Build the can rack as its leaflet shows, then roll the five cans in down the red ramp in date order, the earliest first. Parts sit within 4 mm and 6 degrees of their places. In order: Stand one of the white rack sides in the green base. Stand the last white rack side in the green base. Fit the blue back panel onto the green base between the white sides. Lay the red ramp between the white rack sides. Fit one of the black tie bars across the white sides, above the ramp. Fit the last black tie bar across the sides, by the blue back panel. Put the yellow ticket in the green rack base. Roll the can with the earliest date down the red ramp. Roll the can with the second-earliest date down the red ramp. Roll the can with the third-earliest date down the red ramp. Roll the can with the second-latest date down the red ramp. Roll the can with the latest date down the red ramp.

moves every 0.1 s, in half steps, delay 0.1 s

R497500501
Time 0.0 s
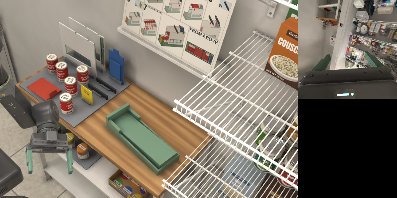C546 R433746404523507403591534524110e390657455

B504500506
B514499521
B527499539
B535499550
B535499550
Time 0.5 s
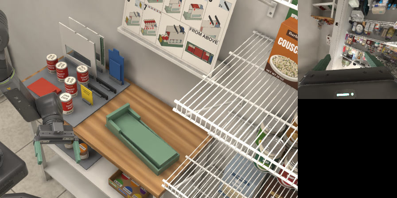C546 R440746418531507405588534532110e393657462

R499498502 B528499541
B516499524
hold
hold
hold
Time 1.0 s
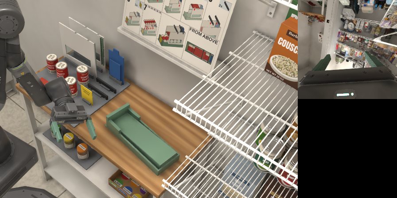C546 R448746436540507409585534540110e397657478

hold
hold
hold
hold
R503500505501502498460
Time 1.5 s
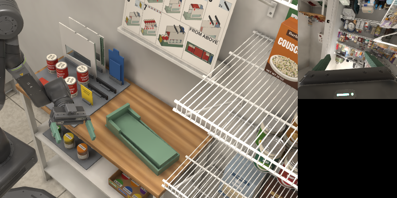C546 R448746436540507409585534540110e397657477

R511500518504504498460
R524498542511506496460
R534498567519510493500
R536496595529512494460
R531496617535512496460
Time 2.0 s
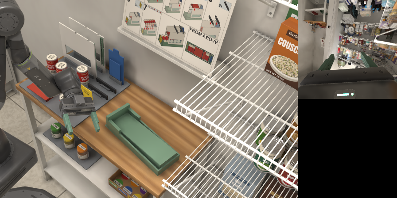C546 R455746447535516408589527538074e396657481

R516496628538508499468
R505498632540504503500
R491496632542500507500
R484498634540498509500
R479498633538496512500
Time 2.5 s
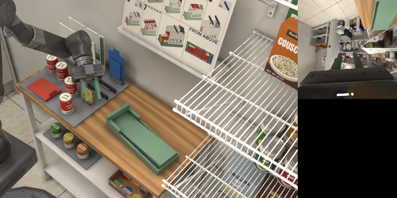C546 R457745484529550419590514541034e387656489

R475498632538494514500
R472496632538492514500
R469496633535490515500
R468498631534488516500
R468498631531488516500
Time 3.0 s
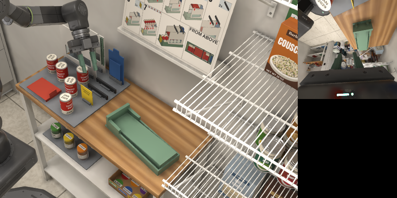C546 R449745522526578443585510552034e381656494

R469498633531490516500
R469498633530488518500
R469498630528488517500
R468502631527488515500
R468504631527488515500
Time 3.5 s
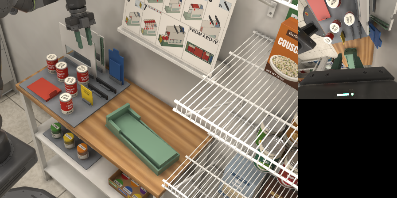C546 R440744559517594470576507564034e380660504

R471506631525488517500
R472510629524488515500
R473514625522488514500
R476516609521490513500
R483514589518492510500
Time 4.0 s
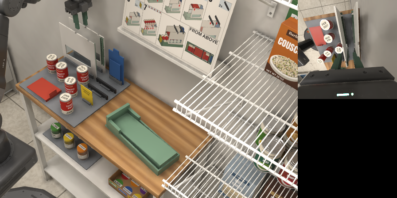C546 R431747596505600492567503574034e382670521

R491510556512494508500
R496506526
R502502507503500500500
hold
hold
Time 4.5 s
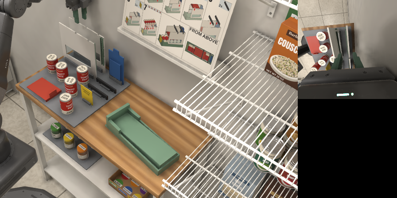C546 R429749608500600500564500577034e383677528

hold
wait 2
R498498496
R500498494
hold
hold
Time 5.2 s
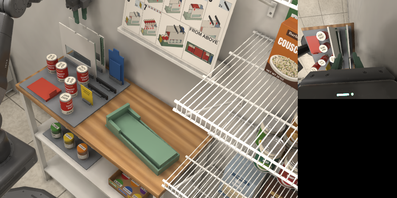C546 R429749607500600500564500576034e383676528

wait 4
R497498492
R495500482
R491500471
R489502461
R488502455
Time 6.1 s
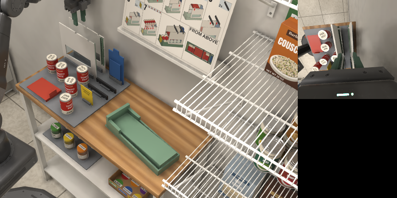C546 R428749603500600500564500576034e382674525

R488504455
R489510464502498501500
R490520472
R495532485499500502500
R498538493
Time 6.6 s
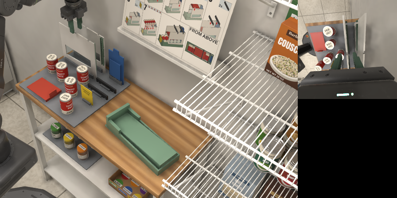C546 R425753594500600501564500577034e380667517

R500538497
R498530499
R498520499
R498510499
R500502497
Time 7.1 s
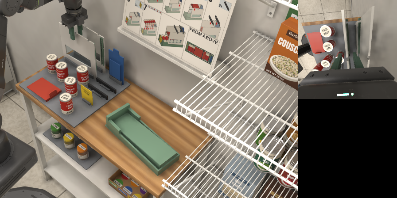C546 R425762593499600500564500577034e380669519

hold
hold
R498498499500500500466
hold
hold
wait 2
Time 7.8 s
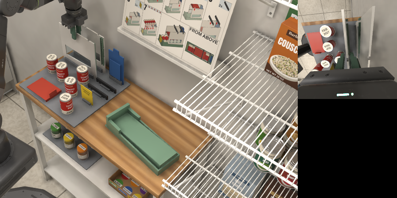C546 R425762593499600500564501577007e381669520

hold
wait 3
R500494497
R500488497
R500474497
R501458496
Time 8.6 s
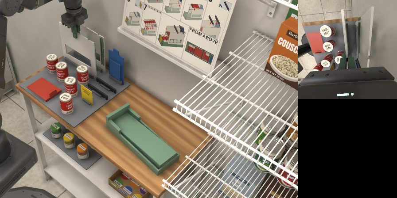C546 R425760593499600500564500577006e380669519

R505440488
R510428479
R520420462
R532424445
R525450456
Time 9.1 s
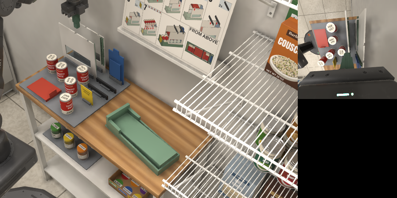C546 R429742587499600500564500577000e380664512

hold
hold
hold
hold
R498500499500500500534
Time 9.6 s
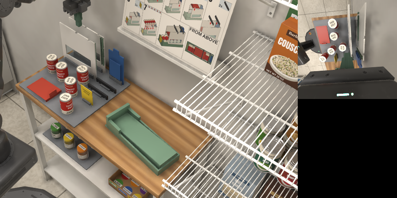C546 R431738584499600500564501577000e380662508

R497502503
R493508508
R491514513
R489518519
R486522522
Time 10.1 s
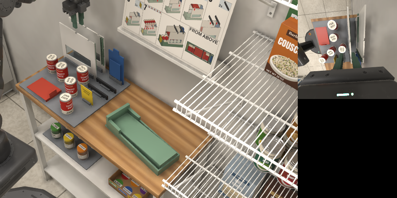C546 R430741586499600500564501577034e380663510

R485522524
R485522524
R489520519
R490514515
R492508509
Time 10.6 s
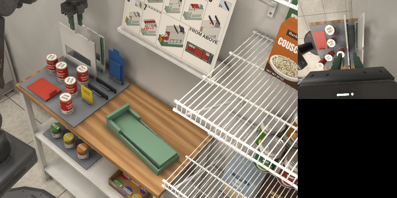C546 R426747593499600500564501577034e380666516

R496504505
hold
hold
hold
hold
hold
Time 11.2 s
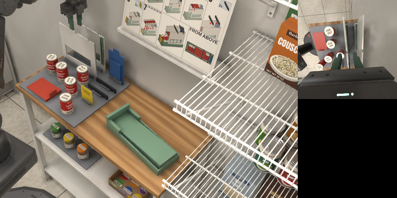C546 R425748594499600500564501577034e380667517

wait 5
R498498499
hold
hold
hold
R500504497
R500510494
R500520494
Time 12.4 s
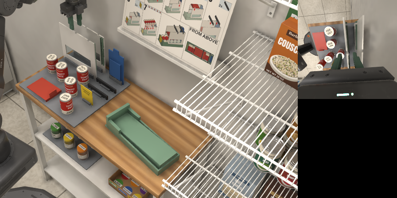C546 R425748594499600500564501577034e380667517

R498530496501500498500
R498538496
R500538497
R500534497
R500526497
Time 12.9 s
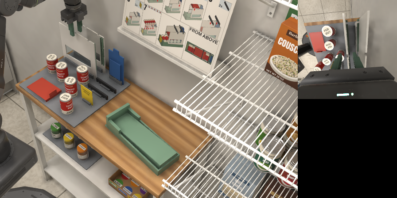C546 R425757594500600500564500577034e380668518

R498516499
R498508499
hold
hold
R500498497500500500466
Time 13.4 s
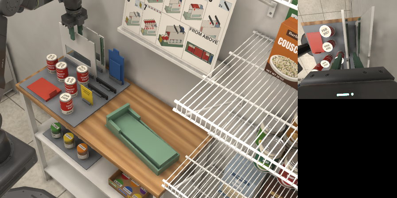C546 R425762594500600500564500577034e380669520

hold
hold
hold
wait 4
R498494499
R498488499
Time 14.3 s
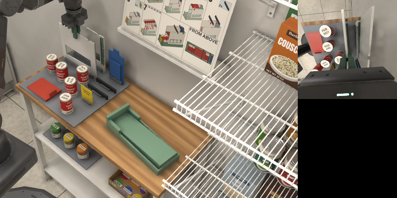C546 R425762594500600500564500577005e380669520

R500472497
R501454496
R502434494
R505418488500502500500
R512406474
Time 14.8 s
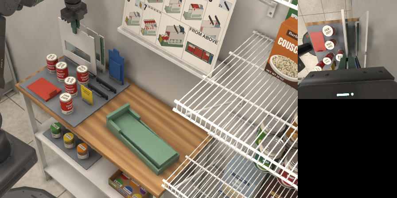C546 R425752593500600500564500577005e380667517

R521402460501502498500
R533410444
R542424431500502500500
R548440417500504500500
R553456408
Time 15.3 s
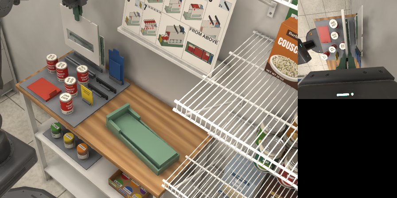C546 R433728581500600500565500576005e379661505

R556468403500502500500
R557478401
R559488402498502499500
R557494401498504499500
R557498401
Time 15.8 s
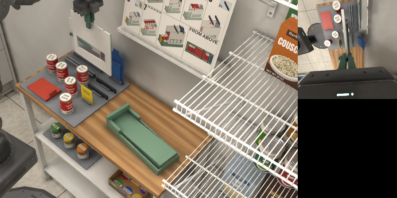C546 R449721555500600500567500574005e381656491

R558502400500502500500
R558508400
R557510401498502499500
R556514403498504499500
R556516403
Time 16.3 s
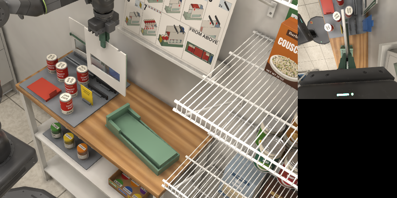C546 R465722527500600500569500573005e385654482

R556518400500502500500
R556520403
R556524403498502499500
R554526404498504499500
R553530406
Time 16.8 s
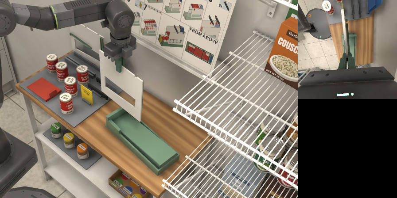C546 R482729500500600500570500571005e393655476

R553534406500502500500
R552538410500504500500
R550544416
R539548431498502499500
R529546448498502499500
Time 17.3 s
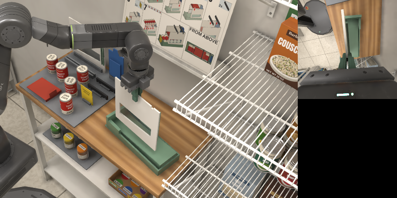C546 R497740475500600500573500569005e407660471

R513532469
R505516486
R500504497
hold
hold
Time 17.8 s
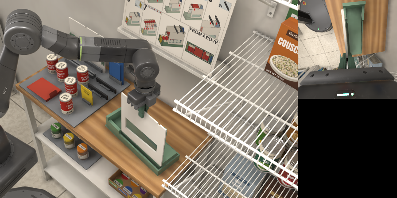C546 R502748467500600500573500568005e412663468

hold
hold
hold
R496496502
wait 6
R494498500500502500500
R494500500
R493502502
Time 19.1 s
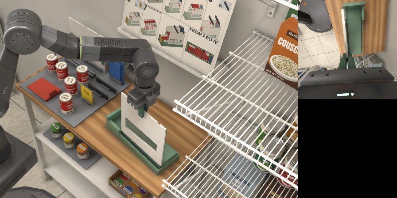C546 R501748467500600500574500568005e412663469

R492504501
R492506501
R494506500
R497508500
R497508500
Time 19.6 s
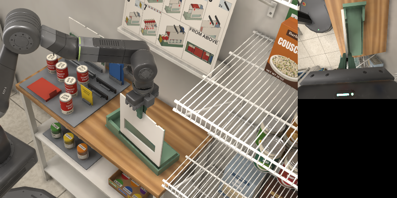C546 R500750467500600500574500568005e412663469

R497508503
R496506505
R495504506
R495504506
R496504507
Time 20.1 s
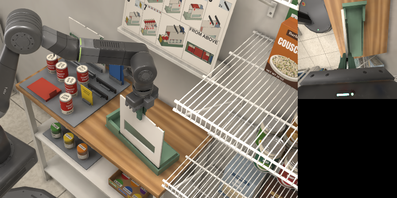C546 R500752468500600500574500568005e412663469

R496506505
R496508502
R497508500
R497508500
R496508499
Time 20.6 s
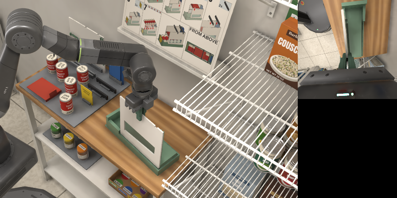C546 R500755469501600499574500568005e413664470

R496508499
R497508500
R497508500
R497508500
R497506497
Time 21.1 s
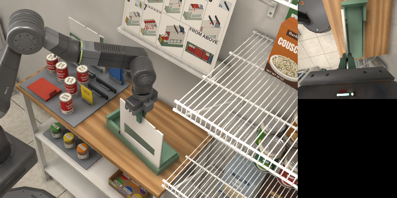C546 R500758469500600499574500568005e414664470

R496508499
R497508500
R497508500
R497508500
R497508500
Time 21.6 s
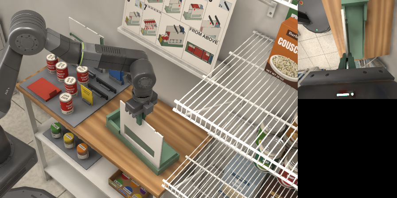C546 R500761469500600500574500568005e415665470

R497506500
R497504500
R497506500
hold
hold
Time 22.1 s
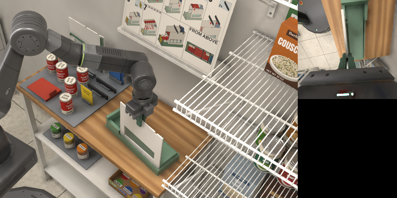C546 R500762469500600500574500568005e416665470

R497498500
hold
hold
hold
R497498500500500500521
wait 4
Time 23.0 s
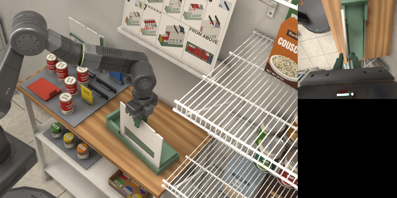C546 R500762469500600500574500568026e416665470

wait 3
R497498500
R496494502
R495474503500500497500
R492452509501500493508
R486440528505500486500
R478436550506498478500
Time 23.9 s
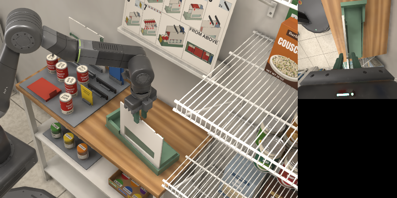C546 R499755471504600501574497568026e412663470

R465442573508496473500
R457454592511496472500
R450466603511496478500
R448476608513496482500
R445482609513498485500
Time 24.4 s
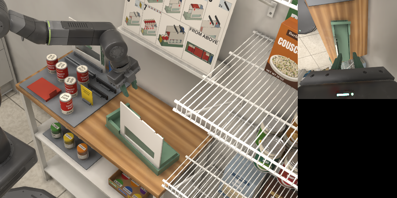C546 R489743494526596510568474569034e390654472

R444484607512498489500
R445486609511496494500
R444488610510496495500
R442492609510496498500
R441494608509496502500
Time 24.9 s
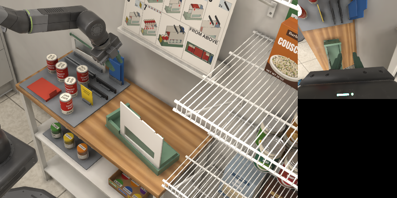C546 R474739525534592520564462567034e378651474

R442494609507496504500
R442496609505496504500
R441498608502496507500
R441502608499496510500
R442504606498496511500
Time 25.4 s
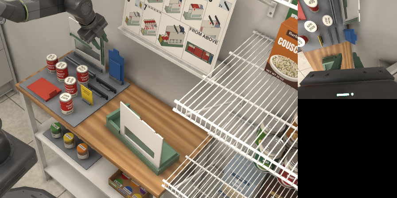C546 R458738555529593524563462568034e376652481

R442506606498496511500
R443508605494496513500
R443510605491496513500
R446518602490496515500
R450526597487496515500
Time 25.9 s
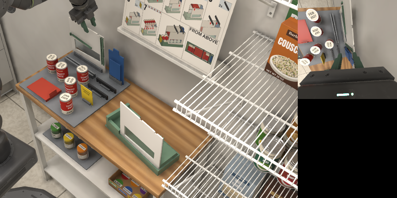C546 R442741585517597519565474572034e378658500

R460532582485496514500
R469534563487496512500
R483524538489498509500
R493514518
R497506503499500502500
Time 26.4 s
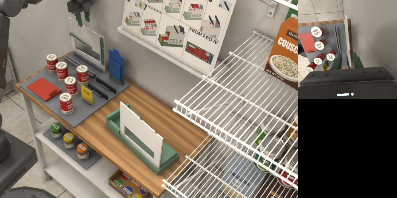C546 R434749603506600507564491576034e382671521

hold
hold
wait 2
R503498497
R504498495
R501498496
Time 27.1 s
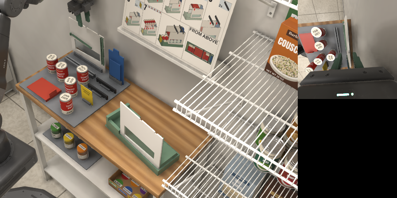C546 R434749603506600506564491576034e383672522

hold
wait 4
R498506499499498502500
R497514497497498503500
R498530499497500503500
R498540499497500503500
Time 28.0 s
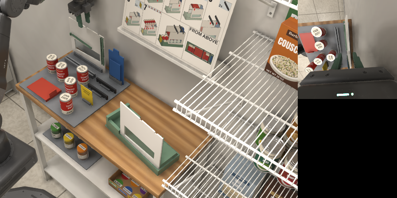C546 R434751603505600505564493577034e383672523

R498542499
R501536498
R500524497
R501512498
R498504499
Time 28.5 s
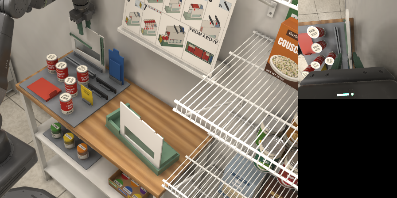C546 R434761603503600504564495577034e384675526

hold
hold
R500498497500500500466
hold
hold
hold
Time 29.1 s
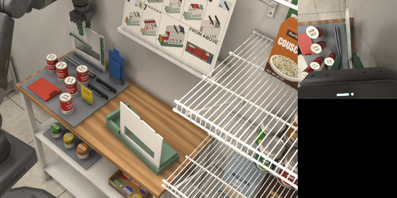C546 R434762603503600504564495577034e384675526

hold
hold
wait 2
R500494497
R500488497
R498474496
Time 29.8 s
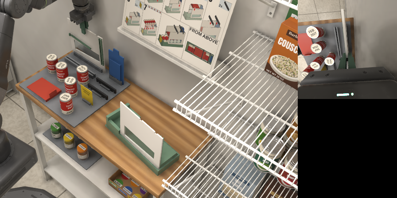C546 R434762603503600504564495577005e385675526

R498458493
R496442483
R495430469
R498426445500502500500
R503430426
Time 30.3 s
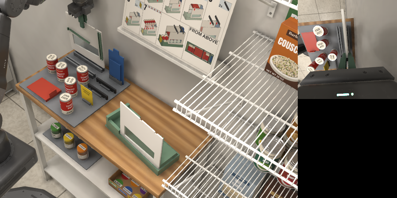C546 R433750600503600504564495577005e383670521

R511442411497502500500
R517454401497502500500
R527466396499502502500
R534472394499504502500
R541480395
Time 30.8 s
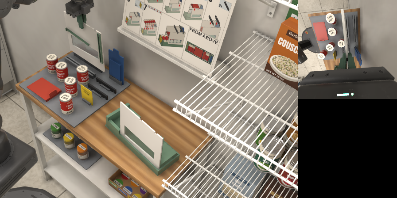C546 R437735575503600503566496575005e380659501

R544484398498502499500
R548488399498502499500
R553490400497502500500
R557494404499504502500
R560498407
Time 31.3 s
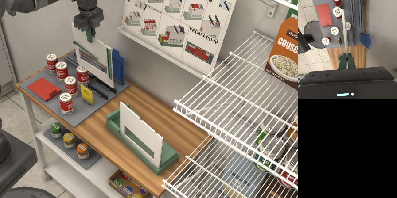C546 R450732547502600502567497574005e380654487

R565498408498502499500
R568500410498502499500
R571502416499502502500
R574504418499502502500
R578508422498504499500
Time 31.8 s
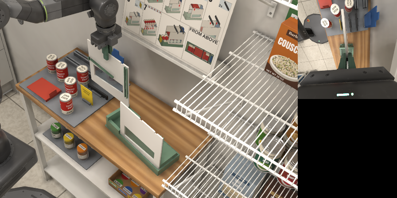C546 R469732522501600501569498572005e387654481

R580510424
R582510428500502500500
R585512430500502500500
R588516436500502500500
R587520440499504502500
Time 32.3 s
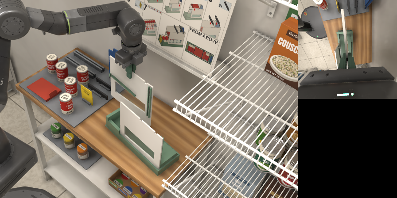C546 R492736501501600501571499571005e403660479

R586526445
R583532450498502499500
R571536461498502499500
R553536472500502500500
R530524484
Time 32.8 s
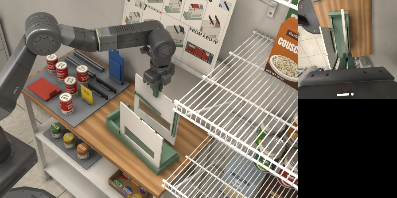C546 R516744487499600500573500569005e424673478

R511512494501502498500
R501502498
hold
hold
hold
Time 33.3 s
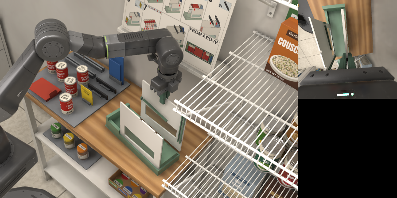C546 R521749485500600501573500568005e429677478

hold
hold
R493496502
hold
R494496500
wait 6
R495498496
R494502495498500499500
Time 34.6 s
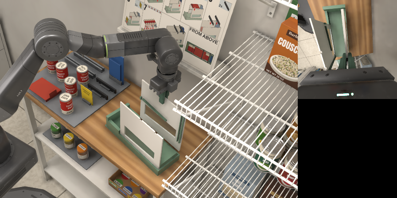C546 R520749485500600501573500568005e428676478

R494504498
R496506499
R497506500
R494506500
R492506501
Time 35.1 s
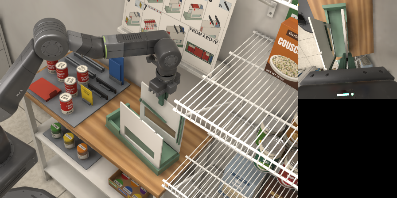C546 R520751485500600500573500568005e428676478

R490506502
R490504502
R492504501
R493506502
R494506500
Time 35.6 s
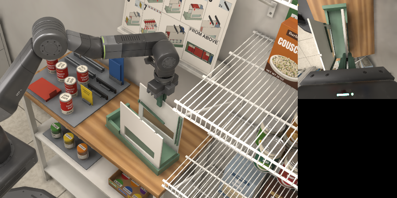C546 R518753485500600500573500568005e427675478

R496508499500500503500
R496508499
R497508500
R497508500
R496508499
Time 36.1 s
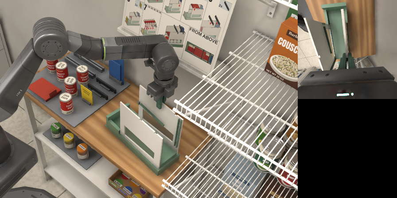C546 R518756485500600500574500568005e428676478

R496508499
R497506497
R498508499
R497508500
R496508499
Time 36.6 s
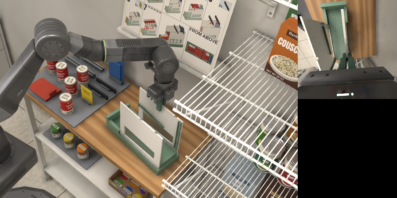C546 R518759485500600500574500568005e429677478

R496506499
R496506499
R497508500
R497508500
R496506499
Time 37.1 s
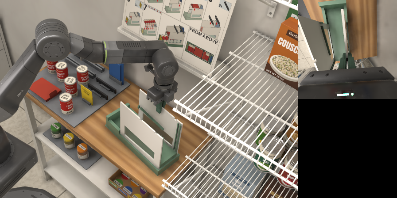C546 R518762485500600500574500568005e429677478

hold
hold
hold
R497498500
hold
hold
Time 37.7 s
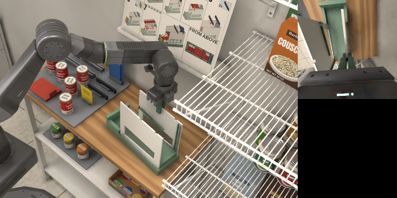C546 R518762485500600500574500568005e430677478

hold
R497496500
hold
hold
hold
hold
R496498499500500500521
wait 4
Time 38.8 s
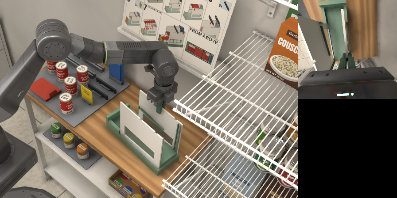C546 R518762485500600500574500568005e430677479

hold
hold
hold
hold
hold
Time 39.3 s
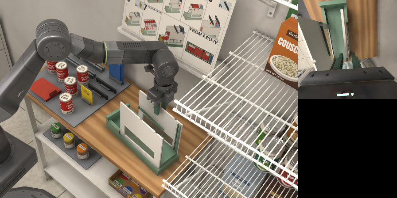C546 R518762485499600500574501568026e430678479

hold
hold
hold
R498496499
R497492497
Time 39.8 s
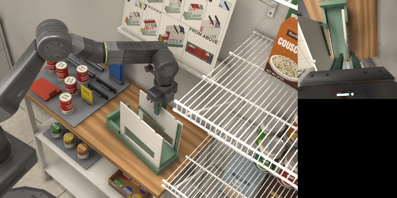C546 R518762485499600500574501568026e430678479

R496476499500502497500
R494460500501508496506
R487450502501518493500
R480448504501528487500
R468452509502540483500
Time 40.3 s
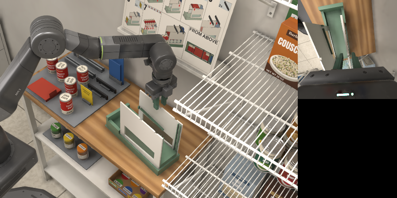C546 R517754486504600500580497560031e426674478

R457460513504550480500
R447470518509554481500
R442476524511554481500
R438478528511554481500
R436480531514556483500
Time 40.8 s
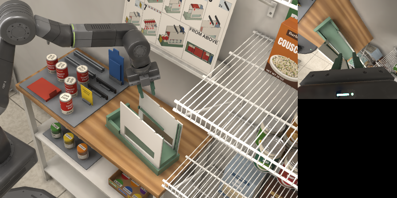C546 R504745491522597500596478515032e406661476

R434484536516556485500
R436488540517554486500
R438490544522554487500
R438492547522554490500
R440494551522554493500
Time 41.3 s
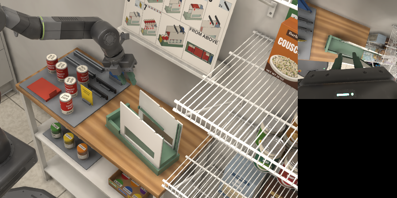C546 R487741502536593501586467461032e386653474

R443496556522554493500
R447498560524556494500
R450500563524556497500
R455502567523556498500
R459504571521556500500
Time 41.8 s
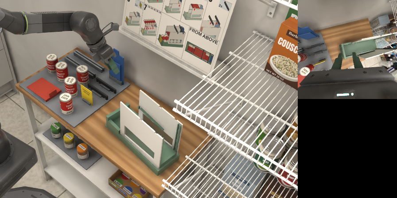C546 R472741518542591500551476417032e376651475

R465506573520556501500
R470508577520556501500
R477512581520556501500
R485516585517556502500
R495522588514558502500
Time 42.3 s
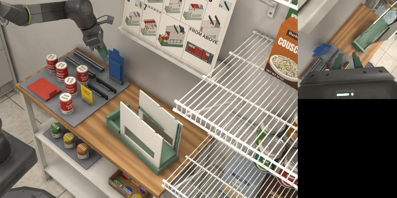C546 R464743540540592494501493400032e378653485

R502526592514558499500
R513532591513556498500
R522538588513554498500
R526540576511548496500
R527536558508538497500
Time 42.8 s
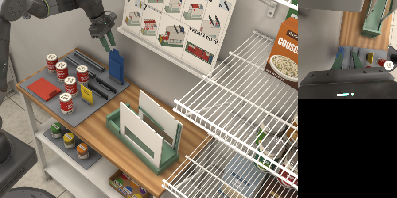C546 R468753565535592485449505414032e389665508

R518524534505524497500
R510512516503512497500
R503502505
hold
hold
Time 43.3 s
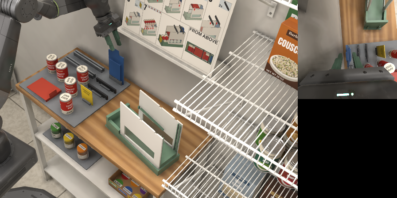C546 R472757573534592482436508423032e394673518

hold
hold
hold
R500498497
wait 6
R498506499502500501500
R499514502
R499526502
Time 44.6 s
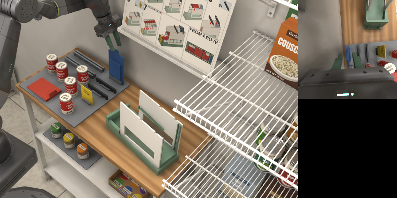C546 R472759572534592482436509423032e394673518

R499536502500502500500
R497538500
R498534499
R498524499
R498512499
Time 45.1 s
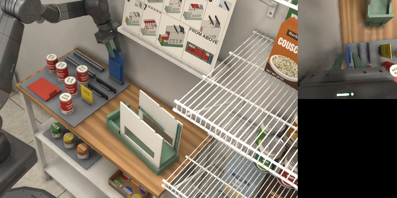C546 R472768573533593482436508424032e396676521

hold
hold
R498498499500500500468
hold
hold
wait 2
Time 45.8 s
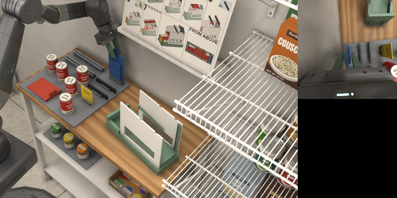C546 R472769573533593482435508424015e396676521

R502498501
hold
hold
hold
R502494501
R502488501
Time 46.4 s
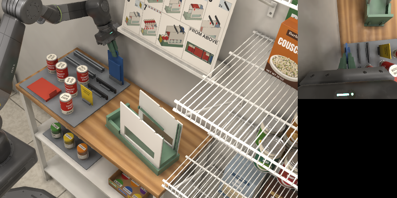C546 R471769573532593480435506424005e397677522

R500474500
R497460495505498497500
R486446480504496498500
R475436462503492500500
R462430443499486504500
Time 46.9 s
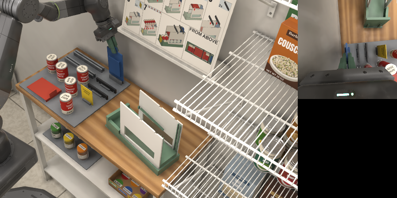C546 R470762571533593482437508423005e394673518

R457428431496482507500
R461428423498480509500
R467428419498476509500
R479428415499472507500
R487430412499468507500
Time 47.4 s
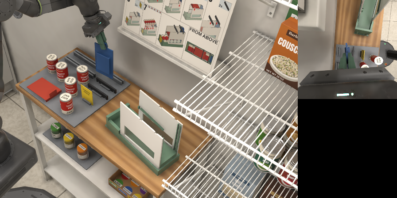C546 R460742552530594487452503413005e383658497

R498434408498464506500
R508436409498460506500
R521440409497458503500
R532446409498456499500
R543450411498454496500
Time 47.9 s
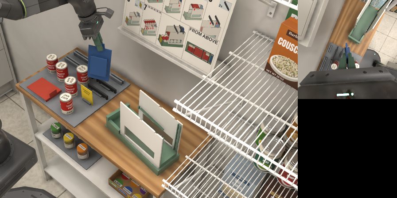C546 R461725527528596496485500401005e373650475

R552454413495452493500
R559460414494452489500
R565464416492454488500
R571468419491456486500
R577472421490456484500
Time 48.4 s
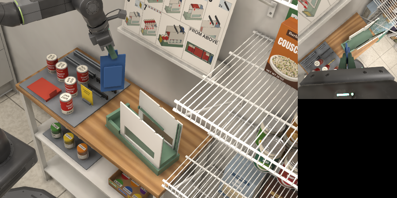C546 R477713503534594507530496405005e371649467

R578478422489458482500
R583482423489464482500
R584488425489470485500
R584494428489478488500
R585504430494486492500
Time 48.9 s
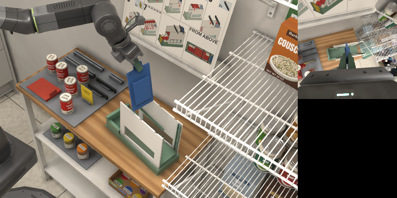C546 R499708481544589513560481423005e381651466

R579514436
R566526446498498499500
R548530460
R525522477
R508512491
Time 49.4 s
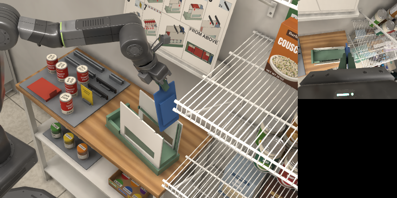C546 R520713465546588513565477428005e400657464

R500504497
hold
hold
R497498500
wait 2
R496498502
R495498503
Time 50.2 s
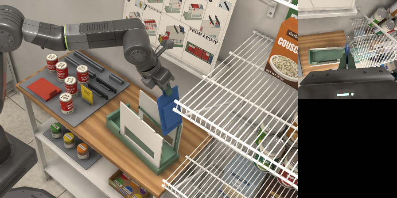C546 R521715464546588513565477427005e402658464

hold
hold
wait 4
R496498499498500499500
R494498500
R494500500
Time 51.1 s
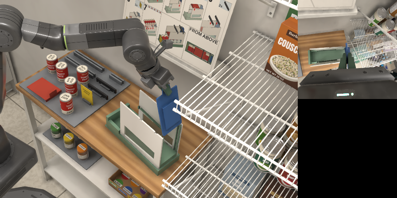C546 R521715464546588512565476428005e401657464

R493504499498500499500
R493504496
hold
R497500500497500503500
R502502504496500505500
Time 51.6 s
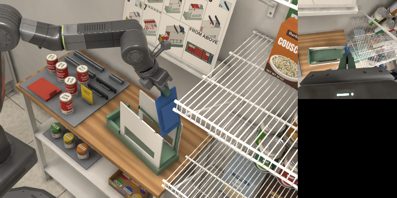C546 R520716464546588512565475428005e400657464

R503504508496500505500
R502504510495500503500
R501502508497500503500
R499502504
R501500496505500504500
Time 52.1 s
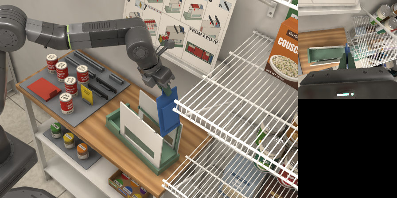C546 R521718466543590509566476429005e403658465

R505498491508500507500
R509498487509500508500
R511498488511500509500
R509498487509500508500
R509500487509500508500
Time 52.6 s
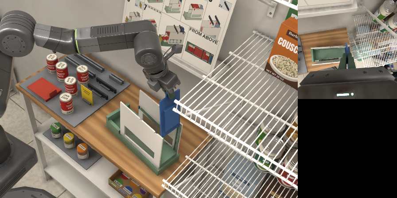C546 R524718463536592516567486427005e409661463

R508500488508500507500
R509502489508500507500
R509502489508500507500
R508502488506500505500
R504500490505500504500
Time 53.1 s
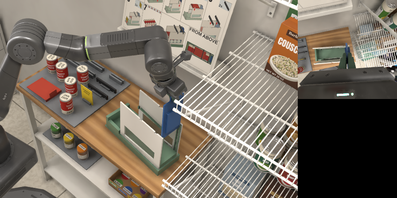C546 R527719459529593523568497426005e417666461

R501500496
hold
R498498499
hold
hold
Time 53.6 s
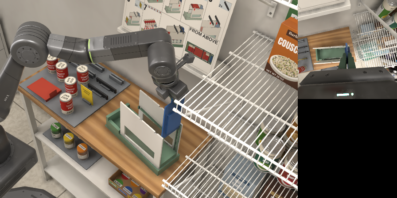C546 R528719459528593524568499426005e419667460

hold
hold
hold
R497496497
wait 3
R498508499
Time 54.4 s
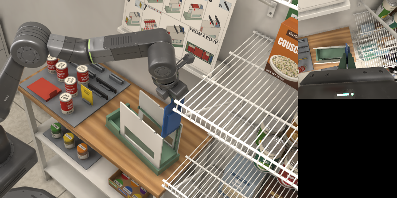C546 R528719458527593525568499426005e420667460

R498524499
R498544499
R498560499
R497570500
R497572500
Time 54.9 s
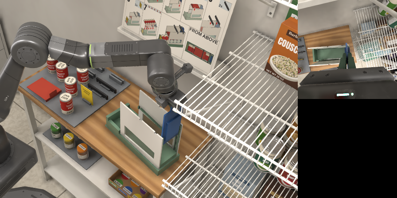C546 R528731458528593525568499427005e420668460

R497570500
R498570499
R498566499
R498560499
R496544499
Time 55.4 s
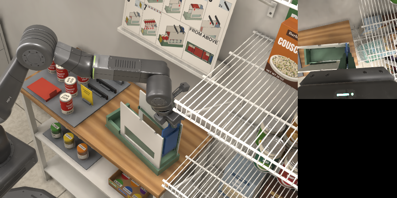C546 R528751458528593524568499426005e423670460

R496528499
R497514500
R498506499500500500500
R498500499
hold
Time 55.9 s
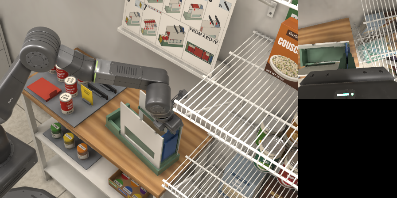C546 R528757458528593525568499426005e425671460

R497498500
hold
R497498500500500500517
hold
hold
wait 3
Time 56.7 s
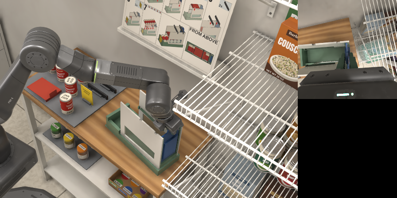C546 R528757458528593525568500426022e425671459

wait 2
R497494500
R497486500500500500496
R496466502498494499500
R489448506495486496500
R476436516491470492500
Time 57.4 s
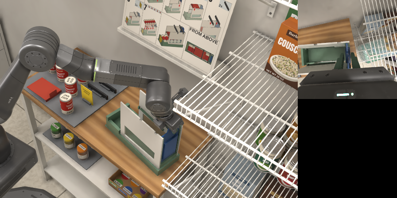C546 R528754458527593525569499428022e424671460

R459434525488456489500
R442444539483446486500
R427460550480442483500
R416478560482440481500
R411492563483440480500
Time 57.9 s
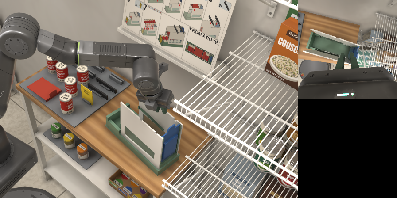C546 R516739467528593524591482464018e409661463

R405502566483442480500
R401508568482442481500
R403514569482444481500
R403518569482446481500
R403522569483446483500
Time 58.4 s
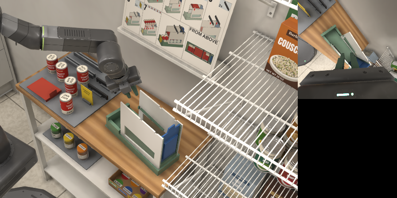C546 R490740486532591525590463521018e385652466

R403526569483446486500
R404528568482448487500
R404530568482448487500
R402534566482448490500
R404538565484448491500
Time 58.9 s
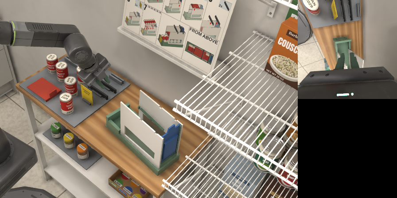C546 R463747505533591525560459569018e367649465

R405540566482448493500
R405542566481446494500
R407546565480446499500
R406550562479446500500
R408556560479444500500
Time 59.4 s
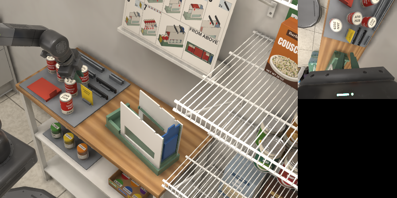C546 R437759523526594523515472595018e362648465

R411558560477442502500
R416562557475440505500
R421568551475440507500
R431574543475440507500
R440578535474442509500
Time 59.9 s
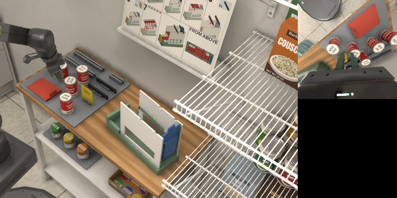C546 R413776538514598512460494592018e367651481

R456574526476450509500
R470566516481458507500
R483544507488472505500
R494524500495486503500
R498508499
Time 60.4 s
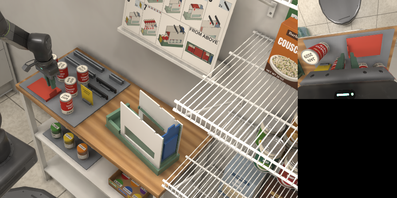C546 R402794545506600496425507566018e370658504

hold
R500498500500500500500
hold
hold
hold
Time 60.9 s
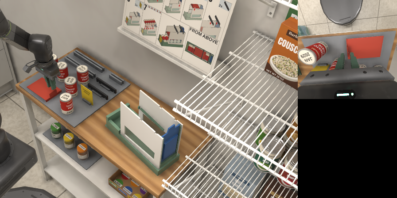C546 R402795545506600495424507564018e370659505

hold
hold
hold
R500500497
R503500497
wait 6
R498504499
R497512497
R498526496502500501500
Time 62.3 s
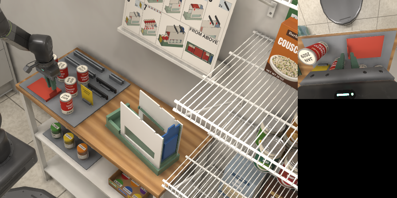C546 R402796545506600495424507564018e371659506

R500536497
R500538497
R498532499
R498520499
R500510497
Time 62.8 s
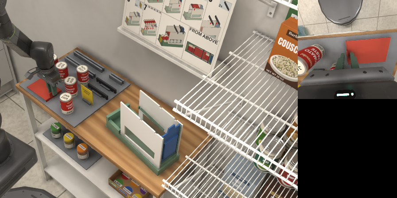C546 R402805544505600496423506564018e373664513

hold
hold
R498500499500500500482
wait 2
R501498498
hold
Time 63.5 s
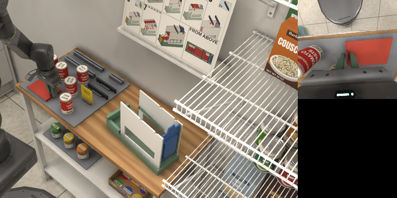C546 R401806544505600496423506564018e373665515

hold
hold
hold
R498494499
R498488499
R500472497500502500500
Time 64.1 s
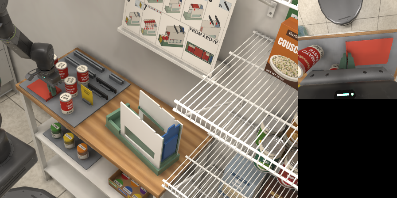C546 R402806544505600496423507564003e373664515

R500452497500506500500
R501426496502514501500
R504406493502520501500
R509394489500528500500
R513390485501534498500
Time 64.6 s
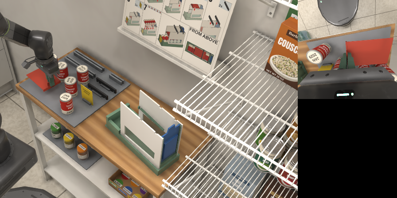C546 R402787543504600496432506573003e370657500

R518392479503540500500
R524396473503546500500
R532402469503552500500
R540408466502556501500
R547420461502558501500
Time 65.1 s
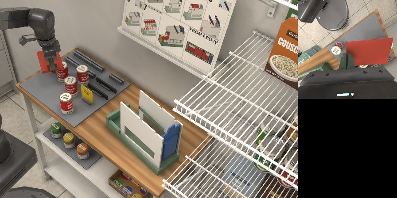C546 R409758537503600497470503595003e364650476

R552430458503560500500
R557442456503562500500
R559452456502562501500
R562462459502562501500
R565468459501562498500
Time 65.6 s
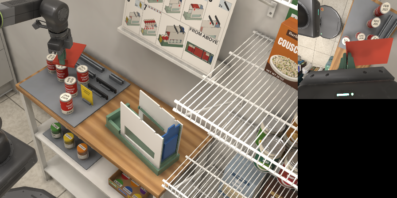C546 R425741525500600499528501596003e362648466

R568476458503562500500
R571482458502562501500
R574486458502562501500
R574490461503562500500
R575494462504560501500
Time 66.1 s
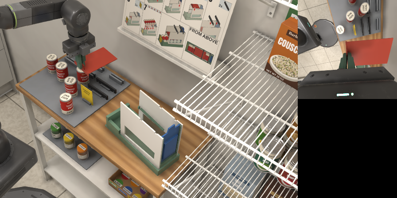C546 R445735513499600501578500562003e368649468

R577498464503560503500
R578504465503562503500
R579506468503562503500
R577510469503562503500
R576514471503562503500
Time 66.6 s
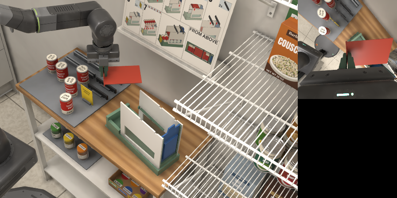C546 R467736504498600506600502507003e381652473

R573516474503562503500
R571520477503562503500
R564526481503560503500
R556530485505558504500
R542530489503552503500
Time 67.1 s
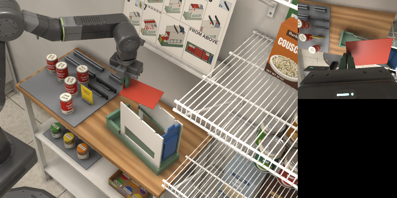C546 R487743497498599510587506450003e398657475

R527528494503544503500
R511520496502528501500
R503510497500514500500
R498502499501506498500
hold
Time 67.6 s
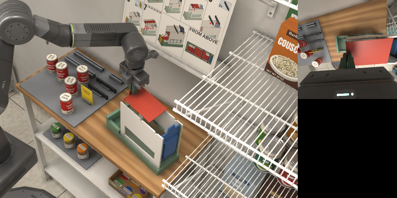C546 R493749496500599512568509427003e405661476

hold
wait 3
R496496502
hold
hold
hold
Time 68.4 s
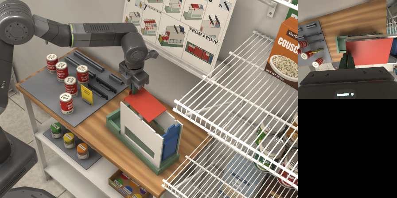C546 R492748496500599513568509427003e405660476

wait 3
R497502500
R497504500
R496508499
R496512499498500499500
R494512498497500500500
R493510496497500503500
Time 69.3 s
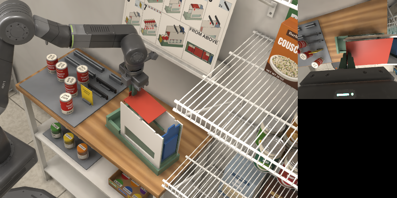C546 R492751496500599512568509427003e406661476

R495510496495500506500
R497514497491500508500
R497524500492500506500
R499532502496500505500
R499546502
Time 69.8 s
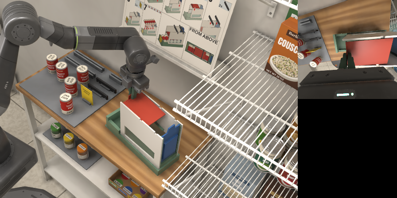C546 R492755496495600507568508427003e409663478

R498556499
R496558499
R497552500
R497538500
R497526497
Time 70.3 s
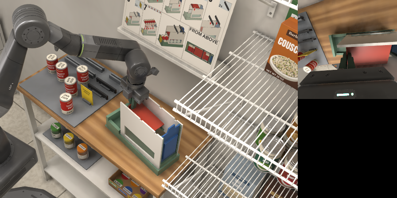C546 R492770496494600506567509427003e415667480

R497518497
R497516500
R497510500
R498506499
hold
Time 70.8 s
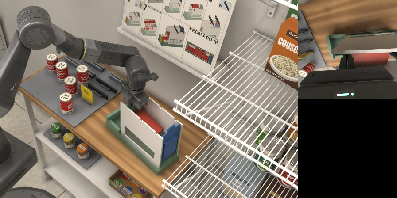C546 R492776496494600506567509427003e417668481

hold
hold
R497500500500500500513
hold
hold
hold
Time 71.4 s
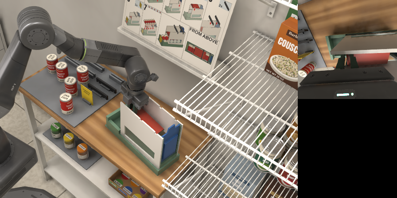C546 R492777496494600506568509427016e418669481

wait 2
R496494499
R496486499
R497470500
R498452499
R498438499
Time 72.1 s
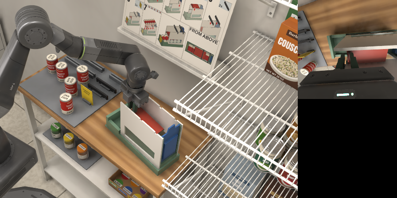C546 R492772496494600506568509427016e416668481

R497430500500502500506
R496428502498506496500
R495432506498512493500
R487446518498524487500
R479464530495536482500
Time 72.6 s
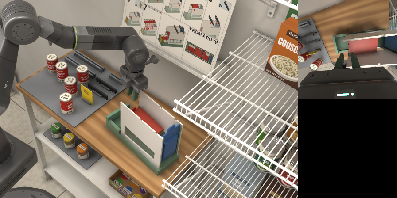C546 R492754497498600506562506422022e408662478

R470484543497546476500
R463504555500550473500
R455520564501552474500
R450534573504552477500
R444546576506552478500
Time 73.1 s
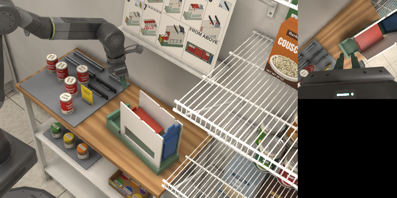C546 R482754512522598499521494402022e393656481

R442552579509552481500
R440556581509550484500
R439562579508548488500
R440568575505544491500
R441572571502542494500
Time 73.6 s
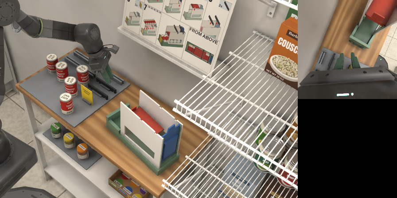C546 R466770534535593491474500403022e388658493

R445576566501542496500
R449580562498540496500
R459576547497534497500
R470568532496528499500
R483546517498518499500
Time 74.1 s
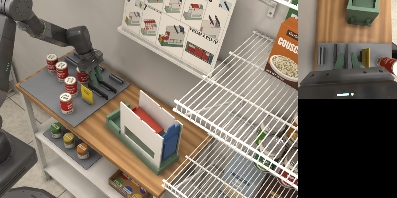C546 R453792550533592477442500419022e391670516

R492524506500508500500
R497506500500504500500
R498502499
hold
hold
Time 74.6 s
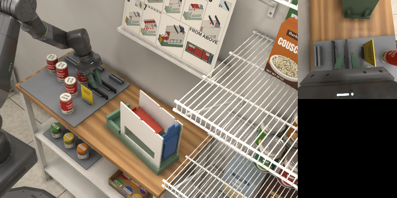C546 R451797552531591473436499423022e392675522

hold
hold
R500498497
R501498496
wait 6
R500504500503500500500
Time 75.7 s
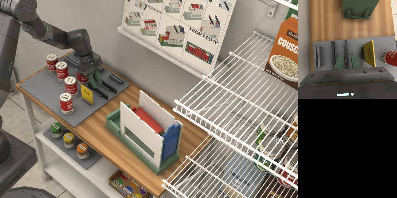C546 R451797552531591473436499423022e392675522

R499512502
R499522502
R499532502
R500532500
R500528497
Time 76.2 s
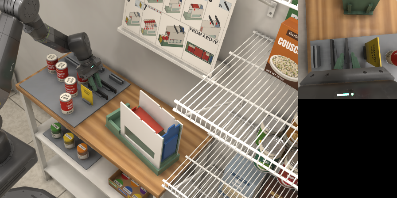C546 R451803552531591474436500423022e394677524

R498516499
R498508499
hold
hold
R498498499500500500478
hold
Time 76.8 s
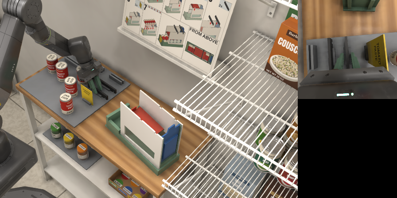C546 R451806552531591474436500423022e395680527

hold
hold
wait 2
R500496497
R500488497
R500470497502498501500
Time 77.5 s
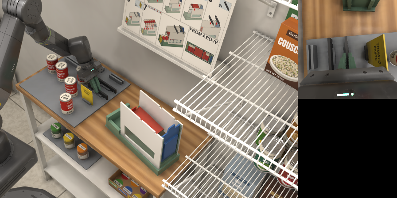C546 R451806552531591474436500423007e395680526

R500452497500494506500
R502428491499490510500
R508408485499484513500
R513400476500476516500
R519400469500472518500
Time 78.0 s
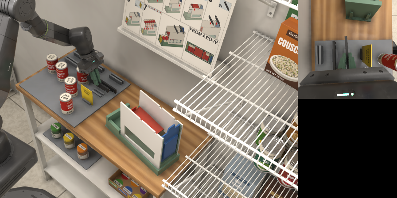C546 R452790551527593477443496418007e392671517

R527406460501466520500
R535412451504460520500
R541422443508456515500
R545430439511454512500
R547438434512452508500
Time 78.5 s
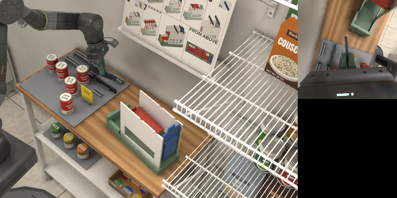C546 R461765539517598489476493403007e389660497

R551446433513452503500
R555452431513452498500
R557458428514450493500
R557464425513450488500
R559468424509452484500
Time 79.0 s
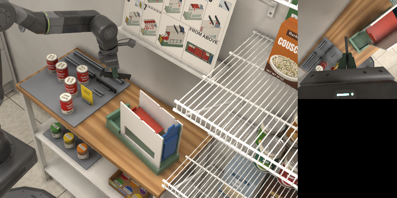C546 R476751520516598509522505403007e389655481

R561472424507454480500
R564478420507458477500
R565482416504464477500
R564488415501470480500
R562500416501482487500
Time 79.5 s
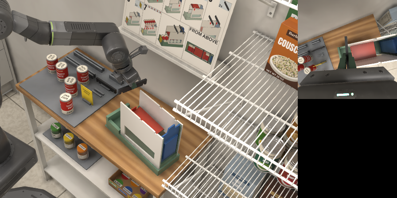C546 R494744498526593525560504420007e393655471

R560512419500490494500
R549524434500496497500
R534528452
R517522472
R505512488498500499500
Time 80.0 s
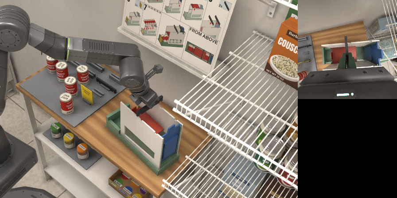C546 R509749479529591529568501426007e405659466

R500506497
hold
hold
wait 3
R496498502
hold
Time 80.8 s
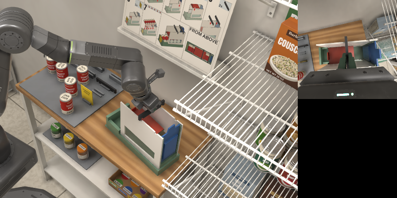C546 R510751477530591528568500426007e407660466

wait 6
R497500500
R497504500
R497508500
R497508500
R497508500
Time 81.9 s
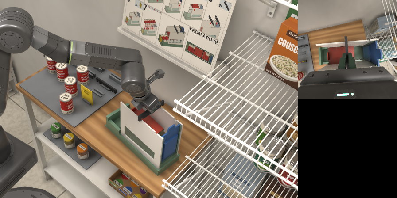C546 R510752477530591528568500426007e407660466

R496508499
R496508499
R497506500
R497506500
R497506500
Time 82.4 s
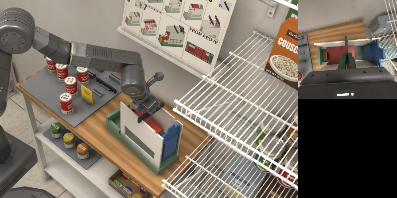C546 R510755477530591528568500426007e408661466

R497506500
hold
hold
hold
R498498499500500500513
hold
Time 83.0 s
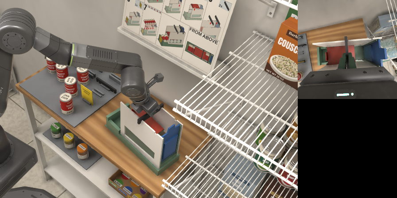C546 R510756477530591528568500426007e408661466

R497500500
hold
R497498500
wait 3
R497494500
R496486502500500500503
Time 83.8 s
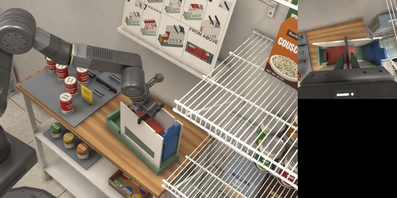C546 R510756477530591528568501426020e409661466

R486474509
R476464521500502500500
R458468543500508503500
R440480562500514506500
R430502577501526508500
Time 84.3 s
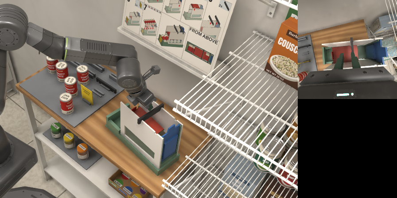C546 R505750482529592527566501424023e402658467

R426520584502536510500
R431530588503544508500
R435536589507548504500
R438540592510550501500
R443542593510552498500
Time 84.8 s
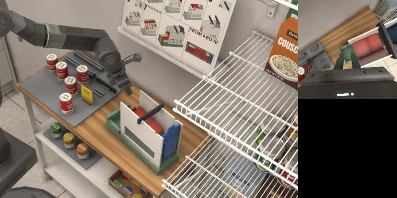C546 R486755506532593519535507407023e390654475

R447546592510554498500
R450548591510554498500
R454550592507552501500
R455552594505552504500
R458558591498554506500
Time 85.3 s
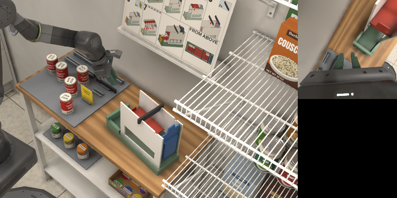C546 R472768531540592508487514402023e388657489

R462560586492552506500
R466564585488546505500
R470568577486540504500
R477568563487530502500
R486560546490520499500
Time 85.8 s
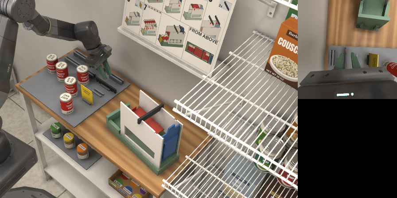C546 R462786556534592482444504417023e394672517

R490540526496510499500
R495520512500504500500
R499506502
hold
hold
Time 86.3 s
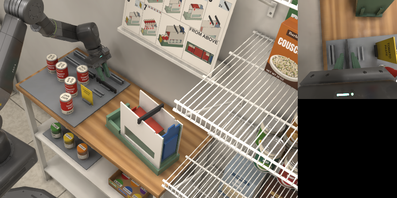C546 R460796563531591474436500423023e396681527

hold
hold
hold
hold
R500500497
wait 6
R500504497
R501512498499500502500
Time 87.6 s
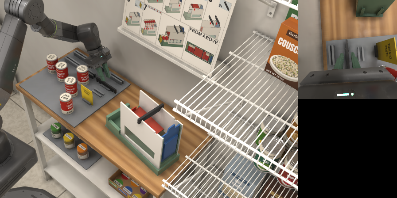C546 R460796563531591474436500423023e396681527

R501524498
R500534497
R500534497
R498530499
R498522499
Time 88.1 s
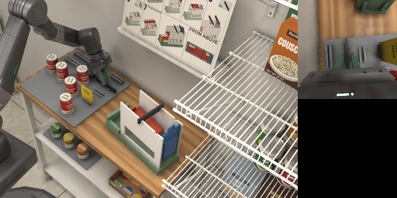C546 R461803563531591474436499423023e399685530

R498510499
hold
hold
R498500499500498500477
hold
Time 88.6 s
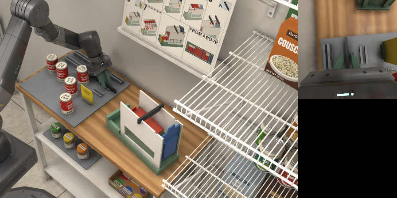C546 R460807563531591474436500423023e399687531

hold
hold
hold
hold
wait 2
R500494497
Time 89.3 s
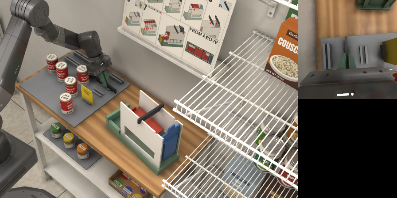C546 R460807563531591474436499423007e399687531

R500486497
R498466493500498503500
R498446487500494506500
R497424470499488510500
R498410456498484514500
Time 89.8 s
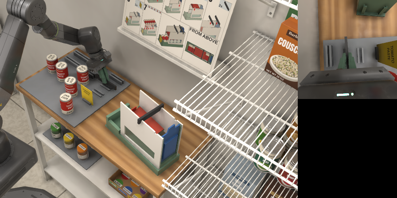C546 R460798561529592475439497421007e398682527

R500408439498480517500
R502412428498478517500
R507418419501478517500
R512426413502476515500
R519432408505474512500
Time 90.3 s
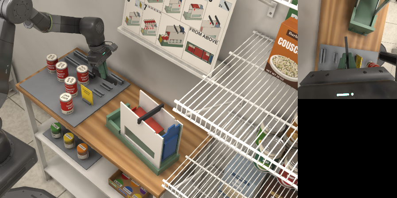C546 R461774542519596480458490410007e393666507

R523434406505474512500
R529438409506474511500
R535442408506474508500
R540446408508472507500
R545448409509470505500
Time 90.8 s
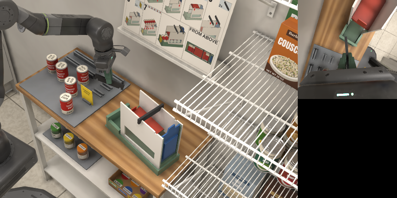C546 R470757516512599491483493402007e390656486

R551450411509470502500
R556452414508470499500
R562458414510470498500
R568462416510468495500
R572466420509466492500
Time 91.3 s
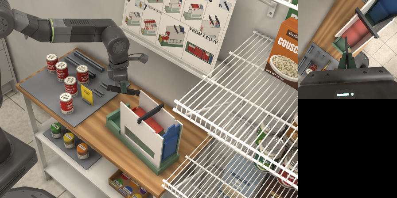C546 R486744492512599504512503401007e392655474

R577470424508466491500
R581480425508466488500
R586490429509464484500
R588506436507462480500
R584522446504460477500
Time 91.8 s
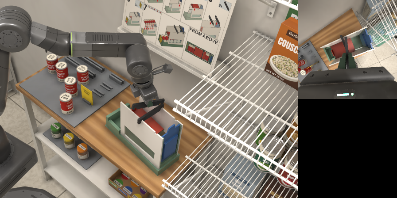C546 R509739471519596518545508411007e406660466

R567538460504464477500
R548546473501472480500
R525536487500482484500
R508520497
R500508500500498497500
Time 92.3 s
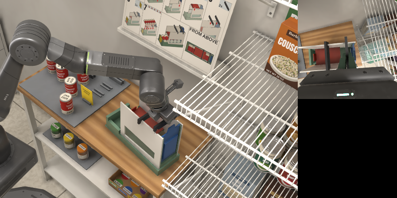C546 R524749463529592527567500426007e418667461

hold
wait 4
R496498502
hold
hold
hold
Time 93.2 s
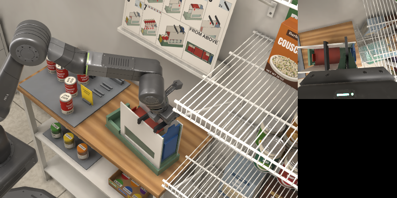C546 R524750463530592527568500426007e419667461

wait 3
R496498499
R496500499
R494502498
R494506498
R496508499
R496508499
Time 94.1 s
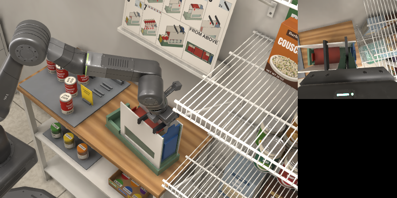C546 R523751462530592527568500426007e418667461

R497508500
R497508500
R497508500
R497508500
R497508500
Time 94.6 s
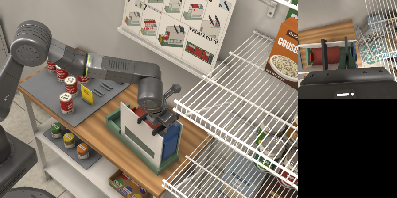C546 R523754462530592527568500426007e419667461

R497506500
R497506500
R497506500
hold
hold
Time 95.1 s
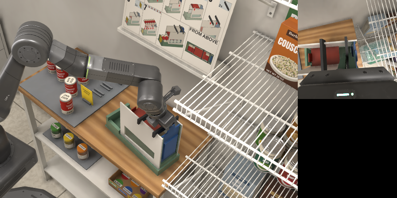C546 R523756462530592527568500426007e420668461

R497498500
hold
hold
R497498500503500500510
hold
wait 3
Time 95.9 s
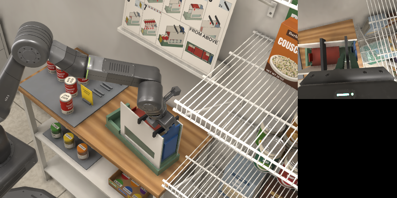C546 R523756462530591528568501426017e420668460

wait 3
R497494500
R496488502498500499505
R491474508
R480464517500500500500
R461460532500504503500
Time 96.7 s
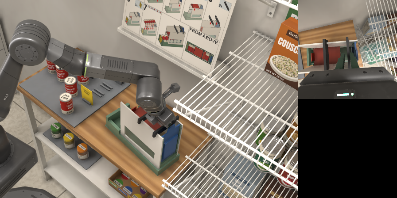C546 R522754463530591527568500426017e418666461

R444464549500510506500
R429480566501518508500
R420496574501528508500
R419506575502538507500
R419512575503544505500
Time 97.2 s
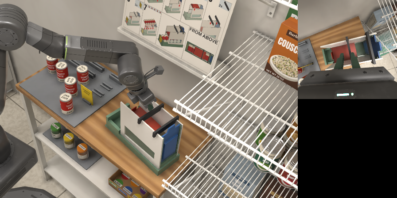C546 R504747480529593523553504415022e403658466

R420518574503546503500
R420520574506548500500
R420522574508548497500
R420524574507548495500
R420528574508550497500
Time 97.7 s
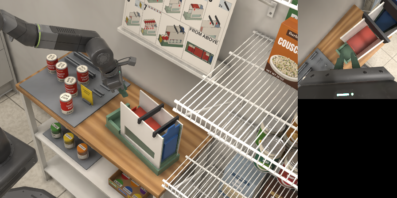C546 R483753500537592512511508401022e385652472

R421530572508550499500
R421532572506548502500
R421536569502548504500
R421540566498546506500
R421544566493544508500
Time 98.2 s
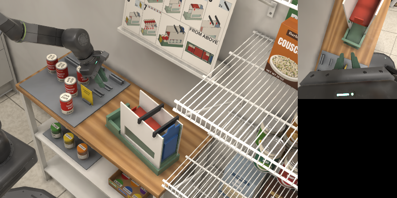C546 R461762520539592497466511407022e378652479

R425550562489540506500
R432554557487536502500
R445554545490526502500
R458550533493516502500
R476534519497508500500
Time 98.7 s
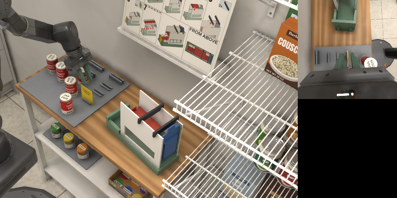C546 R443776536532592476438501421022e380658499

R489518506
R496506499
hold
hold
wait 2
R503500497
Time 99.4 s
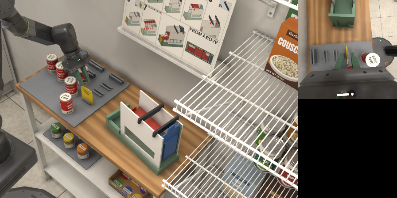C546 R441780538532591475437500423022e381661504

hold
hold
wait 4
R498504499499502502500
R500510500
R501524498
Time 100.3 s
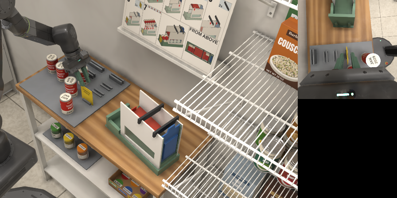C546 R441781537531591474436500423022e382661505

R501534498
R500534500
R498528499
R497518497
R498510499
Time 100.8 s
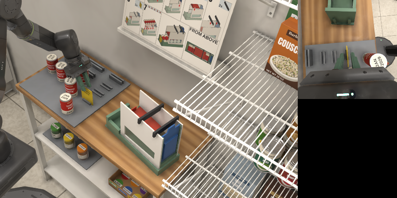C546 R441789538531591474436499423022e385664510

hold
hold
R500498497500500500478
hold
hold
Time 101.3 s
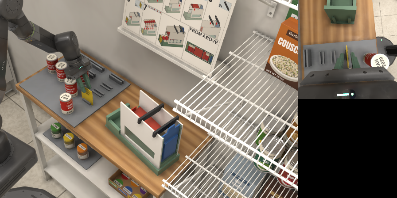C546 R441790538531591474436499423022e385665511

hold
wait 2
R498496499
R498490499
R498478499500496503500
R501468496500492506500
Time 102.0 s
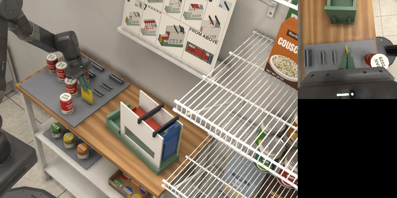C546 R441790538531591474436499423002e385665510

R507458492501482511500
R514452491500472516500
R522456484501462520500
R528462480503456521500
R534468476504454517500
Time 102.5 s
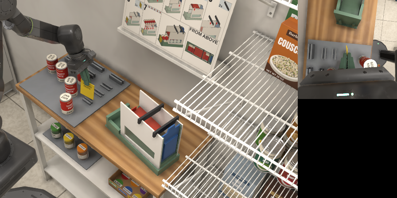C546 R444779536524595480455493411002e383659500

R538474475507452514500
R542482473508452512500
R545486470508452509500
R546490469507450504500
R546494469508450499500
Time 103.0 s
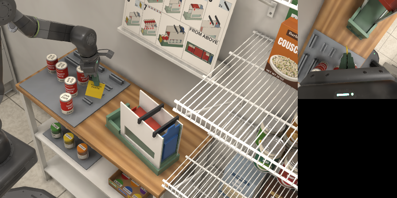C546 R456773529517599496499496400002e387657491

R548500470510450495500
R548504470509450492500
R546512469509450489500
R542518470506454487500
R534522474505460486500
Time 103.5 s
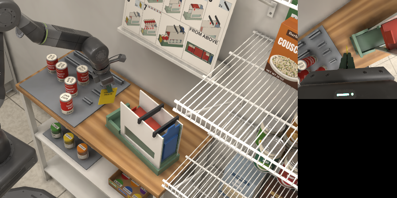C546 R469774520519597513546503411002e393657485

R526520480503468487500
R516516488502480491500
R505510494500488494500
R500502497
hold
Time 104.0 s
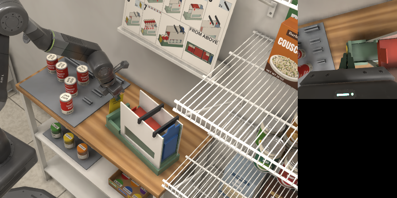C546 R476779516524595521567500426002e398659484

hold
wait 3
R494500500
hold
R497498500
hold
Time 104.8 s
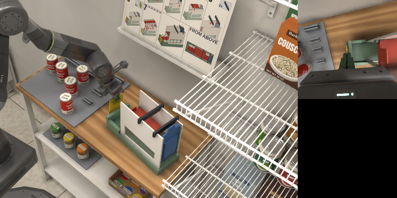C546 R476779516524595521567500426002e398659484

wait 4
R498500499
R498502499502500501500
R500504497
R504504495501500498500
R504506495
R500508497
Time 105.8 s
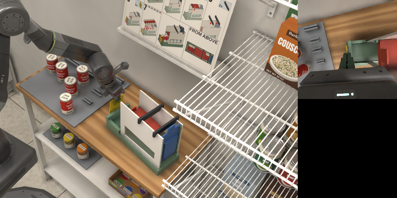C546 R476780515524595522567500426002e399659484

R498508499
R500508500
R500508500
R500506500501500498500
R497506500503500497500
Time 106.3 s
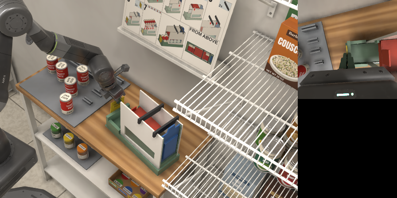C546 R477783515524595522567501426002e401660484

R496506499504500495500
R494506498504500495500
R495506496504500495500
R495506496504500495500
R494506498504500495500
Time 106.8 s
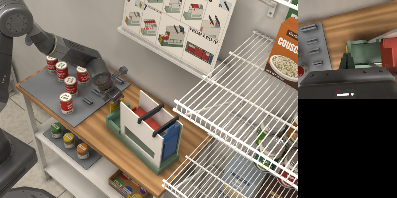C546 R476785515527593525567501426002e401660484

R494506498504500495500
R496508499
R496508499
R497508500
R497508500
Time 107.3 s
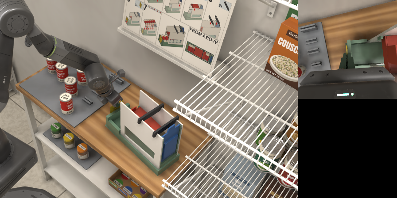C546 R476787514530591528567501426002e402661484

R497510500
R497510500
R497508500
R497508500
R497506500
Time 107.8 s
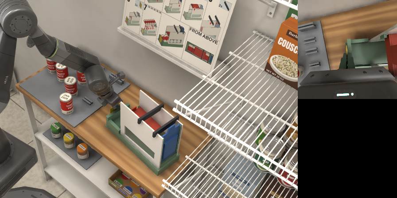C546 R476790515530591528567501426002e404662485

hold
R498500499
hold
hold
R497500500
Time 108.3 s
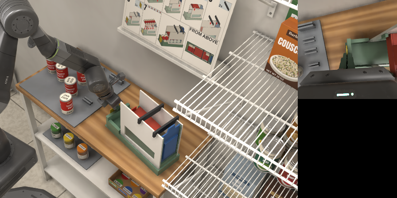C546 R476791514529591528567501426002e405662486

R497500500500500500514
hold
hold
hold
hold
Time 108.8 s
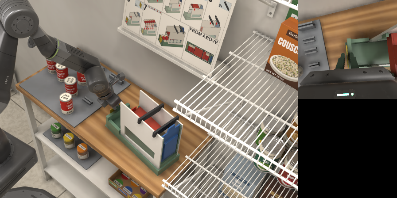C546 R476791515529591528567501426016e405662486

hold
R498494499
R497488500500498500540
R493476502497492500540
R489466504493486499540
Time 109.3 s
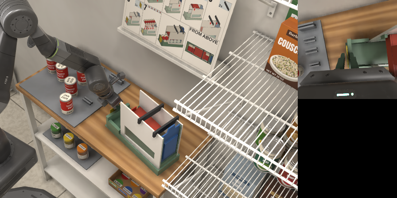C546 R476790515529592528568501427016e404662485

R478460510486474498540
R466458521480464499538
R452462530477458496500
R442470539477454490500
R432476547478454483500
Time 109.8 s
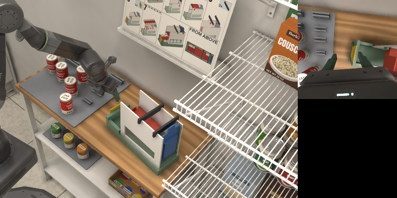C546 R467779520524595520587488453069e394657484

R427480553476454479500
R423484558476456476500
R421486561477458475500
R416488562475460473500
R415492564473460474500
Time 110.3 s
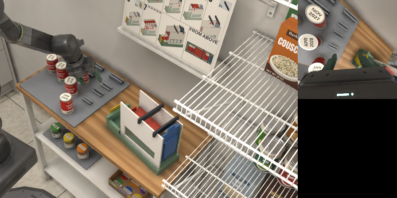C546 R446775536538592511592462498069e379654487

R415494564470462477500
R417496565466466478500
R417496565463466478500
R418498564460466479500
R421500561460468479500
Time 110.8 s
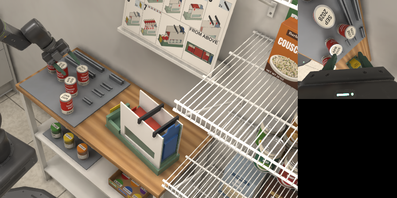C546 R423773554557582499575449543069e368656498

R425502559460470479500
R430502556460470479500
R434504554459470480500
R440506551458470482500
R445506548459470483500
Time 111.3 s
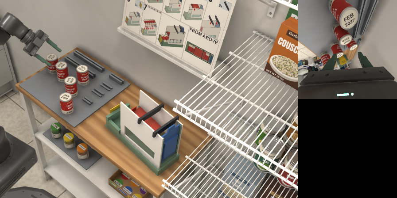C546 R402774571574566488547461580069e355665517

R452508543459468483500
R457512540460468481500
R466516539465466480500
R473518537469466478500
R482520530479468479500
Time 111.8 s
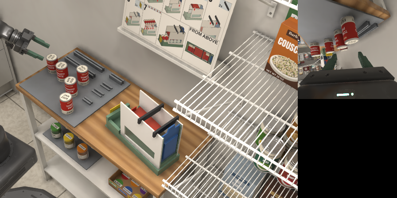C546 R390777583588546492514490599069e343677531

R490520521486472483500
R498514511492480488500
R502508504498490493500
R503502500500496497500
hold
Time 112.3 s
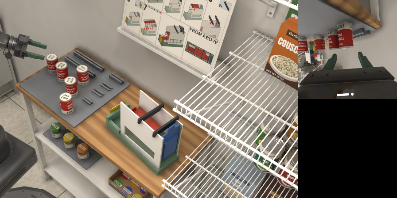C546 R388782588594534505494500600069e339684538

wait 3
R502498494
hold
R504498495
hold
hold
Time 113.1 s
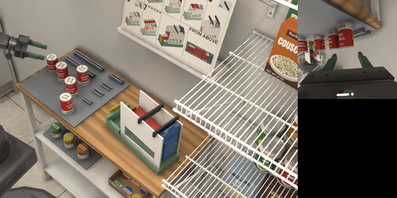C546 R389782587594534506494500600069e340684538

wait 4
R501502498
R504508498
R507520498
R513532498
R515540498
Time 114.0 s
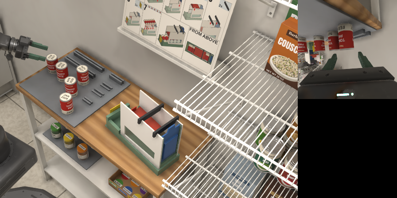C546 R390784588594534506494500600069e340685539

R517546499
R518550500
R520550499
R518542497
R515534498
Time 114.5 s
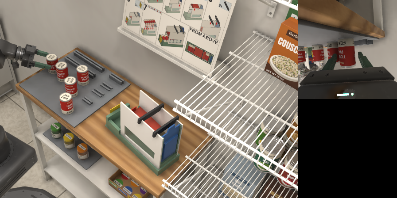C546 R394797588594534505494500600069e342695547

R510522498
R504510498
R503502497
hold
hold
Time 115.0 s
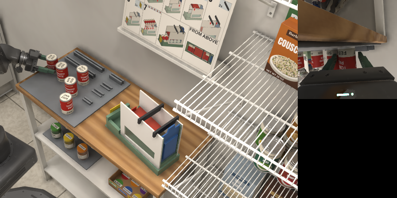C546 R397803588594534506494500600069e344699550

R501498498500500500470
hold
hold
hold
hold
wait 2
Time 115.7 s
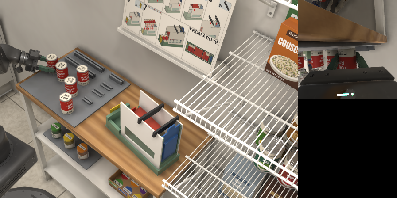C546 R397803588594534505494500600052e344699550

hold
R500496497
R500488497
R500470497502502501500
R502452494503506503500
R504428490506514505500
R506410487508522507500
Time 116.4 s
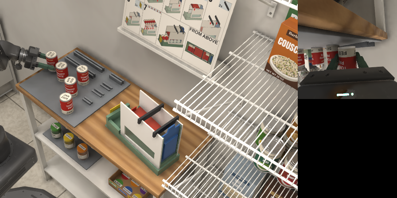C546 R397797588593536504496499600052e344694547

R511398481511530509500
R517396475512536513500
R523400467515540516500
R529408461518542516500
R532418457521544516500
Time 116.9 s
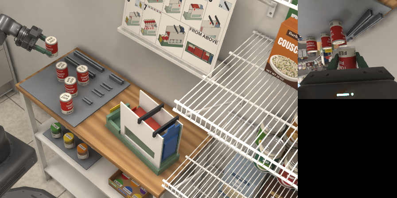C546 R401771582586547482526489596052e349676532

R535426454524544515500
R538436453524544515500
R542444452524544515500
R543452450525542514500
R545456449528542511500
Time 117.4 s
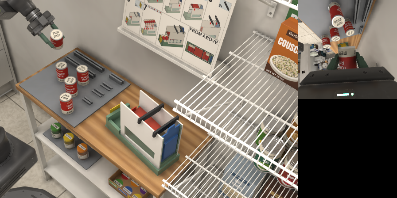C546 R411752570565566462565478572052e359664517

R548462449529542509500
R550466448529542509500
R554470447530542508500
R556474445532540506500
R557476444532540506500
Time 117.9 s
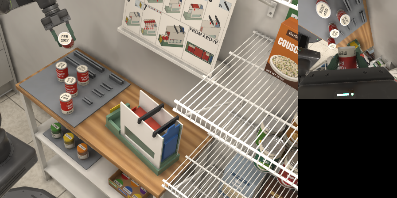C546 R424742556541583461590471532052e368657502

R559480445533540505500
R564484445534538501500
R567484442534538498500
R568486440534538498500
R571488437535538496500
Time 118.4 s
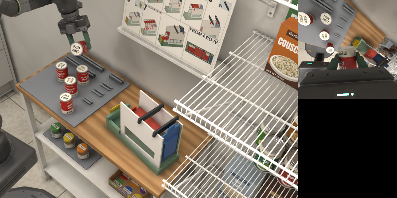C546 R442738541526594478595471487052e373653486

R575492435535538493500
R579494434533538492500
R583496432530536489500
R585498430529532488500
R585504430526528488500
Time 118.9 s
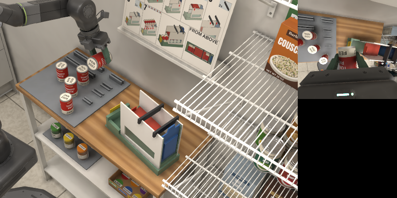C546 R464736523527596501581477445052e375651475

R584506428522524490500
R584512428515516492500
R583516429507508495500
R579524431
R575532433
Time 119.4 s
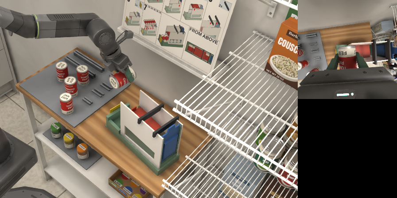C546 R488739503536593512567484427052e384652472

R560536443498500499500
R544536459
R525526477
R509516489
hold
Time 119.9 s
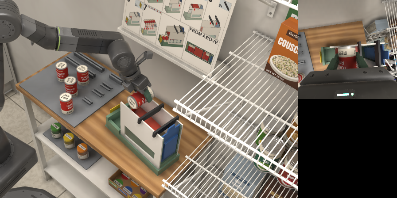C546 R504749490536593512567483427052e398657473

hold
hold
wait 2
R496498502
R495498503
hold
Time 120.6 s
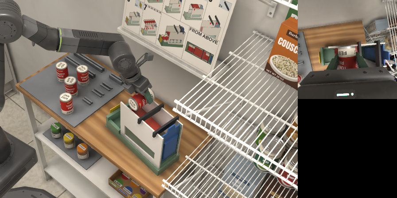C546 R504750490536593511567483427052e399657473

hold
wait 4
R497500497
R497506497
R497522497
R496536499
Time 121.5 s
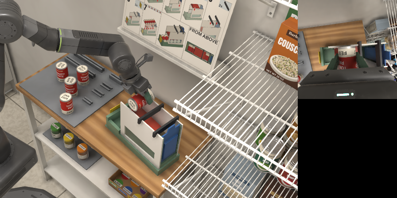C546 R504751489536593512567483427052e399657473

R497548500
R497554500
R496556499
R496552499
R497544500
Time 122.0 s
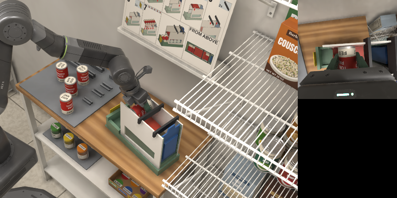C546 R503766489536593511567483427052e405660475

R497532500
R496520499
R497508500
hold
hold
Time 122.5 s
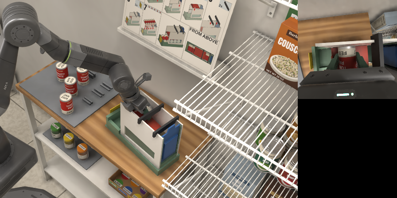C546 R503773489536593511567483427052e409662476

hold
R497498500500500500510
R496498499500500500508
hold
R498498499
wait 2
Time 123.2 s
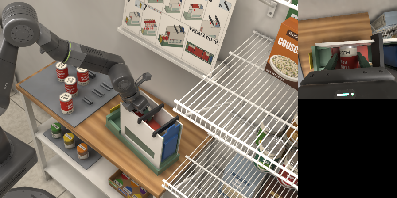C546 R503773489536593511567483427060e409662476

hold
hold
hold
R497494500
R497486500
R497472500
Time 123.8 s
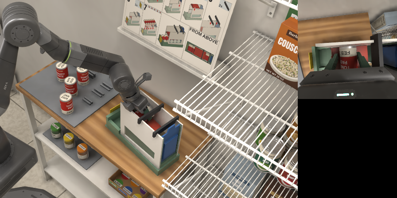C546 R504773489536593511567483427060e409662476

R497456500
R496442499
R494434500501502498509
R491430508501504498500
R480434520500506500500
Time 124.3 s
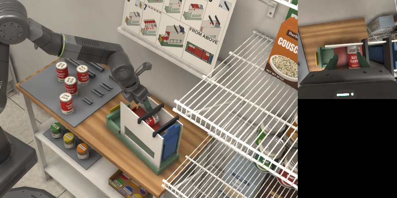C546 R503759490537592512566483427060e402659474

R463446542501508498500
R446462562504512498500
R434482575504512498500
R426500584504512498500
R424512587504510498500
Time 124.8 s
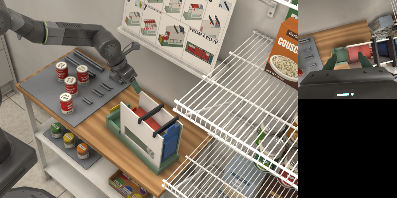C546 R490748505539592510558484420069e389654475

R424518587507508498500
R424524587507508498500
R425526586506508500500
R425530586506506500500
R425532586507506501500
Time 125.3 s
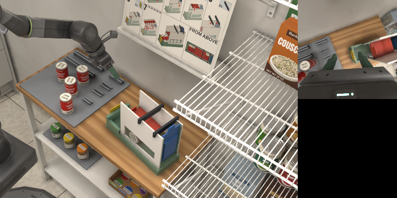C546 R469755529541590511551487415069e380652480

R425534583507506501500
R428536583507504501500
R428542583507504504500
R429546581507504504500
R433554577507504504500
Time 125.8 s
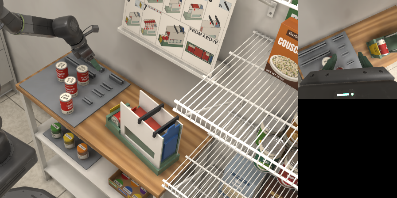C546 R449765553541590514547493412069e377654490

R437558572509504505500
R450558557507504504500
R462552541507502504500
R477536523
R489520509503500503500
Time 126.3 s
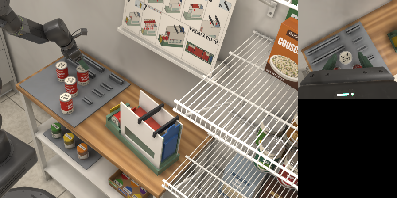C546 R435780569539590518544499410069e377660506

R497508500
hold
hold
hold
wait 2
R503498497
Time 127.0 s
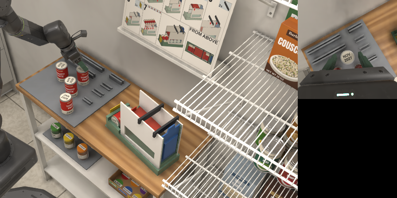C546 R434782570538591519544500410069e377662508

hold
hold
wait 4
R498502499
R497508500
R496520499
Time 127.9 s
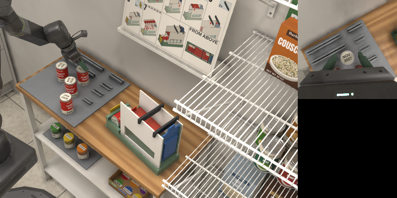C546 R435782570538591519544500410069e378662508

R496532499
R497538500
R498540499
R500540497
R500536497
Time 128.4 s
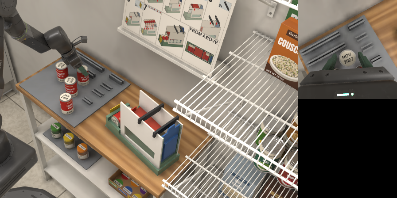C546 R434791570538591519544500410069e380666514

R498524499
R498512499
hold
hold
hold
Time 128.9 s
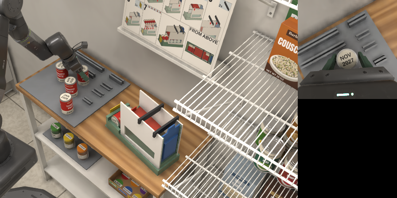C546 R434798570538591519544500410069e383669518

R498500499500500500470
hold
hold
hold
hold
hold
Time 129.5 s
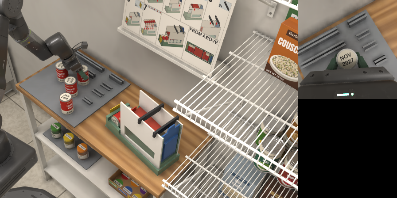C546 R434798570538591519544500410052e383669518

R500498497
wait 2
R498492499
R498482499
R495458496
R491434492
R479418487
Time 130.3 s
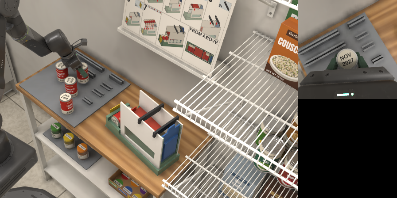C546 R434791570538591519544500410052e381666515

R469412481
R456418472
R442430466
R432450459
R427476455
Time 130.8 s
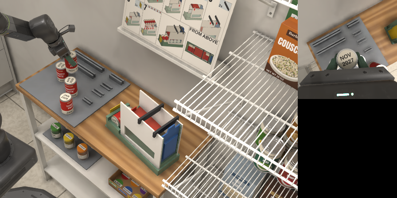C546 R422771563538591519544500410052e369655496

R427510455
R435540459
R448566468
R464582477
R478586486
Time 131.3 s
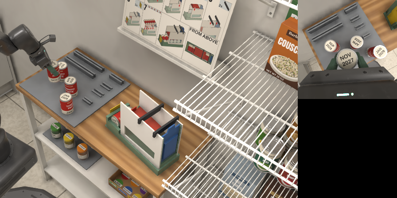C546 R405780553538590519544500410052e363653490

R487580491
R492562493
R497540495
R500520497
R500508497
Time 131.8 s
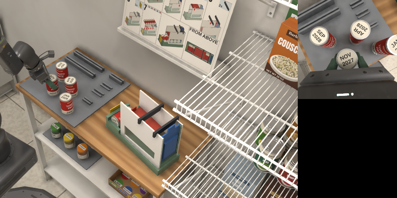C546 R402797551538591519544500410052e369660507

R498502499
hold
hold
R501498498500500500516
hold
hold
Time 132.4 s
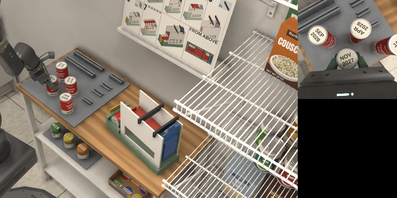C546 R402798551538591519544500410052e370661508

hold
hold
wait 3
R498496499
R498488499
R501474498
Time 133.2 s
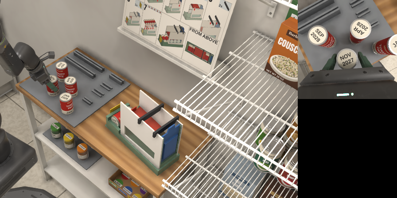C546 R402797551538591519544500410068e370660508

R501462498498498499500
R500454497495494496500
R498452499491488495500
R497460497482480490500
R497470497475472486500
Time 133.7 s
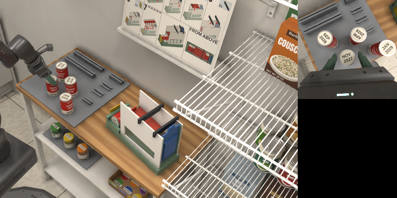C546 R402787551539591518548496413068e364655498

R497480497469464484500
R495484496466460484500
R494486498465460483500
R493486499463460484500
R493488496463460484500
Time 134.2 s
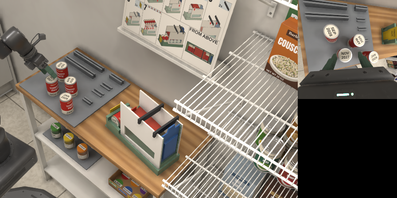C546 R401781551548587506571465439068e360655497

R493490496465462485500
R493492499462462486500
R493492499461462487500
R494492498461462487500
R494494498461462487500
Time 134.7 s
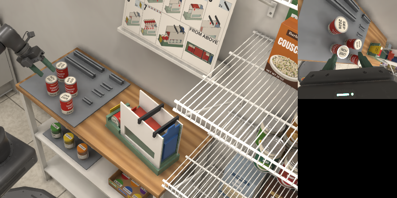C546 R399779550560580496579441486068e356657502

R493496499461464487500
R493498499461466487500
R496498499458466487500
R496500499458466487500
R496502499458468487500
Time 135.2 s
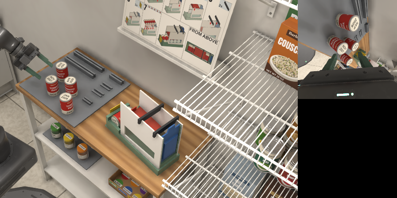C546 R397778550572569489567436537068e351660508

R496502499457468489500
R496504499457468489500
R496506499455470487500
R498506499454472486500
R500508500455472487500
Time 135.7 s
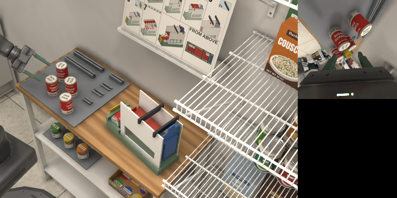C546 R395779551583555487542455578068e346666517

R500508500455474487500
R501508498455476487500
R501508498460478489500
R501506498467484490500
R503504497480490493500
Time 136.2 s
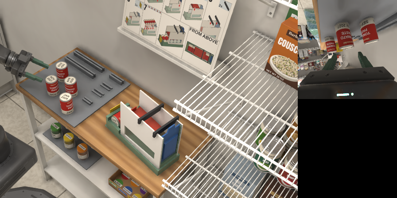C546 R395781551592539488517490598068e342673527

R503500497490494496500
R503500497
hold
hold
hold
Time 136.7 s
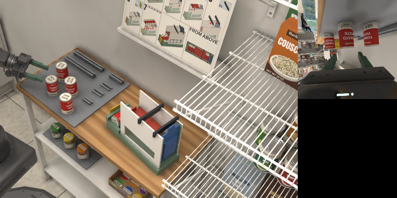C546 R395782551593534489511500599068e341676529

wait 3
R501502498
R503508497
R508520497
R511532496
R514542496
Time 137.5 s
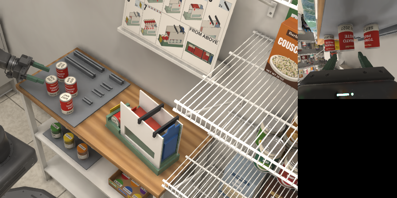C546 R397785551593534489512500599068e341677531

R517546496
R520550496
R520550496
R517542496
R514534496
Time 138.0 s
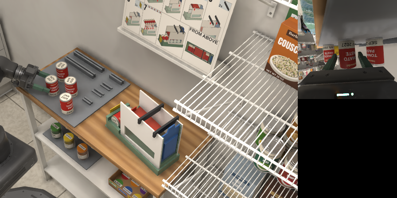C546 R401799550593534489512500599068e343688542

R511522496
R505512497
R503504497
hold
hold
R500498497499500502470
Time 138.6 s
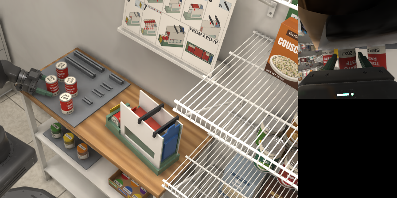C546 R403803550593534489512500599068e345693546

hold
hold
hold
hold
hold
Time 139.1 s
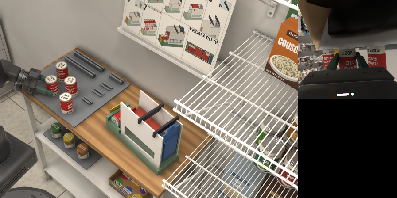C546 R403803550593534489512501599052e345693546

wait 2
R501496498
R501488498
R502472494503506500500
R502456489506512502500
R506434478509520505500
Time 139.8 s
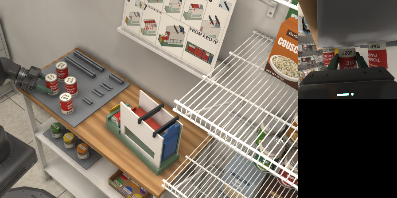C546 R403799550593535487515499599052e345690544

R509420465512530508500
R515418452516540512500
R522422442518546513500
R531430434521546513500
R536436431522546511500
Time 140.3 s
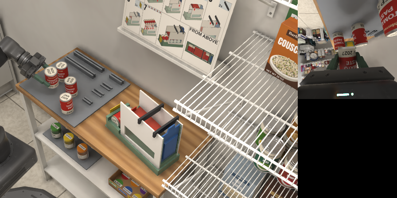C546 R407778538579548463548489587052e352670524

R543442429524546513500
R550446430524544513500
R556450432525542511500
R561454433527542508500
R566456436529542507500
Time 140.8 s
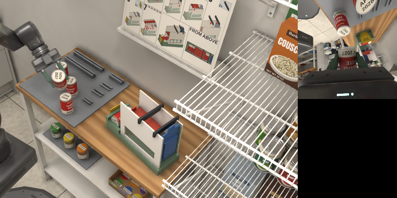C546 R421764519552568448581480555052e365656498

R574458440530542508500
R580462445532542506500
R584464449531540504500
R589466453531538501500
R593468457533536499500
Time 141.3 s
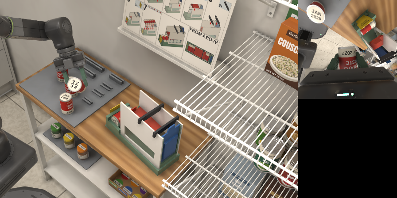C546 R442753503527586456596476512052e371651479

R598472461534536498500
R601474463532536496500
R604476469532534494500
R606480473535534491500
R608484477535534488500
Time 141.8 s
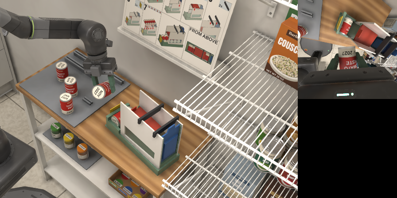C546 R470747493518596479593476471052e380652475

R608488480535534488500
R604498487536534483500
R596506491534532482500
R573512495529528482500
R549516498524524484500
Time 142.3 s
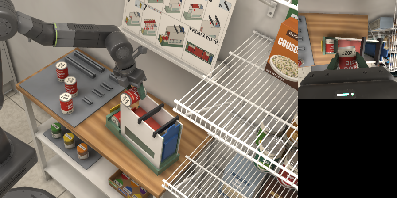C546 R498746489528596504575481437052e395656473

R527514500516516488500
R510510501508508494500
R502504501503502497500
hold
hold
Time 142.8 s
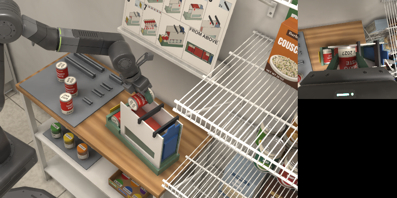C546 R504749489536593511567483427052e398657472

hold
hold
R496498502
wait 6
R496500502
R496506502
R497522500
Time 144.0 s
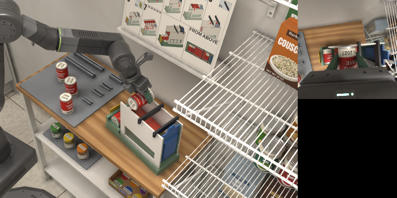C546 R504749489536593511567483427052e398657473

R497536500
R497548500
R496554502
R494558500
R496554499
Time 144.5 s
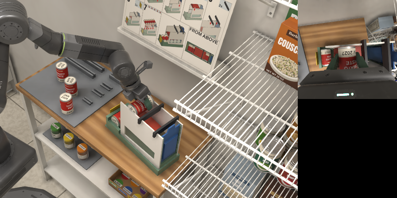C546 R504761490536593511567483427052e403659474

R497546497
R498534499
R497520500
R497508500
hold
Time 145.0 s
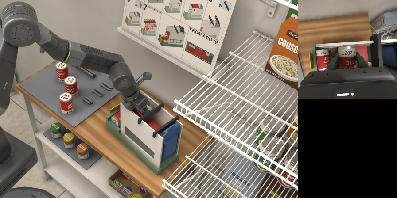C546 R504773490536593511567483427052e409662476

hold
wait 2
R497498500501498498510
R497498500501498498508
R497496500500500500500
hold
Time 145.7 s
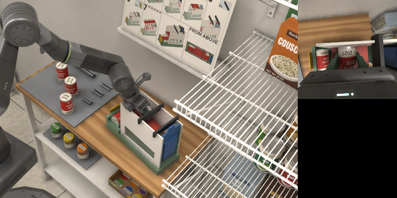C546 R504773490537592512567483428052e409662476

hold
hold
hold
hold
R496494499
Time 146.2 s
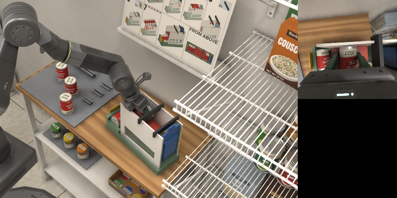C546 R504773490536592512567483428060e409662476

R496488499
R498472499
R498458499
R497444500
R496436502499498502509
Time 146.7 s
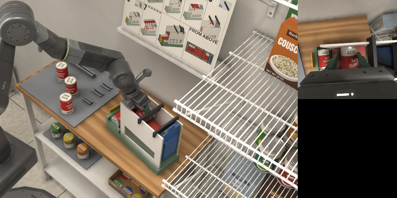C546 R504768490536592512567483428060e406661475

R493432502493494502500
R486438504487490502500
R470450513479480503500
R453462523469472502500
R436478534463466497500
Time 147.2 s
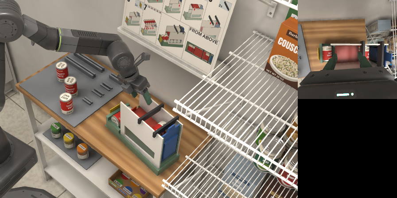C546 R500751491534594506574478436069e398657474

R423494542461464490500
R414504547459466486500
R410510552461466484500
R410516554462466483500
R410520554462468483500
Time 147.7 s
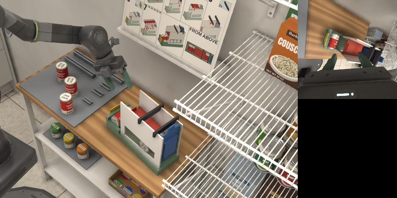C546 R479750503544588483585453476069e382652477

R410524554461470487500
R412524556458470490500
R413526554456468493500
R417528552454468497500
R423528549456470502500
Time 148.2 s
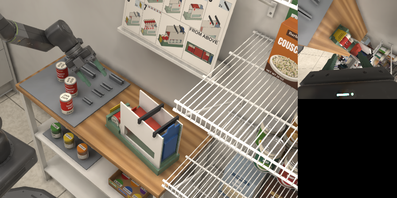C546 R455756519562571468578442523069e375653486

R425528546455470503500
R431528543455468506500
R436528543457466507500
R440530541457466507500
R443532541459464504500
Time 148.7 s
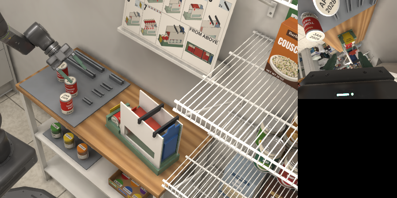C546 R434764532572557461565464567069e370658504

R445532542464460498500
R448534542468458494500
R458538543474454490500
R467542538478454489500
R478540528482458490500
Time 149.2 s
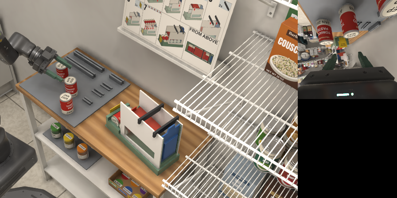C546 R420773544587542476531490595069e361667520

R490532521488464492500
R498522511494476495500
R500512503497488497500
hold
hold
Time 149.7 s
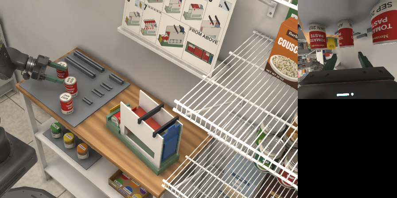C546 R416781550594534497503500600069e360674529

R501498498
hold
hold
hold
R503498497
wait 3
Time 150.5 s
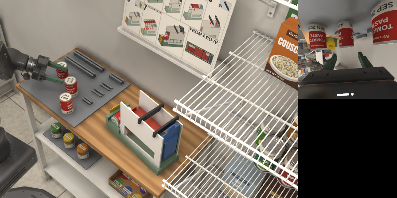C546 R417781550594534497503500600069e360673529

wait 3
R503504497
R505510497
R507520498
R510532498
R513542498
R515548498
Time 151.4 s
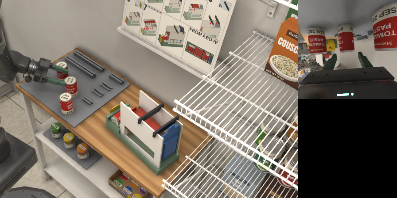C546 R418786549594534497503500600069e362677533

R517550496
R517550496
R515544498
R514536499
R510522498
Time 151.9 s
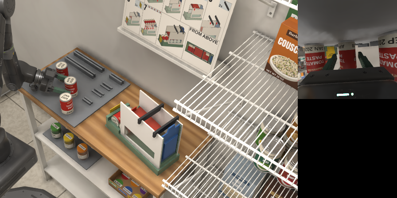C546 R423799549594534497503500600069e368689544

R505510497
R503504497
hold
hold
R500498497500500500470
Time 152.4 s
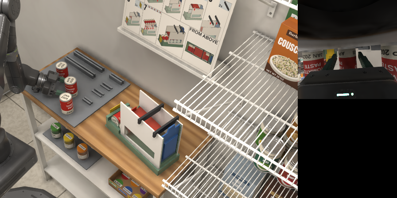C546 R425803549594534497503500600069e371693546

hold
hold
hold
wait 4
R498494499
R500488497
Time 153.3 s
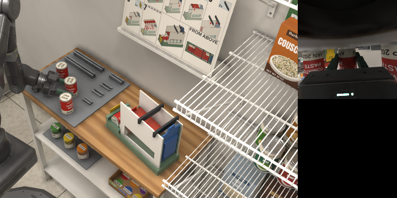C546 R425803549594534497503500600052e371693546

R500472494503504500500
R502454491504510501500
R507432482507522501500
R512420474511534502500
R519418460516542506500
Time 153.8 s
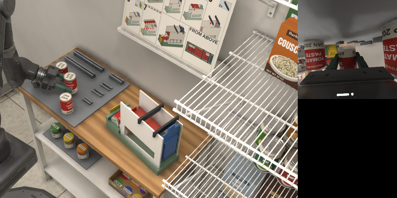C546 R425793547593535490512497599052e368683539

R526420451520548507500
R532428445520548507500
R536436444520548507500
R543442442523546507500
R547446440525546508500
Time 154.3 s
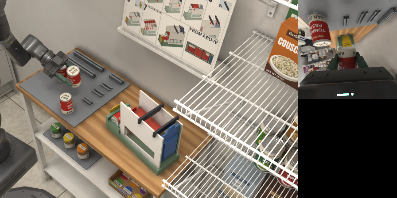C546 R433773535578547459553482583052e371666518

R548450439526546507500
R551454441526544507500
R556458442529542507500
R559460445530542505500
R560462446531540504500
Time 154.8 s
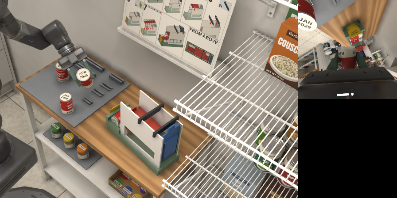C546 R447760519553565445584471546052e378658499

R563464449533540505500
R567466450534538503500
R570468453537536500500
R571470455538536499500
R572472457537536497500
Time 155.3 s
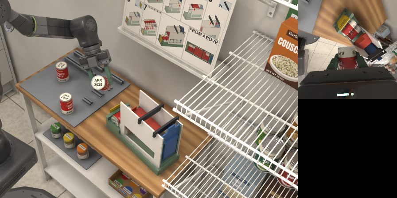C546 R466751505530584455594467501052e384655486

R574476461538534496500
R576480465541532493500
R576484468540532490500
R573488471539530489500
R569496475540530487500
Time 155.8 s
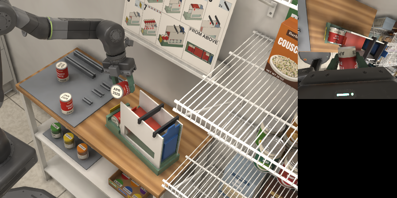C546 R487746494523596482586472458052e392656478

R562504480540528485500
R546510487534524485500
R531514492527520487500
R515512498518512489500
R506508500508506494500
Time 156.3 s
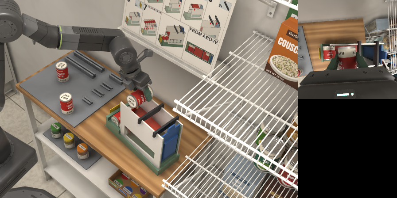C546 R503748489533594508569481430052e399657473

R500502500504502498500
hold
hold
hold
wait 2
R493496502
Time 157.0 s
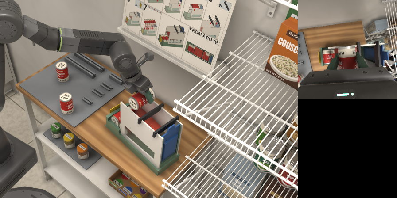C546 R504749489536593512567483428052e399657473

hold
R494498500
hold
hold
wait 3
R497500500
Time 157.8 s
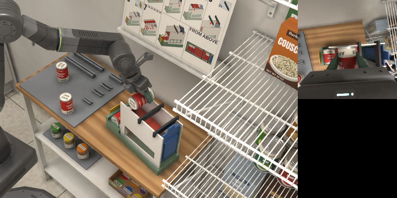C546 R504749490536593511567483428052e398657473

R497506500
R496520499
R496534499498502499500
R496548499
R497554500
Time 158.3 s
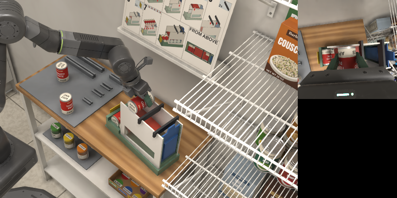C546 R504756490537592511566482427052e400658473

R498558499
R498556499
R496548499
R496534499
R496520499
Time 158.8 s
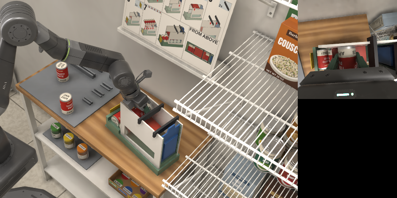C546 R504771489537592511566482427052e407661476

R497508500
R497502500
hold
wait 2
R497498500501500498510
R497498500501500498508
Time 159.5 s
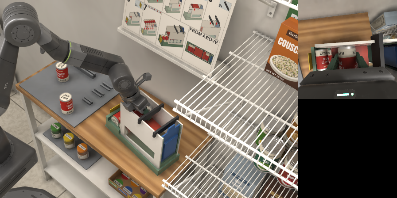C546 R504774490537592511566482427052e409663476

hold
hold
hold
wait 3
R497492500
R497486500
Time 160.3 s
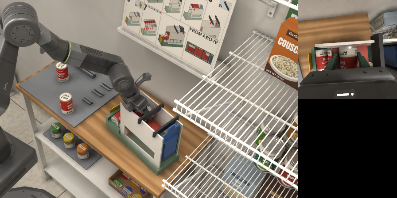C546 R504774490537592511566482427060e409662476

R497470500
R498454499
R496438499
R494432500502500501509
R488430505508506507500
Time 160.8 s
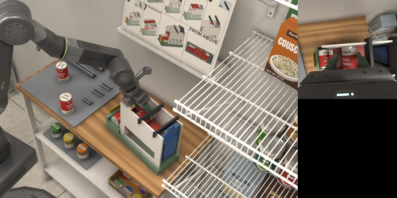C546 R504764490537592511566482427060e404660475

R478436510514512512500
R458446524523520520500
R435458538531526525500
R416476554537528527500
R404488565542528528500
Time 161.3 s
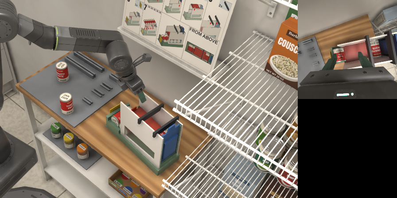C546 R495748495526594523556504417069e394655471

R397498572542526531500
R396506577541522533500
R396512582537518537500
R399516582533516542500
R402520582527514548500
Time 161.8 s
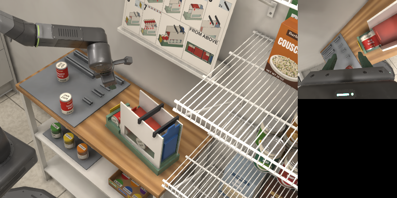C546 R468748515508585552527548417069e383652469

R406524580521512552500
R413526578514510557500
R419528575508508558500
R425530570503508558500
R429530566497508558500
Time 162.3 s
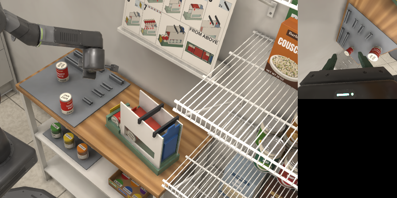C546 R443754536476571566488566426069e388653474

R434532564490508557500
R438534562487508558500
R442538561485508556500
R446542559484508555500
R446550559482510554500
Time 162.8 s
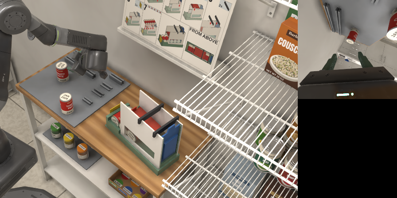C546 R426764554447556564451541423069e400661488

R449558559482510551500
R455560551486508543500
R463554539490508533500
R476536521494506522500
R486520509499504510500
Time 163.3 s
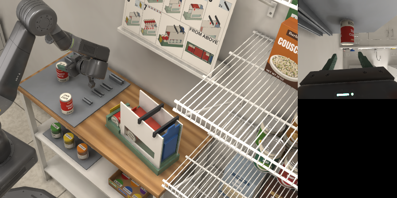C546 R414779569431537562435504425069e413676506

R495508503500502503500
hold
hold
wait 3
R500500497
hold
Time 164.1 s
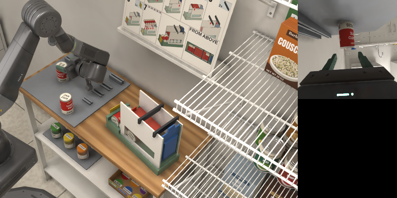C546 R412782571430535563433500426069e415678508

hold
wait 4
R497502500
R496508502
R492518503
R489530504
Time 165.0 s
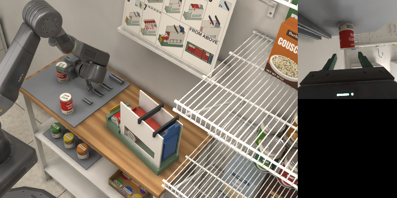C546 R412783571430535563433500426069e415679509

R486542507
R486548509
R485550511
R482548511
R484542510500498500500
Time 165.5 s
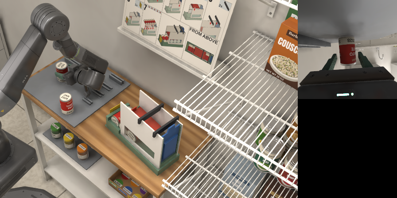C546 R408796574430534563433500426069e419687515

R488534508
R492522503
R494510500
R497504500
hold
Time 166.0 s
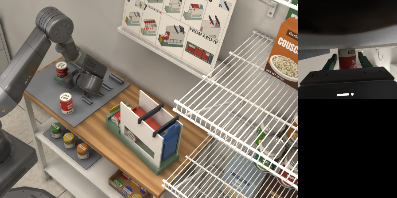C546 R406803575430534562434500425069e422693520

hold
R498498499500500500470
hold
hold
hold
hold
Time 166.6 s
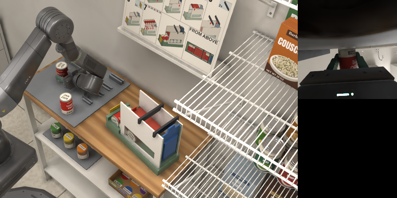C546 R406803575430534562434500425052e422694520

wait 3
R497494500
R498488499
R500470497501500496500
R504452493504498490500
R513430485506492481500
R525418474507488471500
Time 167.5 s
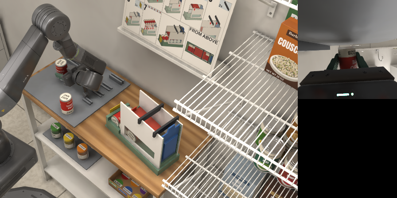C546 R407797575431536562434503425052e419688517

R540414460507486464500
R552418450507484458500
R563428443507484456500
R570436439506482457500
R575442433504482459500
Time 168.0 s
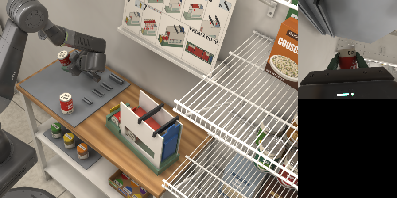C546 R419775564439556556451529418052e406668500

R577446430504482459500
R577452427503480457500
R580456426501480459500
R583458426499480459500
R584460425499480459500
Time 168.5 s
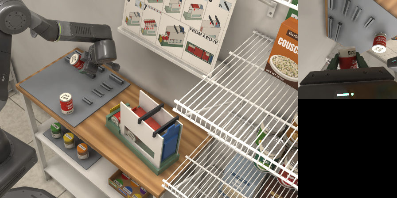C546 R441761544456575549482546413052e398659486

R584464425497478458500
R585466423494478458500
R587468422493478459500
R588470420491478458500
R590472422489476458500
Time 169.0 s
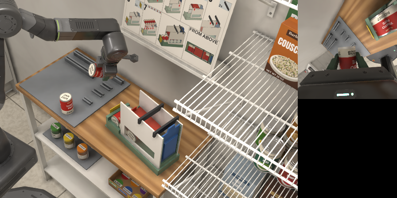C546 R465751523480590539518543411052e396657478

R588474420486476458500
R588480423484476457500
R585486423481474457500
R580494429479474458500
R571504437477476459500
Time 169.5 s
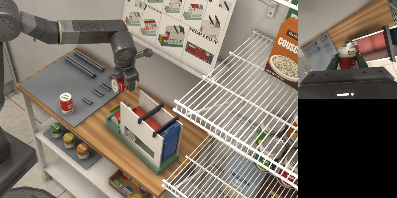C546 R490745502510596526551517416052e397657473

R552514452478478465500
R537518466481482470500
R521516482486488480500
R507512492491494489500
R501506498
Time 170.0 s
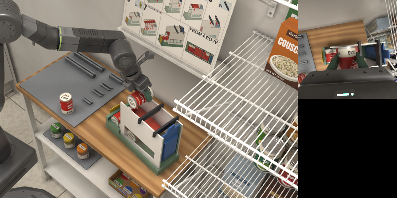C546 R503748490535593513566485427052e398657472

hold
hold
hold
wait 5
R496502499
R494508500
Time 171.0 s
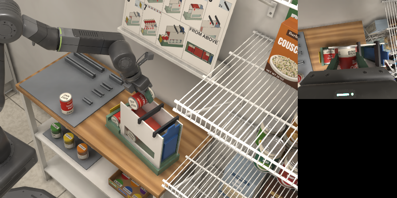C546 R504749490536593511567483427052e399657473

R494520500
R496534499
R496548499
R497556500501500498500
R497558500
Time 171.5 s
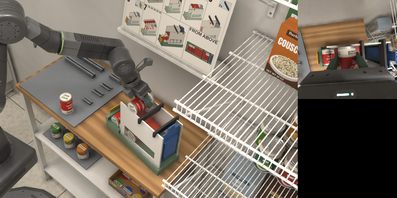C546 R504757489536593511567483427052e401658474

R496554499
R496548499
R497536500
R497522500
R497508500
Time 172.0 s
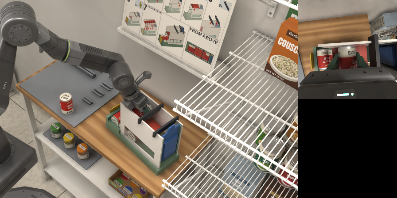C546 R504772490536592512567483427052e408662476

hold
hold
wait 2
R497498500498500499510
R497498500498500499508
R496498499500500500500
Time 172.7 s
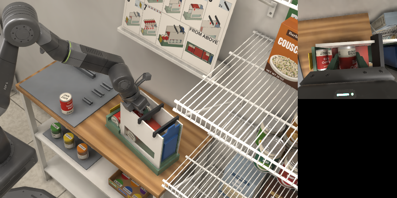C546 R504773490537592511567482428052e409662476

hold
hold
hold
hold
hold
R497494500
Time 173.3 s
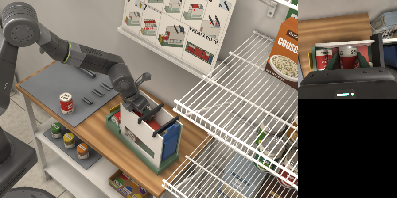C546 R503773490537592511567483427060e409662476

R497486500
R498468499
R498452499
R497438500
R494432500499498502509
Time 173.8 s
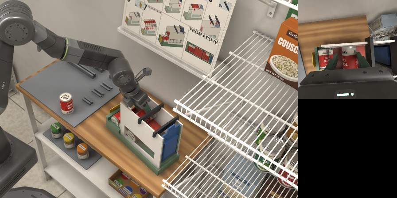C546 R503766490537592511567483427060e406660475

R487432502492492503500
R475438507485484505500
R453452517475474505500
R429470526466466502500
R410490533463464497500
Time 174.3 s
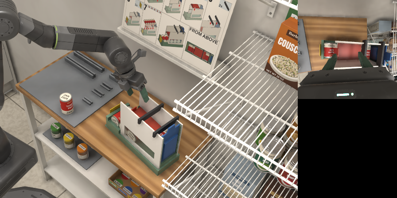C546 R496750492532595503578475442069e396656474

R399504537462464488500
R396514540462466486500
R395522541461470487500
R395528541458472490500
R395530541456472493500
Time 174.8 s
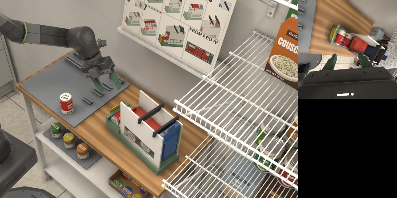C546 R468753503545587480586452483069e378651475

R396532540454472497500
R399534540453472499500
R403536538450472499500
R407536536450470499500
R414536534451470502500
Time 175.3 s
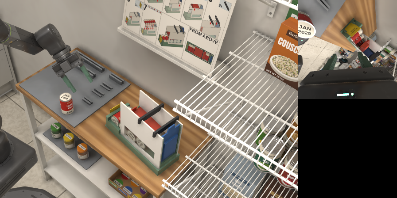C546 R440762514557570457582451530069e372653487

R420538531451470502500
R428540530452468503500
R438538528451468505500
R450540520452468503500
R461542517456466504500
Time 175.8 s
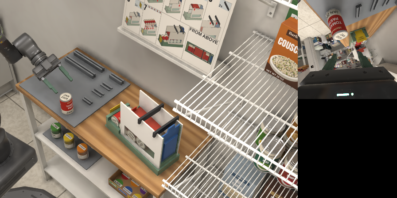C546 R420772523572548449566477571069e365662511

R475540513463468503500
R488534508472472499500
R496524502483480498500
R500514500491490498500
R501506498497496500500
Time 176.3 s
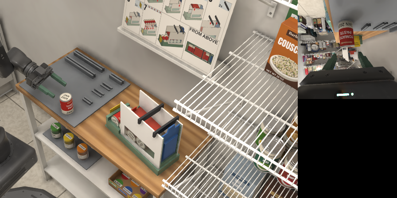C546 R415781526584534458546499589069e358673528

hold
hold
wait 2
R503498497
hold
hold
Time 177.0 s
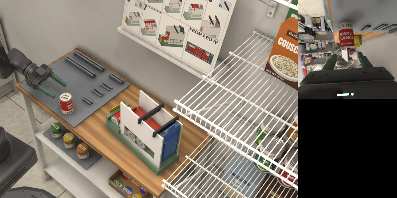C546 R416782526584534458545500589069e358674529

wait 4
R503504497
R503510497
R507520495
R510530495
R512542492
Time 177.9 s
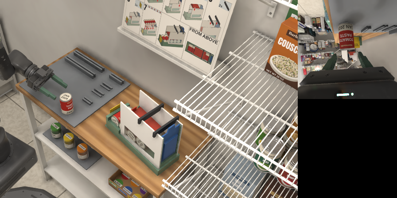C546 R417784525584534458545500589069e359676531

R515548492
R516550490
R516550490500500500500
R515544492
R512536492
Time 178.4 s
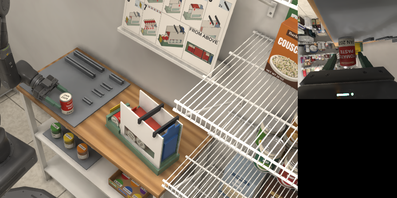C546 R421797524584534458545500589069e365687542

R508522494
R504510495
hold
R500500497
R501500498500500500470
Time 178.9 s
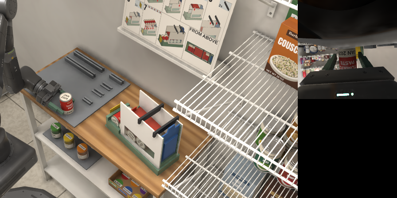C546 R423803523584534458545500589069e368693546

hold
hold
hold
hold
hold
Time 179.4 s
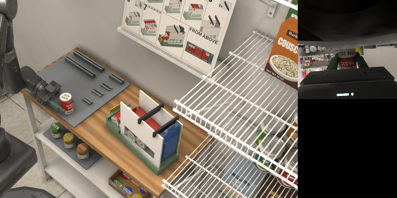C546 R423803523584534458545500589052e368693547

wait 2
R500494497
R500488497
R498474496503504500500
R500458494504508501500
R505436488509518502500
R511420481514528505500
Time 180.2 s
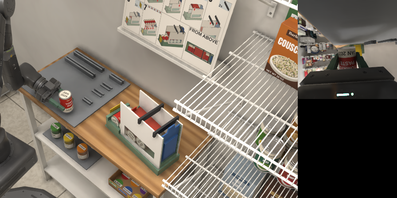C546 R423798522582535456548499588052e367687542

R518416473520536507500
R525418466523542507500
R533424462524542505500
R540432460526542507500
R545440460529542507500
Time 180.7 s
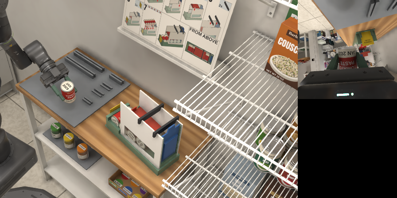C546 R429776515561551439575488565052e373665515

R551444462530540505500
R557448462530538502500
R560452462530538502500
R564454466533538502500
R569456467534538501500
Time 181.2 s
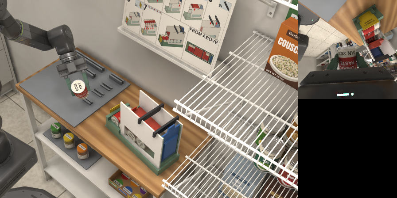C546 R444761504533572439594479526052e379656493

R573460468535536499500
R576464471535534496500
R579464473536534495500
R582466476538532493500
R585472479539532489500
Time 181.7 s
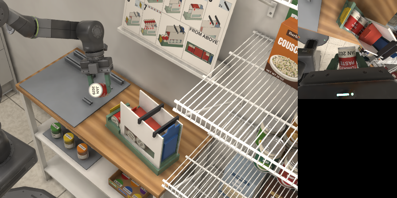C546 R465751496515590459596477484052e385654481

R587476480537530488500
R587480483537530485500
R585484484537530482500
R579492489537528479500
R570502492537526479500
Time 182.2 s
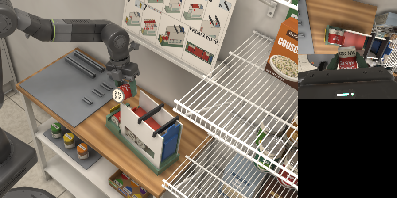C546 R490745491519598490583478448052e394656476

R555512495531522479500
R537516497523518483500
R518512500515512489500
R504508501508506494500
R499504502
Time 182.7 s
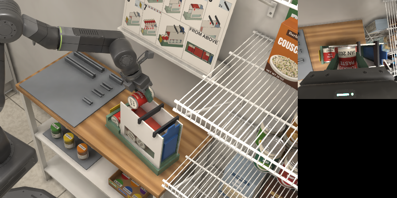C546 R504748489535593510568482428052e399657473

hold
hold
hold
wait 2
R493496502
hold
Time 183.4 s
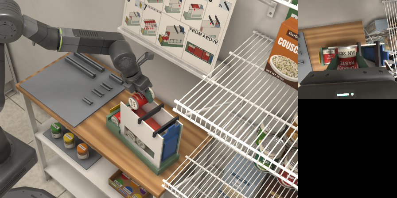C546 R504749490536593511567483428052e399657473

hold
R496498499
hold
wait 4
R498500499
R498506499501500498500
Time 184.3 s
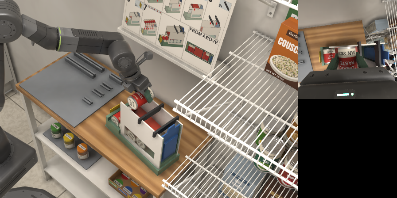C546 R503749490536593511567482428052e398657473

R498522499
R498536499
R497548500
R497554500
R496558499
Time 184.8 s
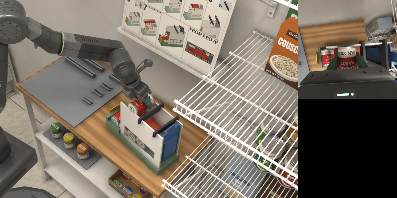C546 R504759490536592511567483428052e402658474

R497556500
R497548500
R497536500
R496522499
R496508499
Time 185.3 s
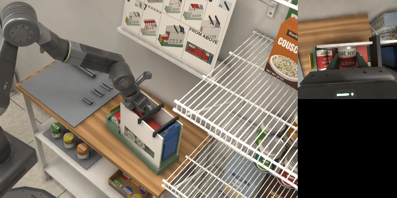C546 R504773490536592511567483428052e408662476

hold
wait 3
R498498499500500500510
R498498499500500500508
R497498500
hold
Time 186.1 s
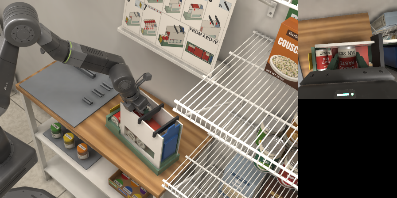C546 R504774490536592511567483428058e409663476

hold
hold
hold
hold
R497494500
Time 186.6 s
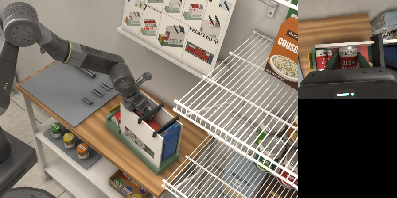C546 R504773490536592511567483428060e409663476

R497488500
R498472499
R498458499
R497444500
R496436499500500500531
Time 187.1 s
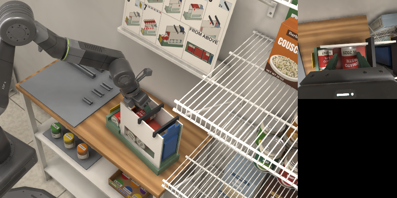C546 R504767490536593511567483428060e406661475

R493432499503504500500
R489438501504510501500
R479446503506518502500
R465458504509524502500
R447468506509528502500
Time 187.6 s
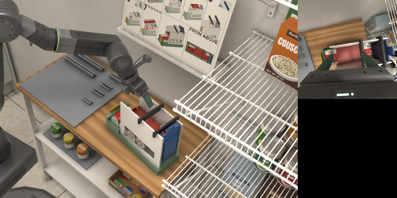C546 R501750490536592511559486420091e397656473

R434476509510530504500
R421486511510530504500
R413492512510528504500
R407494512509524502500
R409498511507518501500
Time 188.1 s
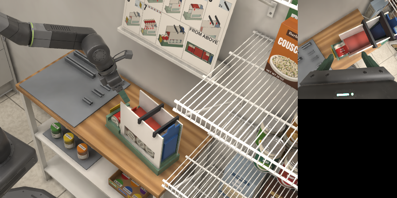C546 R480746493537592510535496406091e380651469

R420500510506514502500
R435502507505510504500
R458502506503506503500
R479500503
R492500501
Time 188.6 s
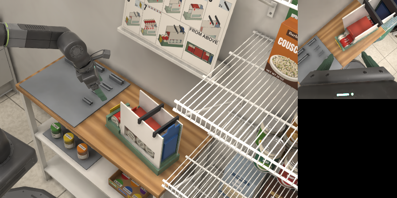C546 R463746495537592510525500403091e365648463

R497500500
hold
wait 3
R502500501
hold
hold
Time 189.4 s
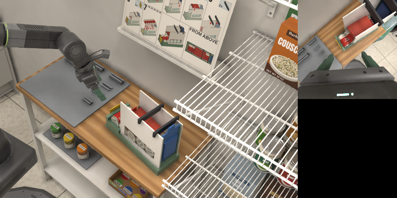C546 R463746495536593510525500403091e364648463

hold
hold
hold
hold
hold
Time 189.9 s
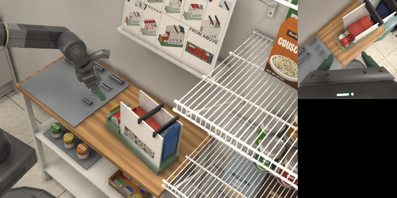C546 R463746495536593510525500403091e364648463

hold
hold
hold
hold
hold
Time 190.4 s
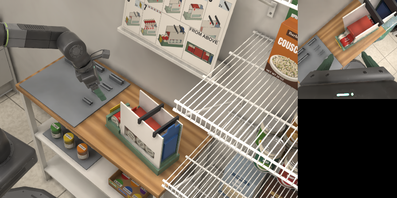C546 R463746495536593510525500403091e364648463

done
